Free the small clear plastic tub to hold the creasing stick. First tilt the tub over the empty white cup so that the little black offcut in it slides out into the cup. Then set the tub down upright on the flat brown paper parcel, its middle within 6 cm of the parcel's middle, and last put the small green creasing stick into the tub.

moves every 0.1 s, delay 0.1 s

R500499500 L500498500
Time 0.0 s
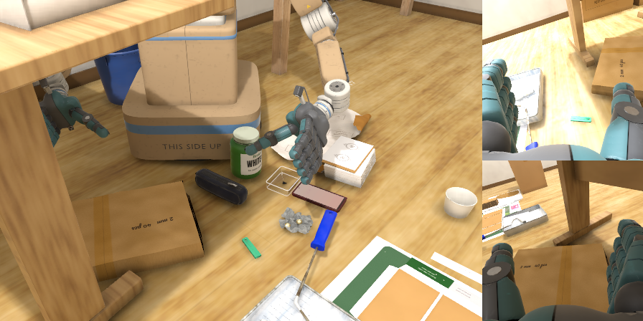C536 R381659490539528412408519465156t500404681i543593684m514593684r486593684l457593684e354608624 L523659471432531433438525575157t500597680i543407683m514407683r486407683l457407683e565610593

R500503501 L500502501
R500511502e500509498 L500511502e499510498
R499519502501500500500e498516498 L500519502501500500500e502518498
R499521501e496518497 L500521501e504521498
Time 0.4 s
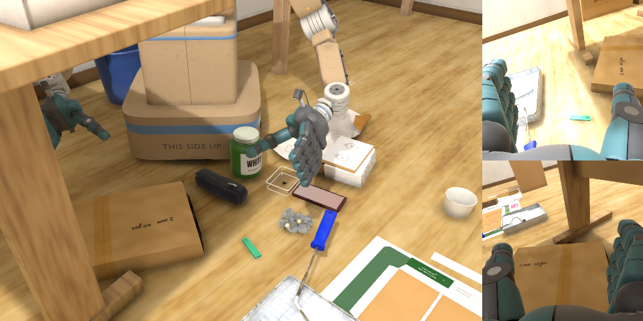C536 R381663490539528412408519466156t500404681i543593684m514593684r486593684l457593684e354610623 L524664472432531434439525575157t500597680i543407683m514407683r486407683l457407683e565611593

R500513499e496516497 L499513499499500500500e504518498
R500505499499500500500e497511497 L500505499e503511498
R500498498498500500500 L500497498499500500500
hold
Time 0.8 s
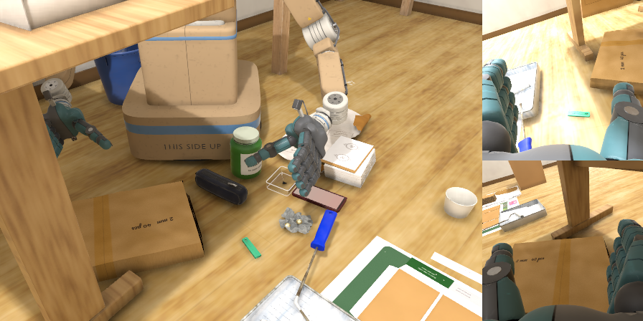C536 R381669490539528412408519465156t500404681i543593684m514593684r486593684l457593684e352616623 L523669472432531434439525575157t500597680i543407683m514407683r486407683l457407683e567618593

hold
hold
hold
L502502505t500494500i500506500m500506500r500506500l500506500
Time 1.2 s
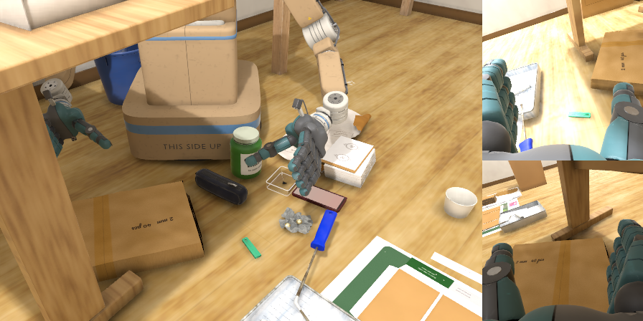C536 R381668489539527412408519465156t500404681i543593684m514593684r486593684l457593684e352616623 L523669471432531434439525575157t500597680i543407683m514407683r486407683l457407683e567618592

L503506511500499498500t500489500i500511500m500511500r500511500l500511500
L506512519500499497500t500488500i500512500m500512500r500512500l500512500
L508516525501499496500t500490500i500511500m500511500r500511500l500511500
L510521532502499495500t500490499i500511500m500511500r500511500l500511500
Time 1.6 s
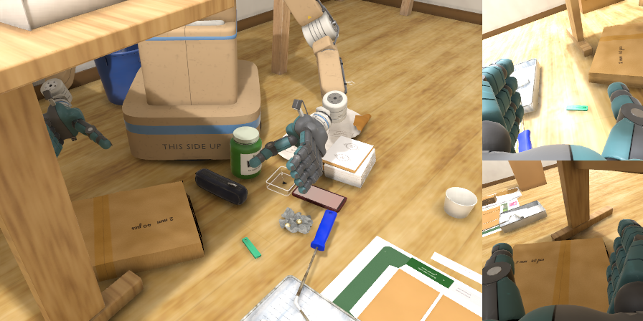C536 R381668489539527412408519465156t500404681i543593684m514593684r486593684l457593684e352616623 L526673477434533433439527574142t500586681i543418684m514418684r486418684l457418684e567618596

L511523536501499494500t500490500i500511500m500511500r500511500l500511500
L512525538501498494500t500490500i500511500m500511500r500511500l500511500
L511525539502498494500t500490500i500511500m500511500r500511500l500511500
L511524539502498493500t500490500i500511500m500511500r500511500l500511500
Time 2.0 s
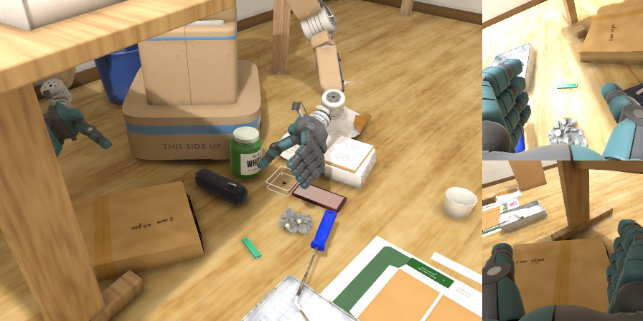C536 R381668490539528412408519465156t500404681i543593684m514593684r486593684l457593684e352616623 L531684493439541432439531573118t500575681i543432684m514432684r486432684l457432684e567616608

L511523539502498493500t500490500i500504500m500504500r500504500l500504500
L509523540502499494500t500491500i500504500m500504500r500504500l500504500
L508524541503499494500t500496500
L506523541503498493500t500501500i500501500m500501500r500501500l500501500
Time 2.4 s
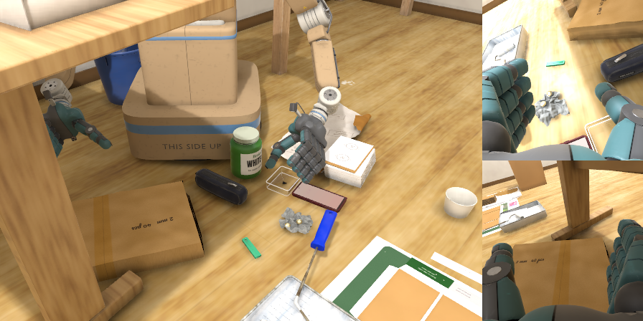C536 R381668489539528412408519465156t500404681i543593684m514593684r486593684l457593684e352616623 L535693508444547432441535573103t500566681i543438684m514438684r486438684l457438684e565613619

L503521540502498494500t500497500i500501500m500501500r500501500l500501500
L501518537502499495500t500492500i500503500m500503500r500503500l500503500
L500515532502499496500t500500499i500501500m500501500r500501500l500501500
L499510523501499497500t500499500i500501500m500501500r500501500l500501500
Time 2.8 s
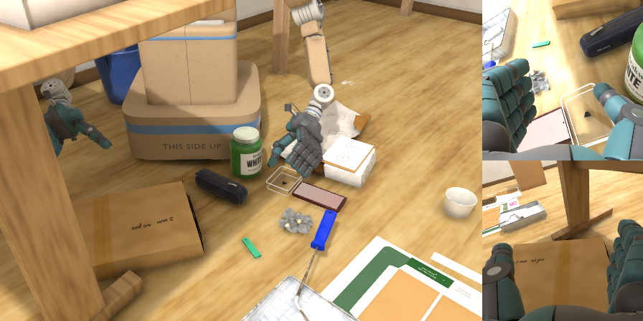C536 R381668489539528412408519465156t500404681i543593684m514593684r486593684l457593684e352616622 L537704528451555432442538572096t500562681i543441684m514441684r486441684l457441684e561611630

L499506514501500498500
L499502506501500499500
L500500502
hold
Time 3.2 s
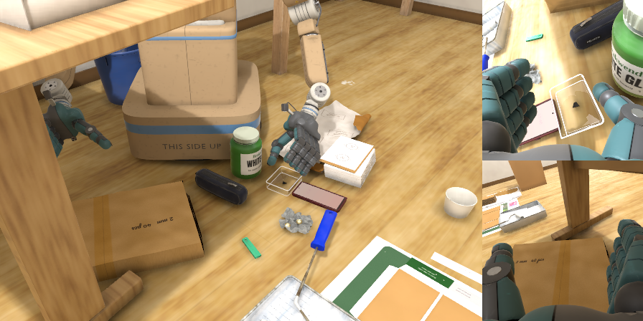C536 R381669489539528412408519465156t500404681i543593684m514593684r486593684l457593684e352616622 L537707533453557432443539572096t500563681i543441684m514441684r486441684l457441684e558610634

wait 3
L500498500
L500497500
hold
hold
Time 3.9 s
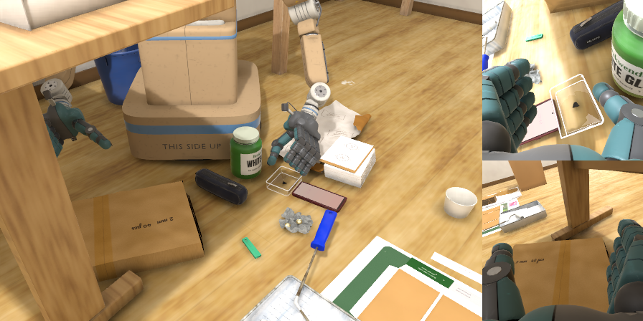C536 R381669489539528412408519465156t500404681i543593684m514593684r486593684l457593684e352616622 L537707533453557432443539572096t500563681i543441684m514441684r486441684l457441684e558610634

hold
L500504501
L499509501
L499515501500501500500
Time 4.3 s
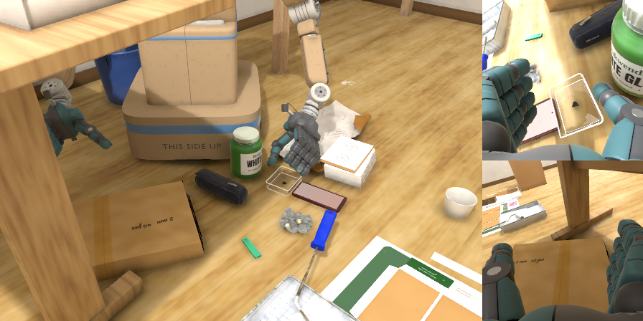C536 R381669490539528412408519465156t500404681i543593684m514593684r486593684l457593684e352616622 L537708533453557433443539572096t500563681i543441684m514441684r486441684l457441684e558610634

L499519501
L500519502
L500516501
L500511500
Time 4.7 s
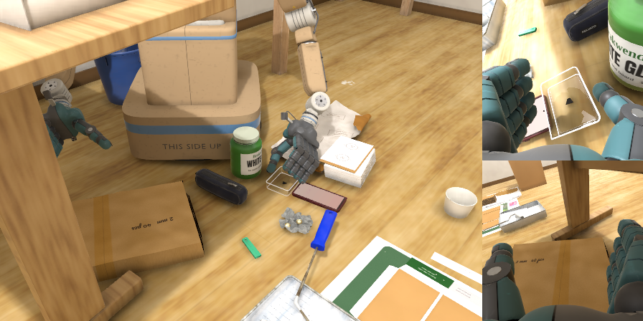C536 R381669489539528412408519465156t500404681i543593684m514593684r486593684l457593684e352616622 L537716534452557433444539573096t500563681i543441684m514441684r486441684l457441684e555615629

L499506499
L500502500
R500499501 Lt500500499
hold
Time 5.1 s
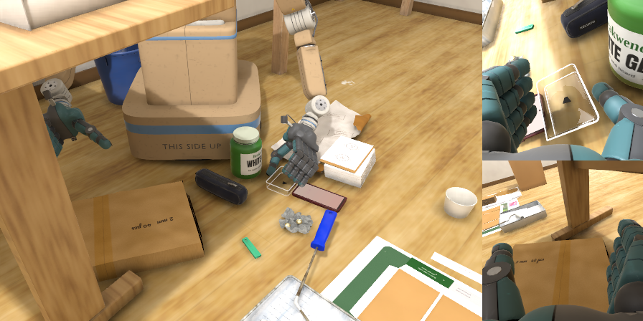C536 R381669490539528412408519465156t500404681i543593684m514593684r486593684l457593684e352616622 L537719534452557433443538573095t500562681i543441684m514441684r486441684l457441684e554617627

Lt500499500i500502500m500502500r500502500l500502500
Lt500493500i500508500m500508500r500508500l500508500
Lt500488500i500511500m500511500r500511500l500511500
Lt500488500i500512500m500512500r500512500l500512500
Lt500494500i500500499m500500499r500500499l500500499
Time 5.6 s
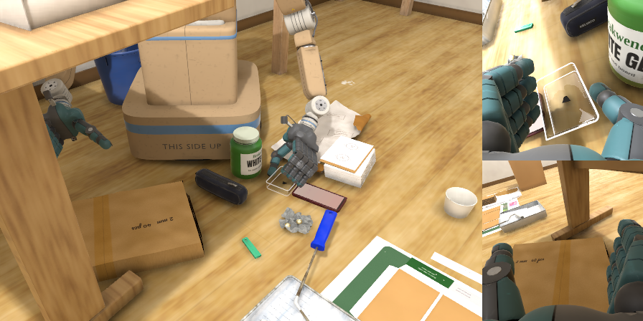C536 R381669490539528412408519465156t500404681i543593684m514593684r486593684l457593684e352616623 L537719534452557433443538573080t500555680i543449684m514449684r486449684l457449684e554617627

Lt500497500i500501500m500501500r500501500l500501500
Lt500495500i500502500m500502500r500502500l500502500
Lt500493499i500505500m500505500r500505500l500505500
hold
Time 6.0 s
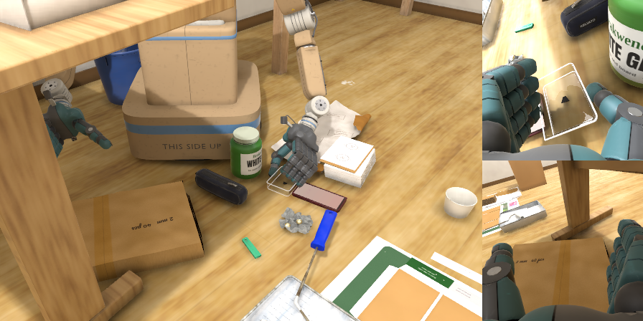C536 R381669490539528412408519465156t500404681i543593684m514593684r486593684l457593684e352616623 L537719534453557433444539573075t500551680i543451684m514451684r486451684l457451684e554617627

Lt500493499i500504499m500504499r500504499l500504499
Lt500493499
L500496500
L500492500i500504500m500504500r500504500
L500487501
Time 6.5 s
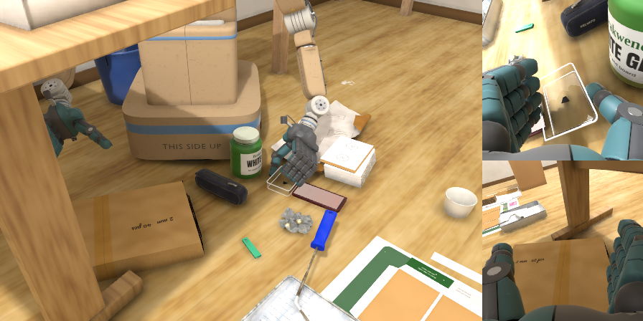C536 R381669490539528412408519465156t500404681i543593684m514593684r486593684l457593684e352616623 L537719534453557433444539573072t500550680i543453683m514453683r486453683l457453683e554617627

L500481501
L500477501
L500475500
L500480500
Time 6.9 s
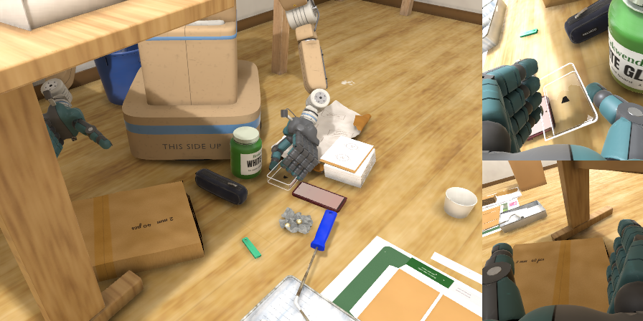C536 R381669490539527412408519465156t500404681i543593684m514593684r486593684l457593684e352616623 L537712534453557433444539573072t500550680i543453683m514453683r486453683l457453683e556613632

L500486500
L500492500
hold
hold
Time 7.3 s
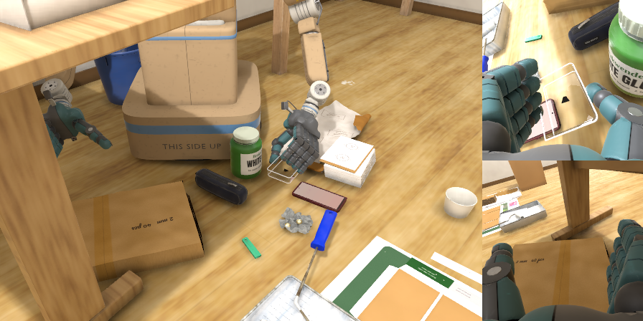C536 R381669490539528412408519465156t500404681i543593684m514593684r486593684l457593684e352616623 L537706534453557433444539573072t500550680i543453683m514453683r486453683l457453683e559609635

hold
L505497496500499500500
L511496492501498499500
L520494487502497498500
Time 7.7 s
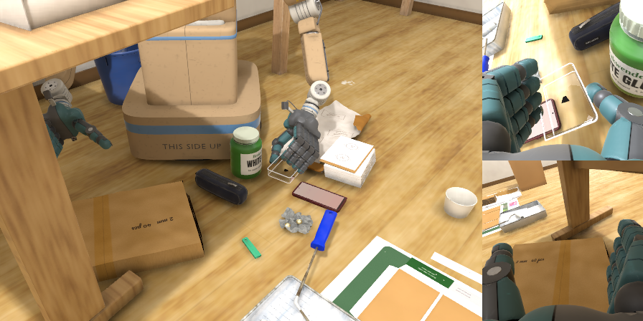C536 R381669490539528412408519465156t500404681i543593684m514593684r486593684l457593684e352616623 L538705533453557433443539573072t500550680i543453683m514453683r486453683l457453683e559609635

L528492482503495497500
L536490476503494496500
L541489473503493496500
L544489474504492495500
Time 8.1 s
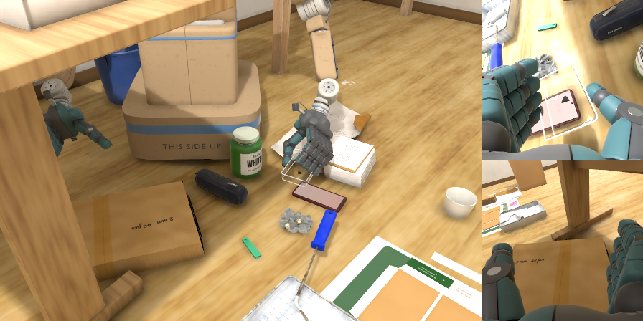C536 R381669490539528412408519465156t500404681i543593684m514593684r486593684l457593684e352616623 L550703525460562432440538570072t500550680i543453683m514453683r486453683l457453683e567606630

L545489476504492495500
L545489477503493495500
L547490479502493494500
L548491481502493493500
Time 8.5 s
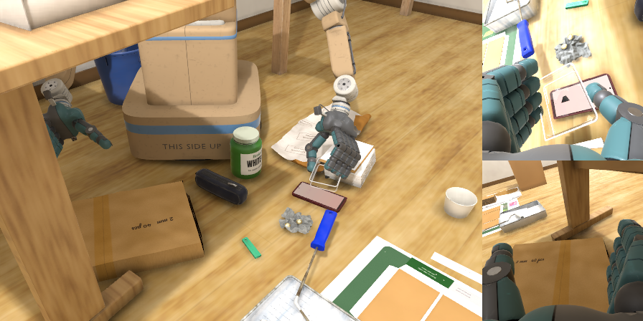C536 R382669490539528412408519465156t500404681i543593684m514593684r486593684l457593684e352616623 L569699513471568433435538566072t500550680i543453683m514453683r486453683l457453683e578601621

L548491483503493493500
L550492486503493492500
L550492487503494491500
L551494490504495490500
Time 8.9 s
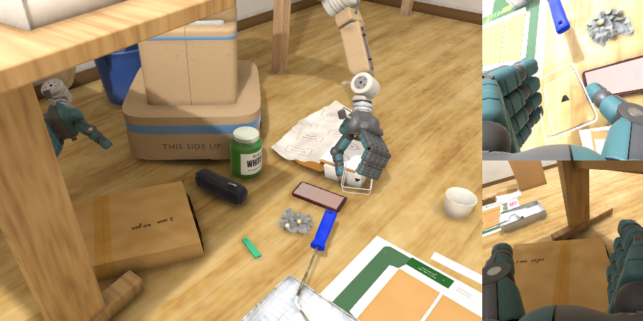C536 R382668490539528412408519465156t500404681i543593684m514593684r486593684l457593684e352616623 L591696505485573433433542561072t500550680i543453683m514453683r486453683l457453683e586596612

L551494491504496489500
L551494494504497488500
L550495496505498487500
L548496499506499486500
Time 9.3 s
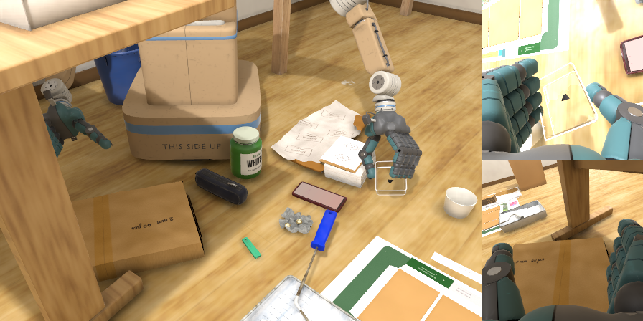C536 R382668490539528412408519465156t500404681i543593684m514593684r486593684l457593684e352616623 L613694500501578437436549560072t500550680i543453683m514453683r486453683l457453683e590592604

L547497500507500484500
L545497501508501483500
L543498501509501483500
L540498502509501484500
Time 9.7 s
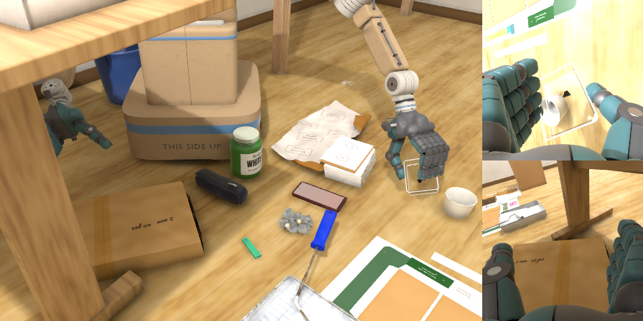C536 R382668490539528412408519465156t500404681i543593684m514593684r486593684l457593684e352616623 L632693499516581444446555564072t500550680i543453683m514453683r486453683l457453683e592592597

L537499503509501484500
L535499503509502483500
L532499503509502483500
L528499502509502483500
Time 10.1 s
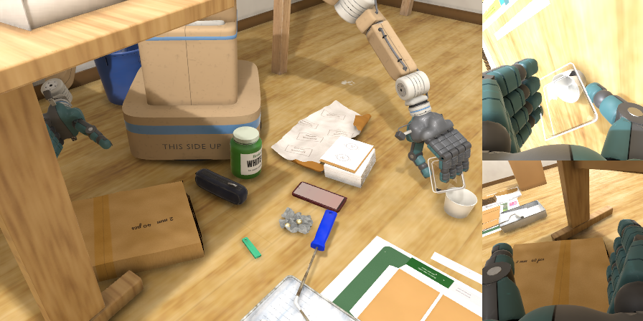C536 R382668490539528412408519465156t500404681i543593684m514593684r486593684l457593684e352616623 L651692499536581455464557574072t500550680i543453683m514453683r486453683l457453683e591594589

L524500502509503483500
L520502501509503484500
L516502501509503484500
L511501500508503486500
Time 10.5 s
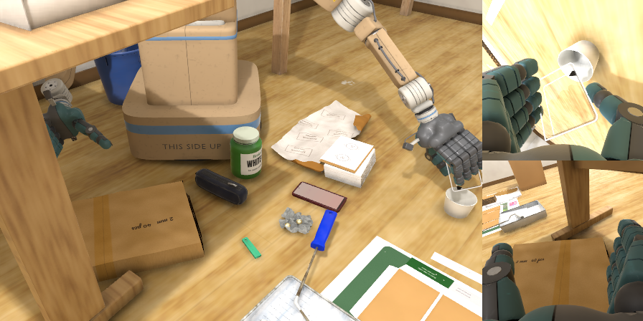C536 R382668490539528412408519465156t500404681i543593684m514593684r486593684l457593684e352616623 L663693500554576463481554582072t500550680i543453683m514453683r486453683l457453683e587599582

L508501500507503488500
L505501500505503491500
L502500500503501494500
L500499501502500497500
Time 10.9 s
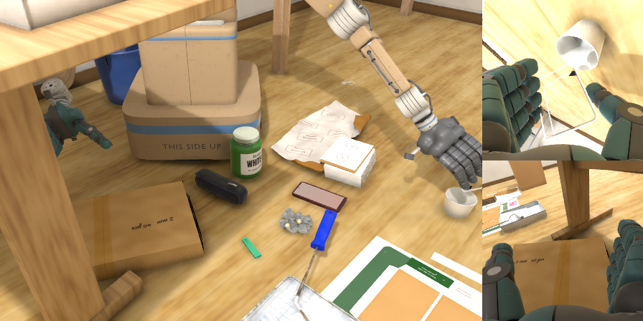C536 R382669490539528412408519465156t500404681i543593684m514593684r486593684l457593684e352616623 L668694499565569467494548587072t500550680i543453683m514453683r486453683l457453683e584603577

hold
hold
hold
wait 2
L500496501
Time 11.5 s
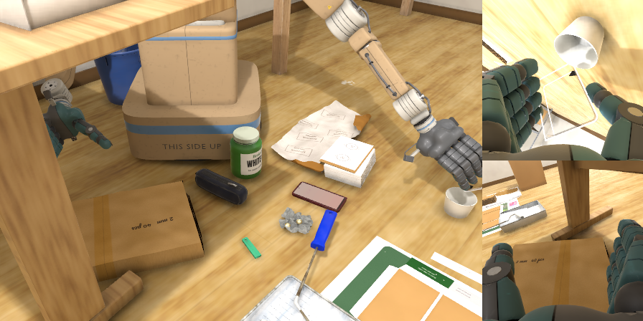C536 R382668490539528412408519465156t500404681i543593684m514593684r486593684l457593684e352616623 L668694499566568468495547588072t500550680i543453683m514453683r486453683l457453683e583603576

hold
hold
hold
L498498500501501498500
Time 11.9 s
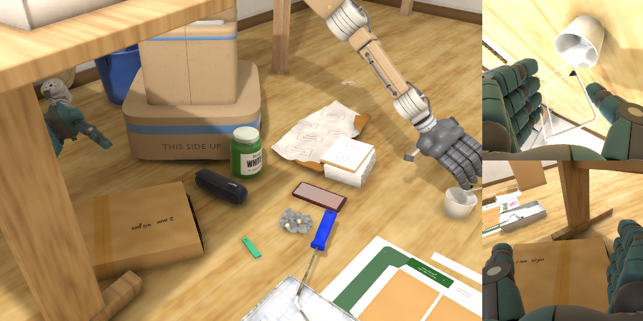C536 R382668490539528412408519465156t500404681i543593684m514593684r486593684l457593684e352616623 L668694499566568468495547588072t500550680i543453683m514453683r486453683l457453683e583603576

L497499500503502495500
L497501500506503491500
L496502501508504488500
L494503500508506486500
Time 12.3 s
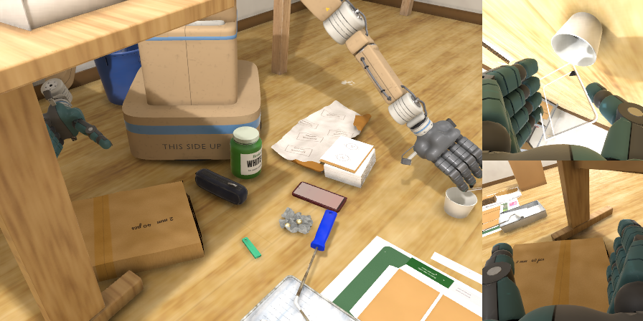C536 R382668490539528412408519465156t500404681i543593684m514593684r486593684l457593684e352616623 L668695499571563470503541591072t500550680i543453683m514453683r486453683l457453683e581605575

L495502499509506486500
L494501499509506485500
L493499497509506485500
L492498498509506485500
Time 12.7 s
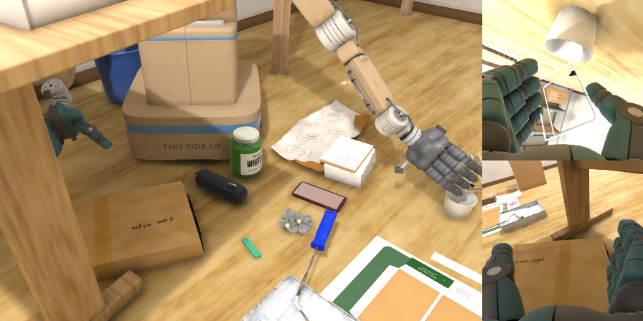C536 R382668490539528412408519465156t500404681i543593684m514593684r486593684l457593684e352616623 L665697499581550470519526595072t500550680i543453683m514453683r486453683l457453683e575611572

L493495497509506485500
L493495499509506485500
L494493498509506486500
L494492500508506486500
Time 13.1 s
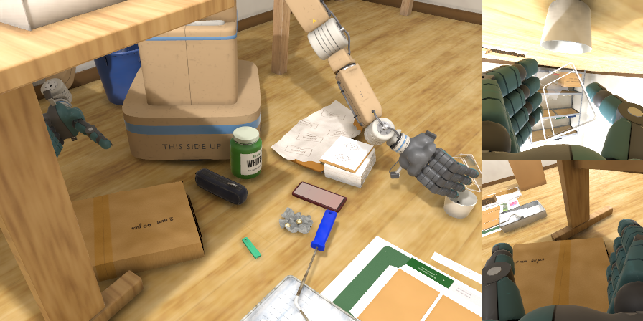C536 R382668490539528412408519465156t500404681i543593684m514593684r486593684l457593684e352616623 L663696498587536468532507594072t500550680i543453683m514453683r486453683l457453683e568615568

L494491499507506487500
L496493500506504490500
L497494500504503493500
L498495500
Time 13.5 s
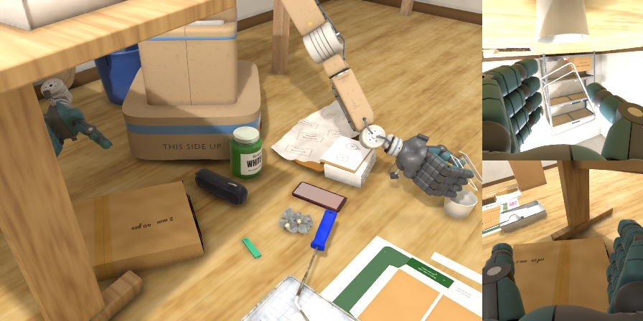C536 R382668490539528412408519465156t500404681i543593684m514593684r486593684l457593684e352616623 L661694497590525464539493592072t500550680i543453683m514453683r486453683l457453683e564617564

L499496501
hold
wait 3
L499496501
hold
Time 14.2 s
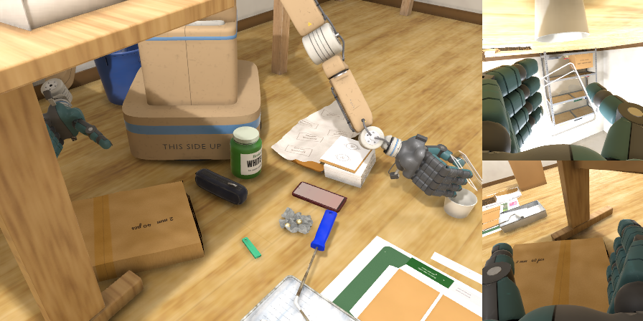C536 R382668490539528412408519465156t500404681i543593684m514593684r486593684l457593684e352616623 L661693497590523463540491591072t500550680i543453683m514453683r486453683l457453683e563617563

hold
L494497499501499501500
L486499497502498502500
L475500494503496504500
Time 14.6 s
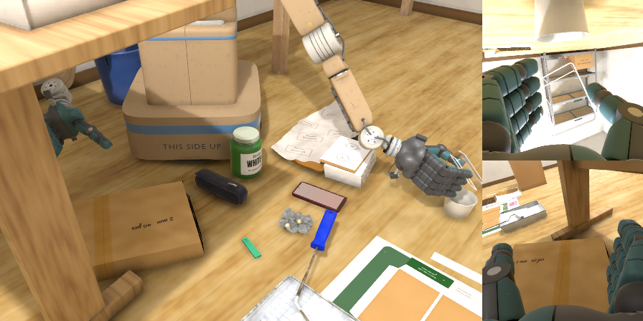C536 R382668490539528412408519465156t500404681i543593684m514593684r486593684l457593684e352616623 L660693497590524464539490591072t500550680i543453683m514453683r486453683l457453683e564618565

L466501491505495507500
L457501490507494510500
L451500490507494511500
L448498491507494513500
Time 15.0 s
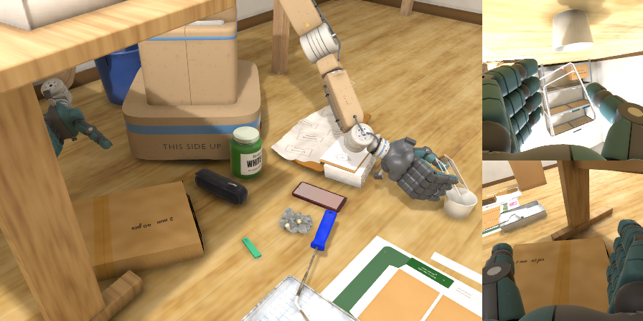C536 R382668490539528412408519465156t500404681i543593684m514593684r486593684l457593684e352616623 L646695494589536473534486593072t500550680i543453683m514453683r486453683l457453683e562620572

L448497493508495514500
L449494495508496515500
L449492497507496516500
L449492499506496517500
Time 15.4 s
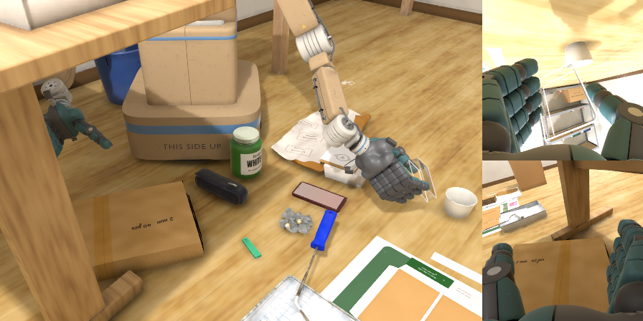C536 R382669490539527412408519465156t500404681i543593684m514593684r486593684l457593684e352616623 L622695491581556485530482593072t500550680i543453683m514453683r486453683l457453683e560622576

L450492500506496517500
L451491501505497517500
L451490501505498517500
L451490503505498517500
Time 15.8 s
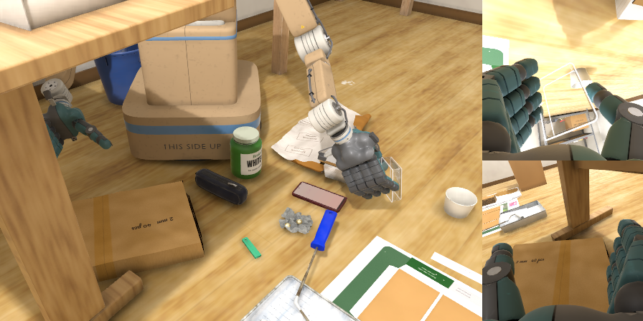C536 R382669490539527412408519465156t500404681i543593684m514593684r486593684l457593684e352616623 L600692492565576494531481593072t500550680i543453683m514453683r486453683l457453683e559623576

L450490502504497517500
L450491502504497517500
L450491501503498517500
L450491500502499517500
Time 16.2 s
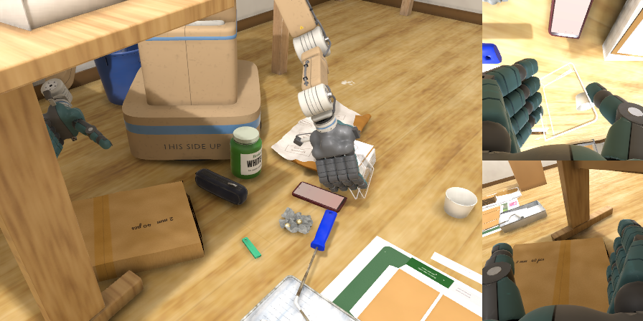C536 R381669490539527412408519465156t500404681i543593684m514593684r486593684l457593684e352616623 L577689493544590501534483592072t500550680i543453683m514453683r486453683l457453683e557623575

L450491498502498517500
L450492496502498517500
L451493495502498517500
L450494493501499516500
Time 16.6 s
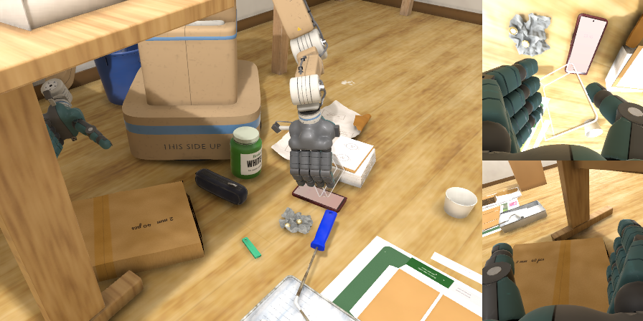C536 R381669490539528412408519465156t500404681i543593684m514593684r486593684l457593684e352616623 L554686493520598504537489592072t500550680i543453683m514453683r486453683l457453683e555624572

L450496491500499516500
L450497490500498515500
L450498489500498515500
L450498488499499515500
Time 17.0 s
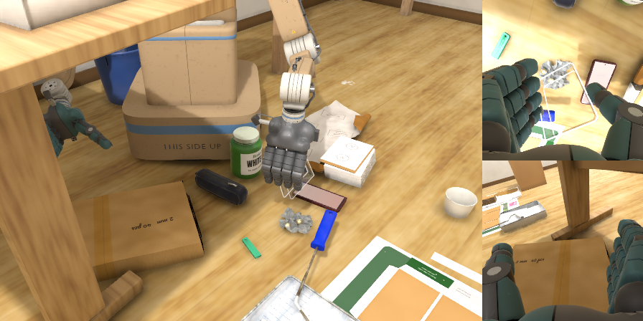C536 R381669490539528412408519465156t500404681i543593684m514593684r486593684l457593684e352616623 L531685490497600505538496593072t500550680i543453683m514453683r486453683l457453683e548626567

L451499488498499514500
L451500488498499514500
L450500488498499514500
L450501488498499514500
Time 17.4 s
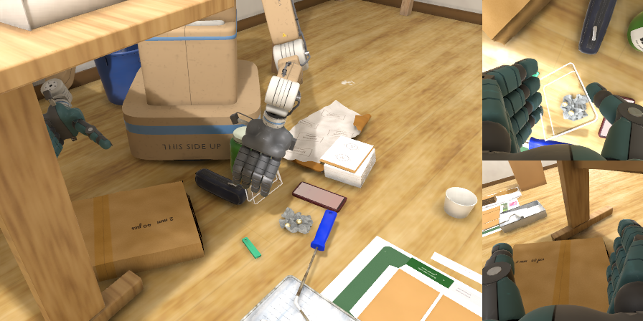C536 R381669490539528412408519465156t500404681i543593684m514593684r486593684l457593684e352616623 L509685486476597504537505593072t500550680i543453683m514453683r486453683l457453683e539628563

L450502488497499514500
L451503489497499513500
L451503490497499513500
L450503490497499513500
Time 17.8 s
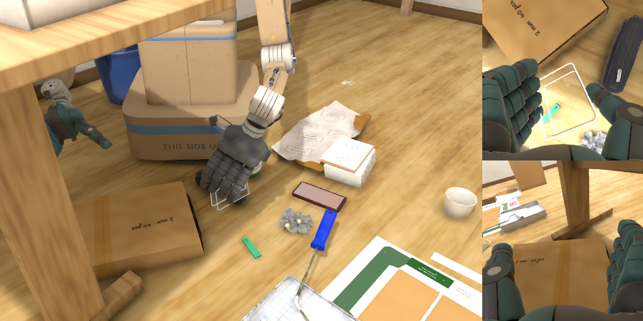C536 R381669490539528412408519465156t500404681i543593684m514593684r486593684l457593684e352616623 L486687481457590501533515593072t500550680i543453683m514453683r486453683l457453683e529630561

L450505491497499513500
L450505491496498513500
L450506492496498512500
L450506494497498512500
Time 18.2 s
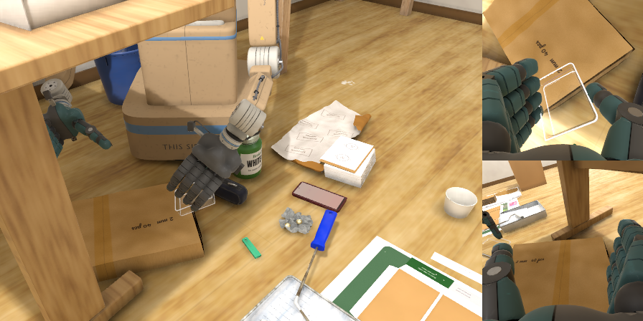C536 R381669490539528412408519465156t500404681i543593684m514593684r486593684l457593684e352616623 L463689477440580497528524593072t500550680i543453683m514453683r486453683l457453683e518630559

L450507494497498512500
L450507495496498512500
L450506496496498512500
L456505497496498510500
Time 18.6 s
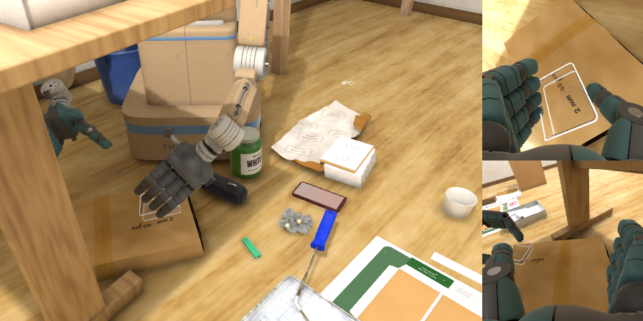C536 R381669490539528412408519465156t500404681i543593684m514593684r486593684l457593684e352616623 L440692474427568493521532592072t500550680i543453683m514453683r486453683l457453683e507629557

L463504498497498508500
L474503499498498506500
L483501500498498504500
L493500501
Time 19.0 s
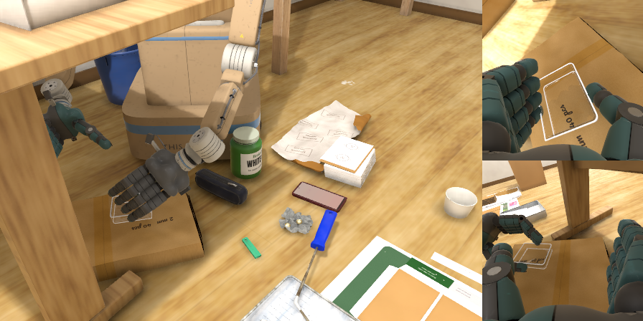C536 R381669490539528412408519465156t500404681i543593684m514593684r486593684l457593684e352616623 L423694473419557489514538591072t500550680i543453683m514453683r486453683l457453683e499627554

L499499501
hold
hold
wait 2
L501499500
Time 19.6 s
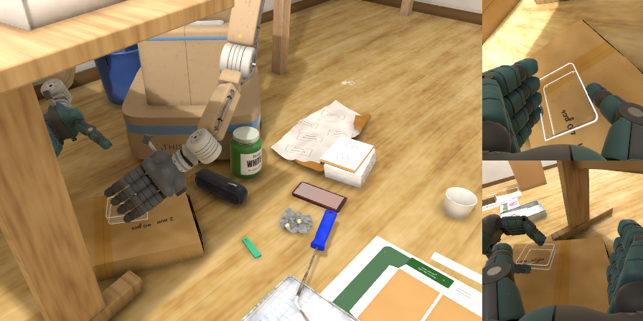C536 R381669490539528412408519465156t500404681i543593684m514593684r486593684l457593684e352616623 L421695473418556488513539591072t500550680i543453683m514453683r486453683l457453683e499627555

L502500500
hold
hold
hold
L499501500
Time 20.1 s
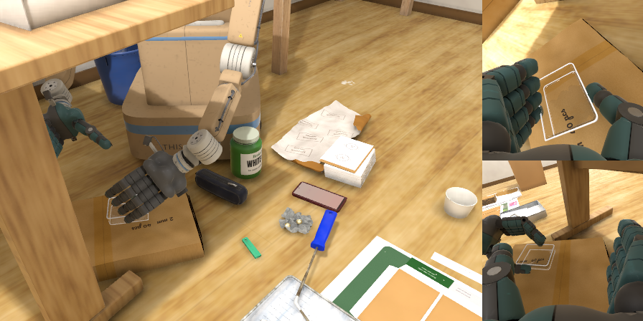C536 R381669490539527412408519465156t500404681i543593684m514593684r486593684l457593684e352616623 L422695473418556488513539591072t500550680i543453683m514453683r486453683l457453683e499627555

L499505500
L499510500
L499513500
L499512501
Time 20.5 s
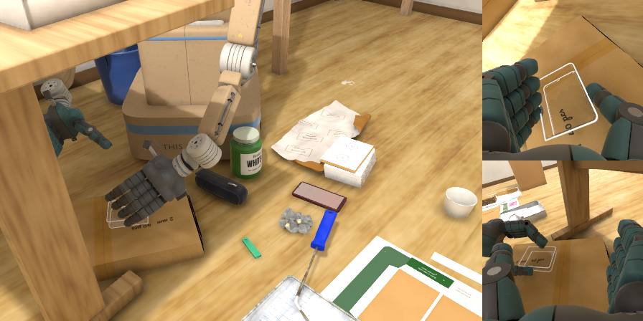C536 R381669490539528412408519465156t500404681i543593684m514593684r486593684l457593684e352616623 L421699473418556488513539591072t500550680i543453683m514453683r486453683l457453683e499626552

L499509500
L500505500
L501502501t500495500i500503500m500503500r500503500
Lt500498500i500501500m500501500r500501500l500501500
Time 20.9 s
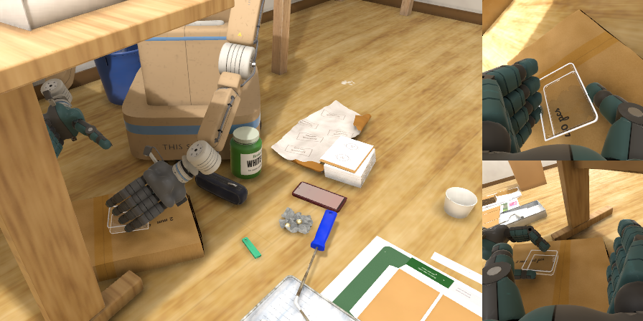C536 R381669490539528412408519465156t500404681i543593684m514593684r486593684l457593684e352616623 L421704473418556488513539591072t500550680i543453683m514453683r486453683l457453683e498624549

Lt500501500i500499500m500499500r500499500l500499500
Lt500501500i500498500m500498500r500498500l500498500
Lt500502500i500498500m500498500r500498500l500498500
Lt500502500i500497500m500497500r500497500l500497500
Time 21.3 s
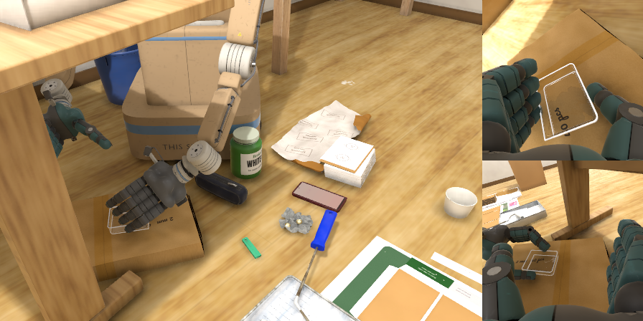C536 R381669490539528412408519465156t500404681i543593684m514593684r486593684l457593684e352616623 L421704473418556488513539591075t500552680i543452683m514452683r486452683l457452683e498624549

Lt500506500i500494500m500494500r500494500l500494500
Lt500509500i500492500m500492500r500492500l500491500
Lt500507500l500493500
Ll500496500
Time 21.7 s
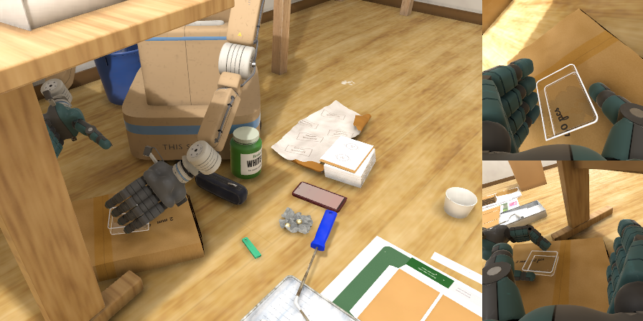C536 R381669490539528412408519465156t500404681i543593684m514593684r486593684l457593684e352616623 L421704473418556488513539591087t500557680i543445683m514445683r486445683l457445683e498624549

Lt500502500
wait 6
L499497501
hold
hold
hold
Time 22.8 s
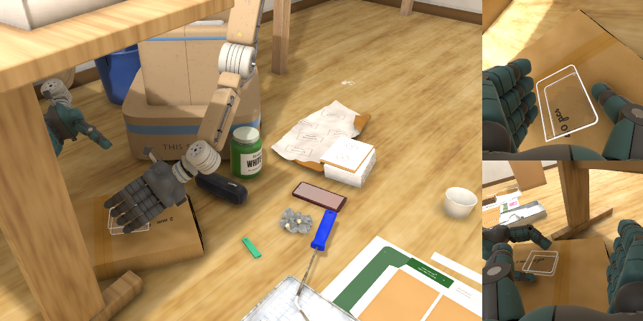C536 R381669490539527412408519465156t500404681i543593684m514593684r486593684l457593684e352616623 L420704473418556488513539591091t500560680i543443683m514443683r486443683l457443683e498624549

L501492500
L501486500
L501478501
L503473501500501499500t500497500i500503500m500503500r500503500l500503500
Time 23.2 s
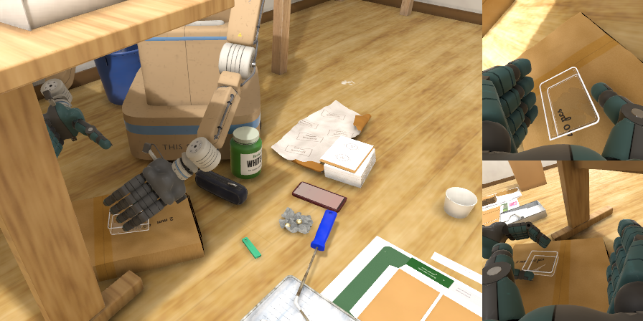C536 R381669490539527412408519465156t500404681i543593684m514593684r486593684l457593684e352616623 L421700473418556487513539591091t500560680i543443683m514443683r486443683l457443683e498625550

L510473499499503497500t500491500i500508500m500508500r500508500l500508500
L518479498498505494500t500488500i500512500m500512500r500512500l500512500
L528490496498507491500t500488500i500512500m500512500r500512500l500512500
L536499495497508489500t500488500i500512500m500512500r500512500l500512500
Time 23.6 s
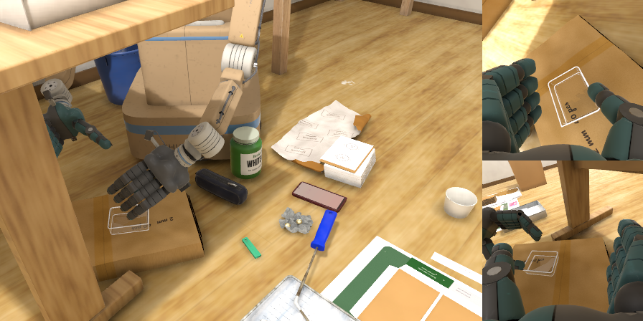C536 R381669490539527412408519465156t500404681i543593684m514593684r486593684l457593684e352616623 L426691472422562490520540590075t500553680i543452684m514452684r486452684l457452684e500627555

L541504494497509487500t500488500i500512500m500512500r500512500l500512500
L543507494497510486500t500488500i500512500m500512500r500512500l500512500
L543508493496510485500t500488500i500512500m500512500r500512500l500512500
L544509494496510485500t500488500i500511500m500511500r500511500l500511500
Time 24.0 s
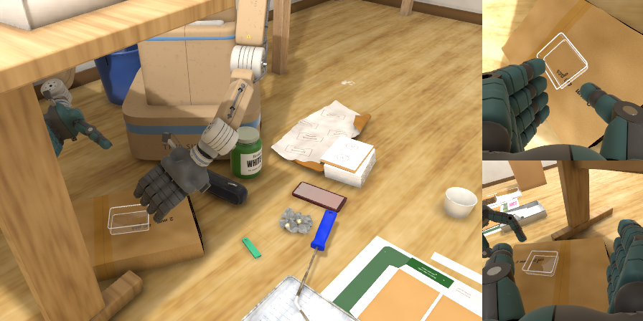C536 R381669490539527412408519465156t500404681i543593684m514593684r486593684l457593684e352616623 L445694469435576497540538583049t500540681i543466684m514466684r486466684l457466684e506627550

L544509494496510485500t500489500i500505500m500505500r500505500l500505500
L544509494496510485500t500495500i500504500m500504500r500504500l500504500
L544510494497510485500t500495500
L545510494497510485500t500498500
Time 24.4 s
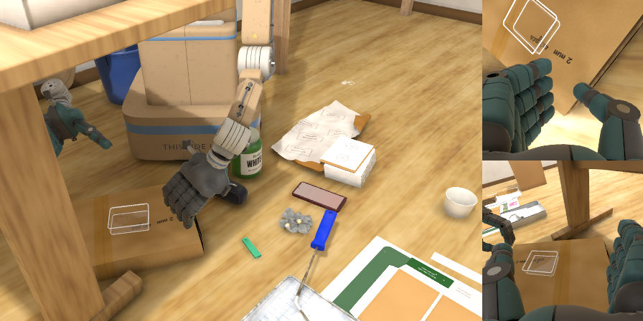C536 R381669490539527412408519465156t500404681i543593684m514593684r486593684l457593684e352616623 L465699466453588500560532573031t500531680i543474684m514474684r486474684l457474684e512625546

L544510495496510485500t500498500
L545510496496510485500t500498500i500501500m500501500r500501500l500501500
L544511496496510485500
L544510495496509485500
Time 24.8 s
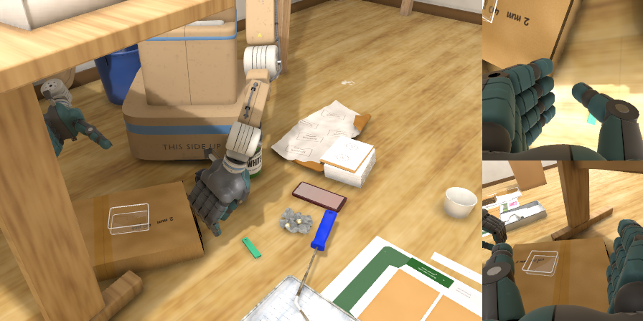C536 R381669490539528412408519465156t500404681i543593684m514593684r486593684l457593684e352616623 L485705463474597501577521561027t500528680i543476684m514476684r486476684l457476684e516623543

L539509496497508487500
L533507497497507489500
L524505498498505491500
L515503499499503494500
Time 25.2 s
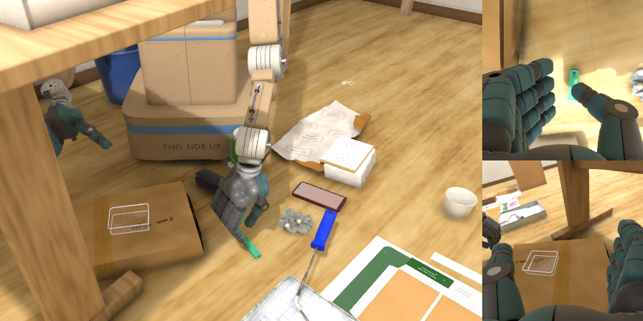C536 R381669490539528412408519465156t500404681i543593684m514593684r486593684l457593684e352616623 L501709461492600498586508550026t500528680i543476684m514476684r486476684l457476684e519623542

L506500499499502497500
hold
hold
hold
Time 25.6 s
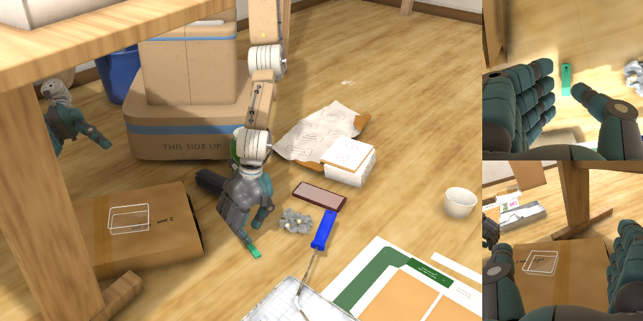C536 R381669490539528412408519465156t500404681i543593684m514593684r486593684l457593684e352616623 L504710461496600497588505548026t500528680i543476684m514476684r486476684l457476684e519623541

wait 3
L500499500
hold
hold
L500498501
hold
L500501501
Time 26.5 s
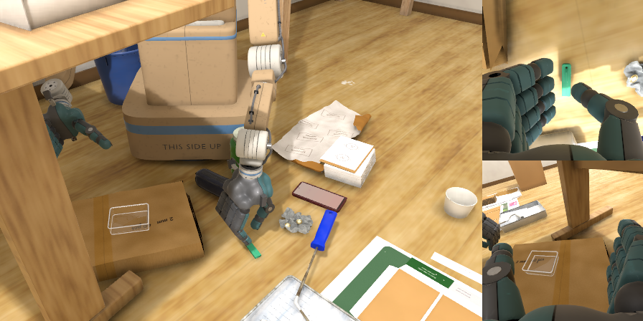C536 R381669490539527412408519465156t500404681i543593684m514593684r486593684l457593684e352616623 L504710461496600497588505548026t500528680i543476684m514476684r486476684l457476684e519623541

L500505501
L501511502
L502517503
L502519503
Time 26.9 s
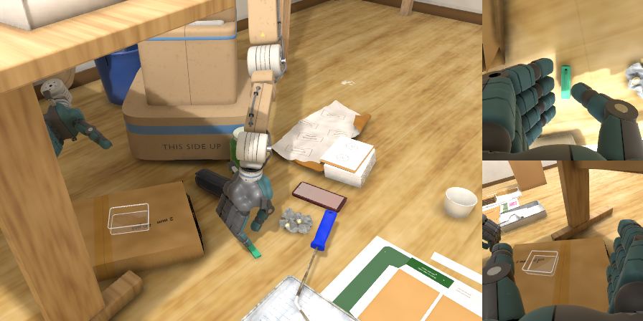C536 R381669490539528412408519465156t500404681i543593684m514593684r486593684l457593684e352616623 L504713461496600497588505548026t500528680i543476684m514476684r486476684l457476684e519622541

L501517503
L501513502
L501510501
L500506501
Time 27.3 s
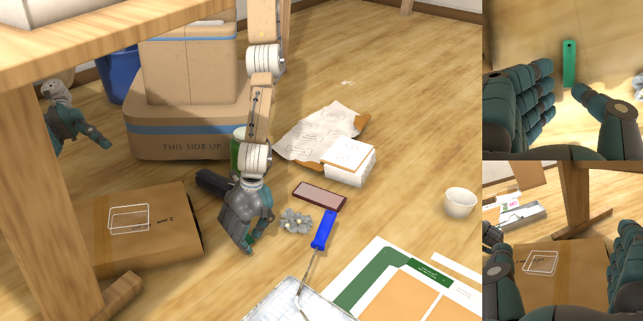C536 R381669490539528412408519465156t500404681i543593684m514593684r486593684l457593684e352616623 L505722462496600498588505548026t500528680i543476684m514476684r486476684l457476684e518621538

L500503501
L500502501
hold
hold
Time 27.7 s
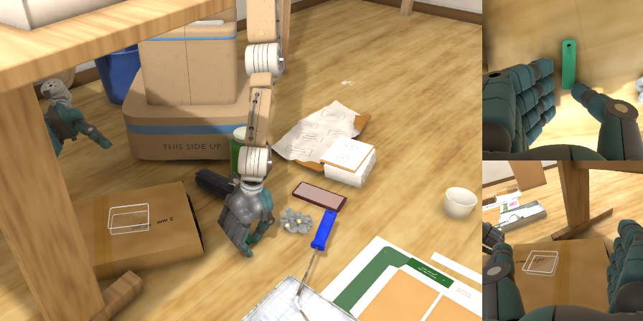C536 R381669490539527412408519465156t500404681i543593684m514593684r486593684l457593684e352616623 L505724462496600497588505548026t500527680i543476684m514476684r486476684l457476684e517620537

L499497501
L499493502
L498488507
R500498500500500500500 L496486513
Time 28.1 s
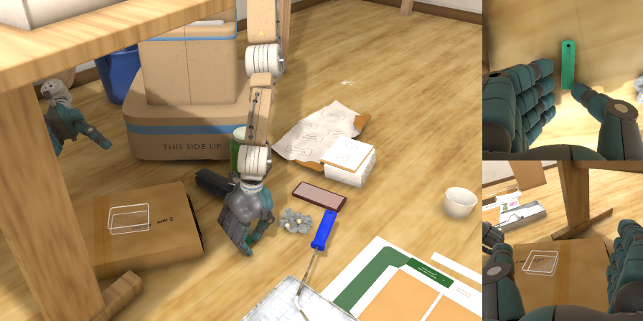C536 R381669490539528412408519465156t500404681i543593684m514593684r486593684l457593684e352616623 L505722462496600497588505548026t500527680i543476684m514476684r486476684l457476684e517620538

R500498501 L493490521500500500500
L491496527501500499500
L491502525
L493506518
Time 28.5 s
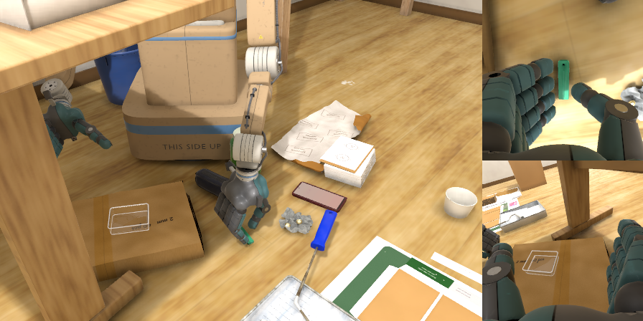C536 R381669490539528412408519465156t500404681i543593684m514593684r486593684l457593684e352616623 L502719472497600498588504548026t500528680i543476684m514476684r486476684l457476684e517627549

L496509510
L499508503
L501506501
L500503500
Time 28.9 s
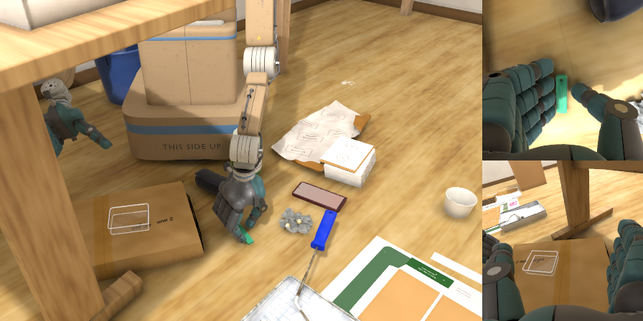C536 R381669490539528412408519465156t500404681i543593684m514593684r486593684l457593684e352616623 L500724475497600498588504548026t500528680i543476684m514476684r486476684l457476684e516628553

L500501500
hold
hold
L500498500t500498500i500502500m500502500r500502500l500502500
L499495500t500497499
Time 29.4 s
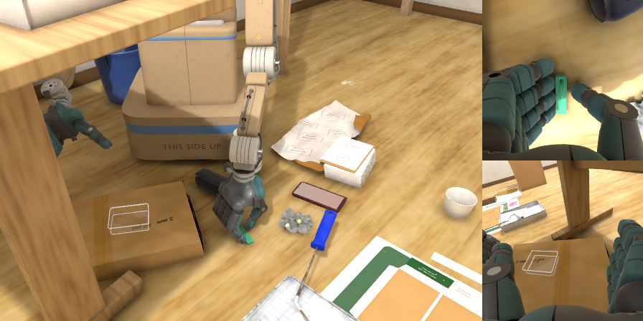C536 R381669490539528412408519465156t500404681i543593684m514593684r486593684l457593684e352616623 L500724475497600499588503548026t500527680i543476684m514476684r486476684l457476684e516628552

L499494500t500490497i500505499m500505499r500505499l500505499
Lt500482493i500508497m500508497r500508497l500508497
Lt500500501i500502500m500502500r500502500l500502500
Lt500500502i500503501m500503501r500503501l500503501
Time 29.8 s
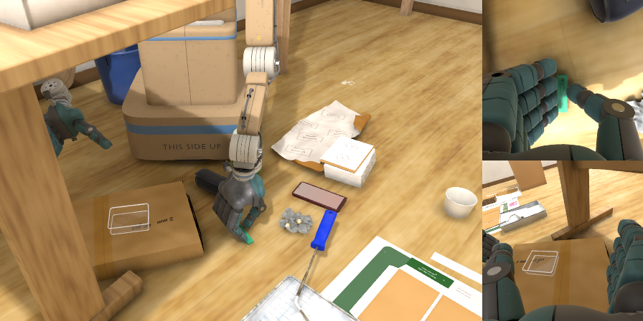C536 R381669490539528412408519465156t500404681i543593684m514593684r486593684l457593684e352616623 L500723475497600498588504548010t500517677i543482682m514482682r486482682l457482682e516628553

hold
Lt500499502i500503501m500503501r500503501l500503501
Lt500498501i500504500m500504500r500504500l500504500
Lt500496501i500505500m500505500r500505500l500505500
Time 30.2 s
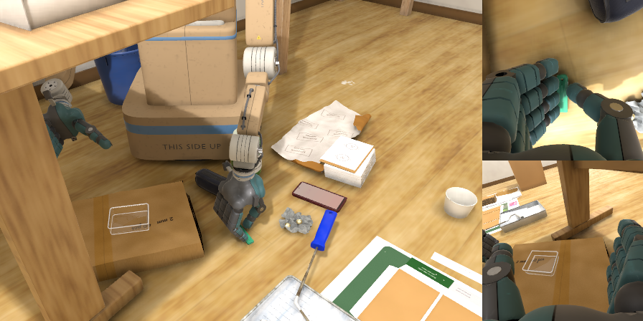C536 R381669490539528412408519465156t500404681i543593684m514593684r486593684l457593684e352616623 L500723475497600498588504548010t500519680i543484684m514484684r486484684l457484684e516628553

Lt500496500i500505500m500505500r500505500l500505500
Lt500495500i500505500m500505500r500505500l500505500
Lt500495500i500505500m500505500r500505500l500505500
Lt500495500
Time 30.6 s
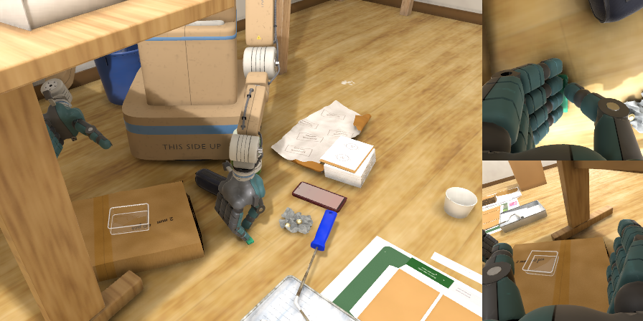C536 R381669490539528412408519465156t500404681i543593684m514593684r486593684l457593684e352616623 L500723475497600498588504548000t500515680i543490684m514490684r486490684l457490684e516628553

Lt500497498
Lt500488495i500505498m500505498r500505498l500505498
Lt500481490i500509496m500509496r500509496l500509496
Lt500478489i500510496m500510496r500510496l500510496
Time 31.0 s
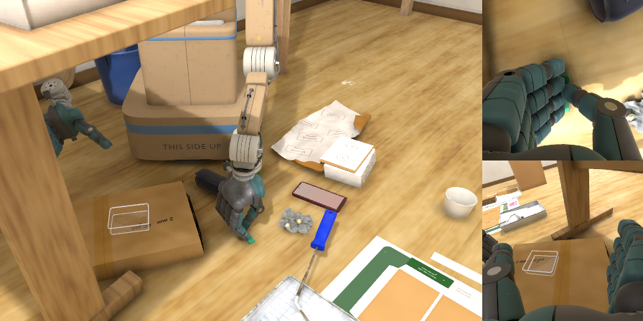C536 R381669490539528412408519465156t500404681i543593684m514593684r486593684l457593684e352616623 L500723475497600498588504548000t500512679i543493683m514493683r486493683l457493683e516628553

hold
L500495501
L500490501
L500482500m500510495
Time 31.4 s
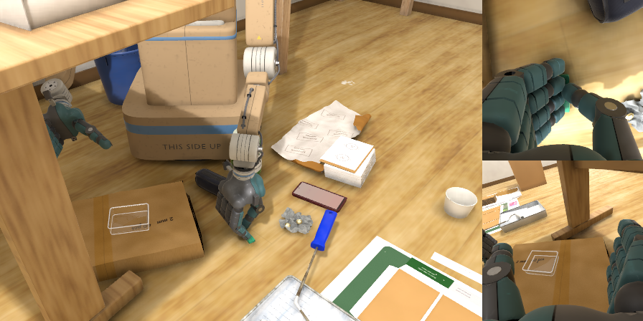C536 R381669490539528412408519465156t500404681i543593684m514593684r486593684l457593684e352616623 L500721475497600498588504548000t500512680i543493684m514493684r486493684l457493684e516628553

L500475500
L501477501
L500483500
L500490500
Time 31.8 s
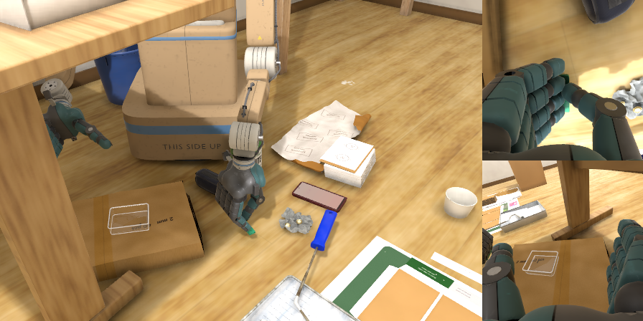C536 R381669490539528412408519465156t500404681i543593684m514593684r486593684l457593684e352616623 L500713475497600498588504548000t500512680i543493684m514493684r486493684l457493684e517629556

hold
hold
hold
L496497500501498500500
L491495499502495501500
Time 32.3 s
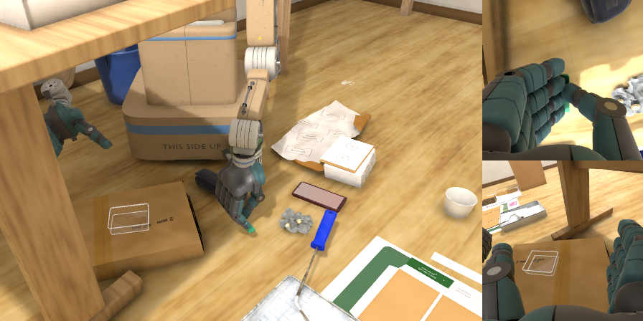C536 R381669490539528412408519465156t500404681i543593684m514593684r486593684l457593684e352616623 L500711475497600498588504548000t500512680i543493684m514493684r486493684l457493684e517629556

L484492498502492503500
L477489497503489504500
L470486496504486504500
L467485496505484505500
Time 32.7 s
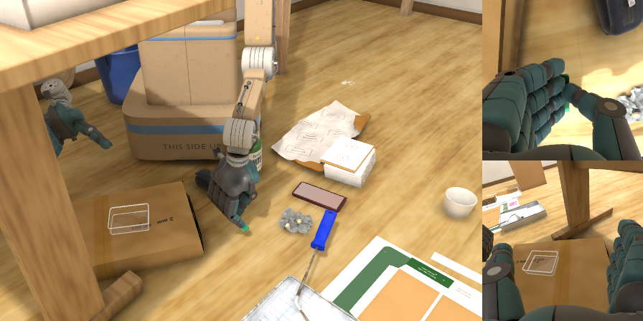C536 R381669490539528412408519465156t500404681i543593684m514593684r486593684l457593684e352616623 L493709474493600501581505558000t500512680i543493684m514493684r486493684l457493684e514628553

L465484496506483505500
L465484496506483505500
L465484495506483505500
L465485496506483506500
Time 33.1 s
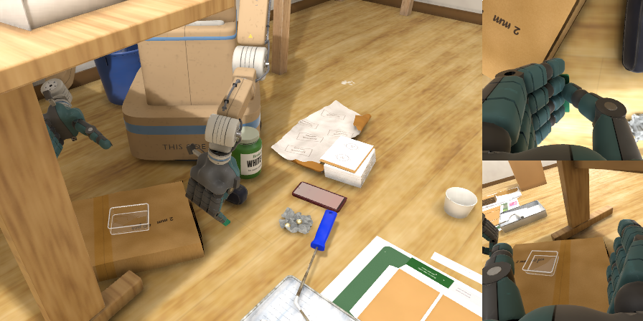C536 R381669490539528412408519465156t500404681i543593684m514593684r486593684l457593684e352616623 L478703473486599507564504577000t500512680i543493684m514493684r486493684l457493684e507625547

L465484496505483506500
L465484497505483505500
L464484496505483505500
L464485496506483505500
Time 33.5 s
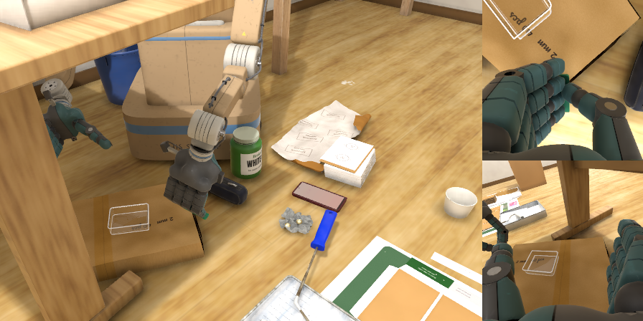C536 R381669490539528412408519465156t500404681i543593684m514593684r486593684l457593684e352616623 L462697471476597510541500591000t500512680i543493684m514493684r486493684l457493684e501622543

L464486497506483506500
L465487496505484506500
R500498500 L464489497505484505500
L463489497505483505500
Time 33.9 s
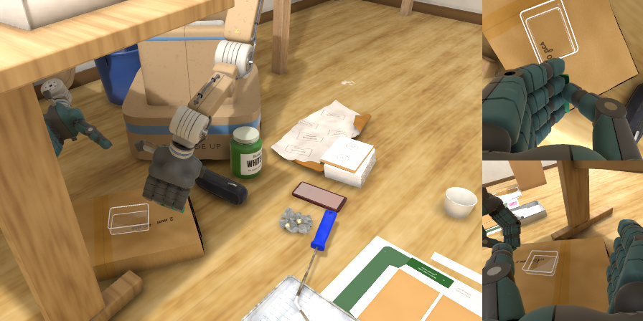C536 R381669490539528412408519465156t500404681i543593684m514593684r486593684l457593684e352616623 L446691470467593512516493598000t500512680i543493684m514493684r486493684l457493684e495619539

L463492498505483506500
L463495499505483506500
L466497499504485506500
L470498500503488505500
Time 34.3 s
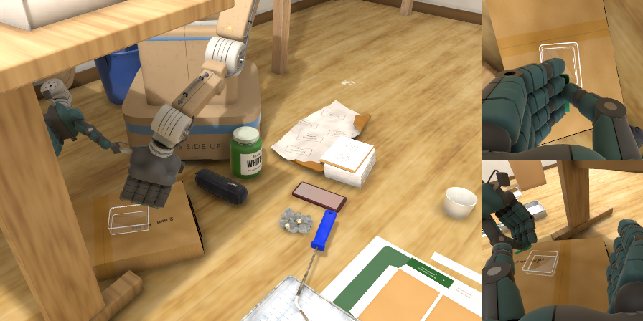C536 R381669490539528412408519465156t500404681i543593684m514593684r486593684l457593684e352616623 L429689469457590510491485598000t500512680i543493684m514493684r486493684l457493684e489616538

L479499500502491504500
L487499500501494503500
L495499500
hold
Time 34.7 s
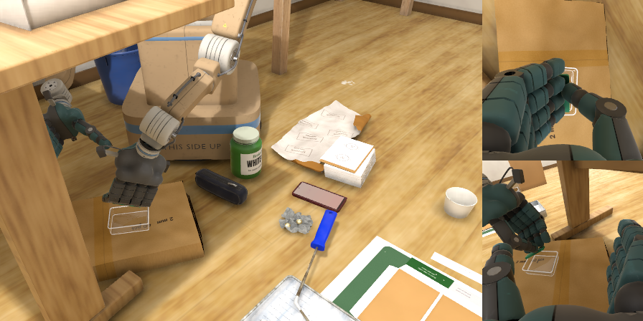C536 R381669490539528412408519465156t500404681i543593684m514593684r486593684l457593684e352616623 L419689469451587507478480596000t500512680i543493684m514493684r486493684l457493684e485614538

hold
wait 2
L501498501
L502498502
hold
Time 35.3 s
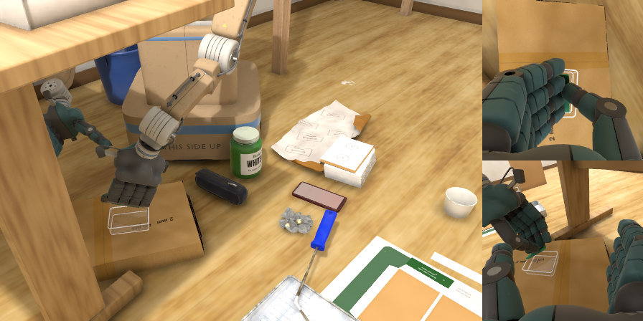C536 R381669490539528412408519465156t500404681i543593684m514593684r486593684l457593684e352616623 L419689469451587506478480595000t500512680i543493684m514493684r486493684l457493684e485614538

hold
hold
L500502499
L500507499
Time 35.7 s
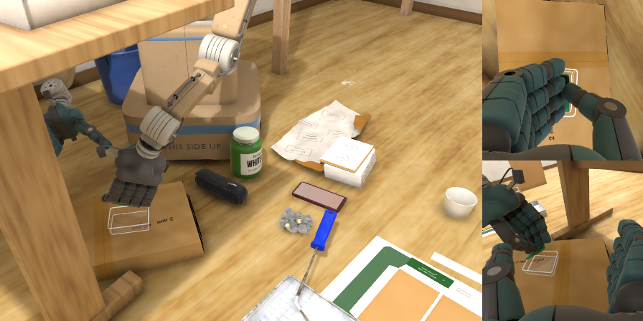C536 R381669490539528412408519465156t500404681i543593684m514593684r486593684l457593684e352616623 L419689469451587506478480596000t500512680i543493684m514493684r486493684l457493684e485615538

L500513499
L500517499
L500516499
L500513501
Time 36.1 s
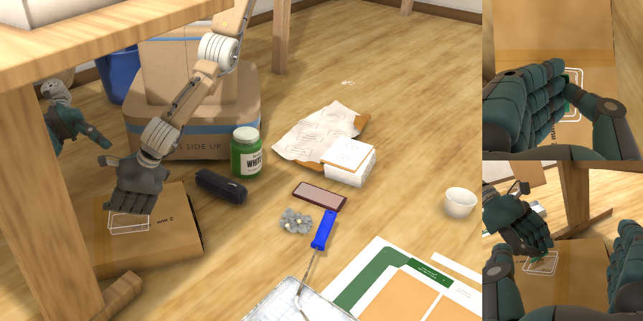C536 R381669490539528412408519465156t500404681i543593684m514593684r486593684l457593684e352616623 L419697468451587507478480595000t500512680i543493684m514493684r486493684l457493684e485612534

L501507501
L501502501t500479489
Lt500486493i500505497m500505497r500505497l500505497
Lt500499498i500496499m500496499r500496499l500496499
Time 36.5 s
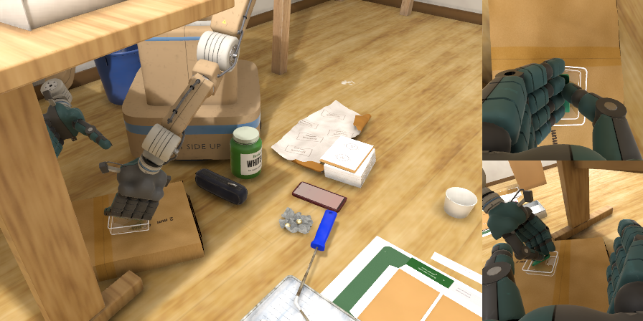C536 R381669490539528412408519465156t500404681i543593684m514593684r486593684l457593684e352616623 L419700468451587507478480596000t500512679i543493684m514493684r486493684l457493684e485610532

L501498502t500508500i500490499m500493499r500493499l500493499
Lt500510501i500490500m500491500r500491500l500491500
Lm500492501r500492501l500492501
Lm500496501r500496501l500496501
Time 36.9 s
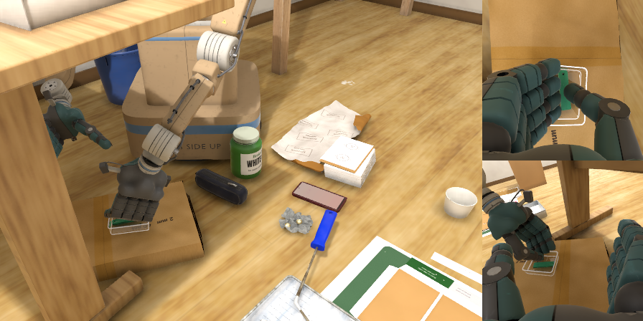C536 R381669490539528412408519465156t500404681i543593684m514593684r486593684l457593684e352616623 L419700468451587506478480596007t500517679i543485683m514485683r486485683l457485683e485610532

hold
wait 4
L500497502
hold
hold
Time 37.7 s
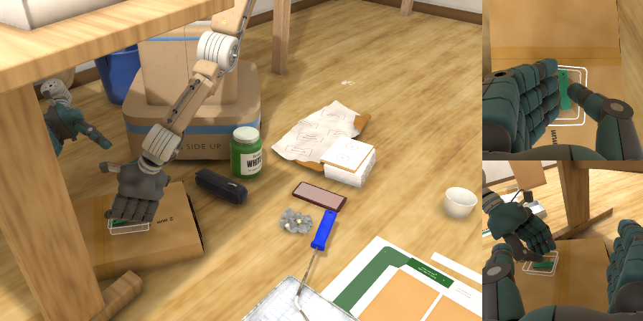C536 R381669490539528412408519465156t500404681i543593684m514593684r486593684l457593684e352616623 L419700468451587507478480595013t500521680i543483683m514483683r486483683l457483683e485610532

L500497501
hold
L500496501
L500493501
L501488502
L502480502
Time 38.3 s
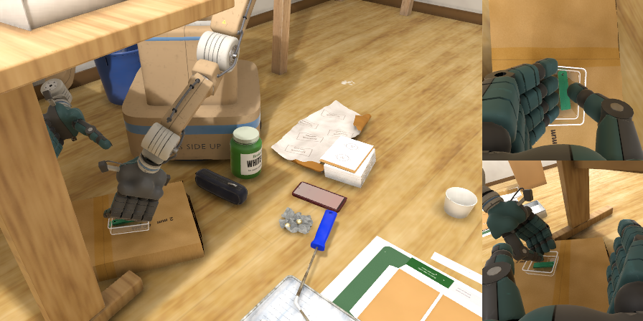C536 R381669490539528412408519465156t500404681i543593684m514593684r486593684l457593684e352616623 L418699468451587506478480595013t500521680i543483683m514483683r486483683l457483683e485610532

L505474503t500503500i500497500m500497500r500497500l500497500
L511469505t500509500i500491500m500491500r500491500l500491500
L518466508t500514500i500486500m500486500r500486500l500486500
L526465511501500500500t500517500i500483500m500483500r500483500l500483500
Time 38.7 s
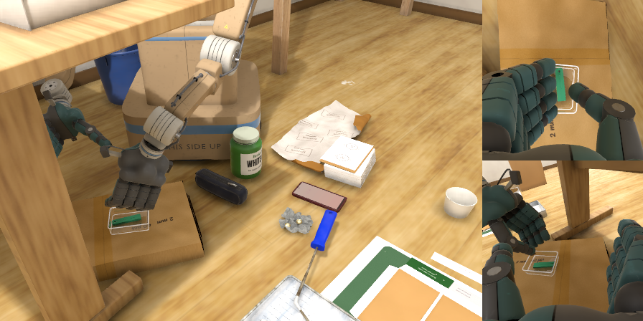C536 R381669490539528412408519465156t500404681i543593684m514593684r486593684l457593684e352616623 L422687469451587506477481596022t500525680i543477684m514477684r486477684l457477684e487616539

L532467513t500517500i500484500m500484500r500484500l500484500
L533471513
L528475511t500508500
L520482508
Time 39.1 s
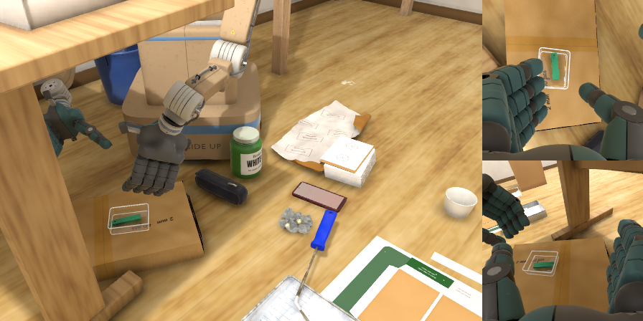C536 R381669490539527412408519465156t500404681i543593684m514593684r486593684l457593684e352616623 L435674474451587505477481595056t500541680i543460684m514460684r486460684l457460684e492622548

L513488506
L506493503
hold
hold
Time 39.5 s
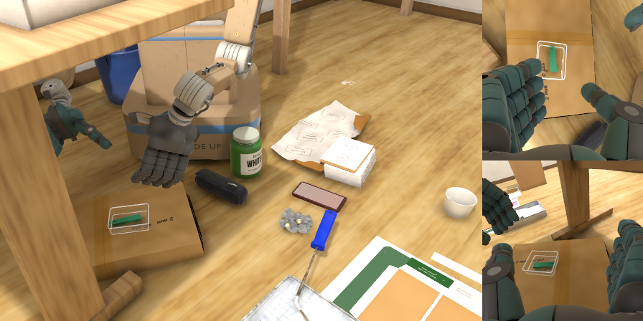C536 R381669490539528412408519465156t500404681i543593684m514593684r486593684l457593684e352616623 L440670476451587506477480595059t500544680i543459684m514459684r486459684l457459684e495624550

hold
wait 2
L501499500
L501499499
L500499500
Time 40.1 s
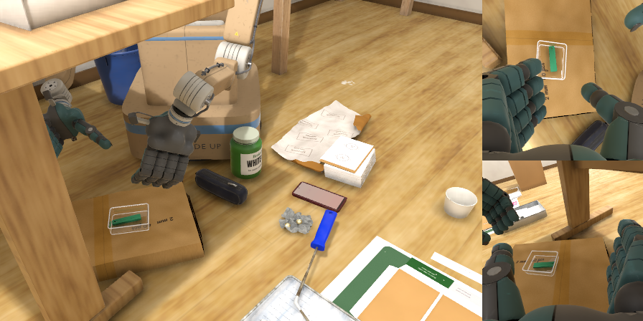C536 R381669490539528412408519465156t500404681i543593684m514593684r486593684l457593684e352616623 L440670475451587507477480595060t500544680i543459684m514459684r486459684l457459684e495624549

hold
hold
hold
hold
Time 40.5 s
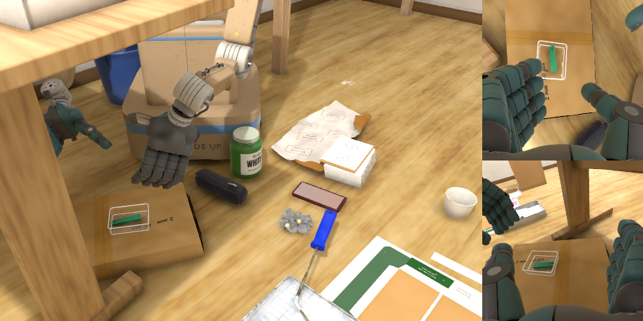C536 R381669490539528412408519465156t500404681i543593684m514593684r486593684l457593684e352616623 L440670475451587507477480595060t500544680i543459684m514459684r486459684l457459684e495624549

hold
hold
hold
hold
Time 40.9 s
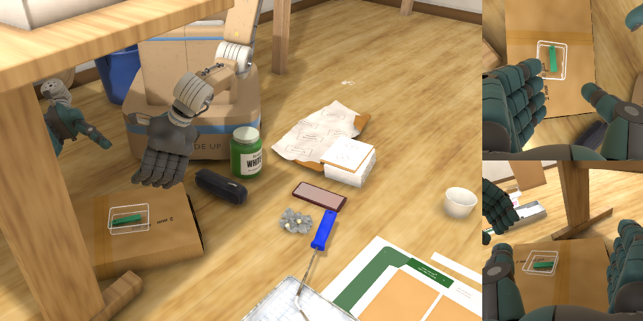C536 R381669490539528412408519465156t500404681i543593684m514593684r486593684l457593684e352616623 L440670475451587507477480595060t500544680i543459684m514459684r486459684l457459684e495624549

hold
hold
hold
hold
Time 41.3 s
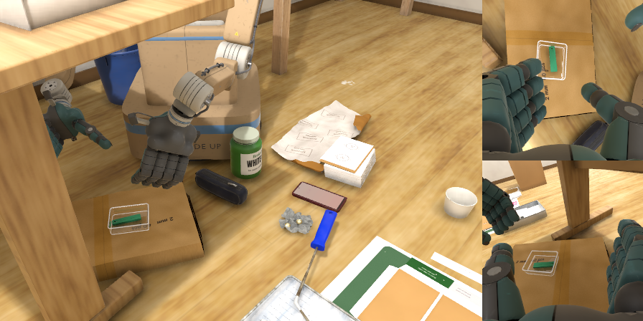C536 R381669490539528412408519465156t500404681i543593684m514593684r486593684l457593684e352616623 L440670475451587507477480595060t500544680i543459684m514459684r486459684l457459684e495624549

done
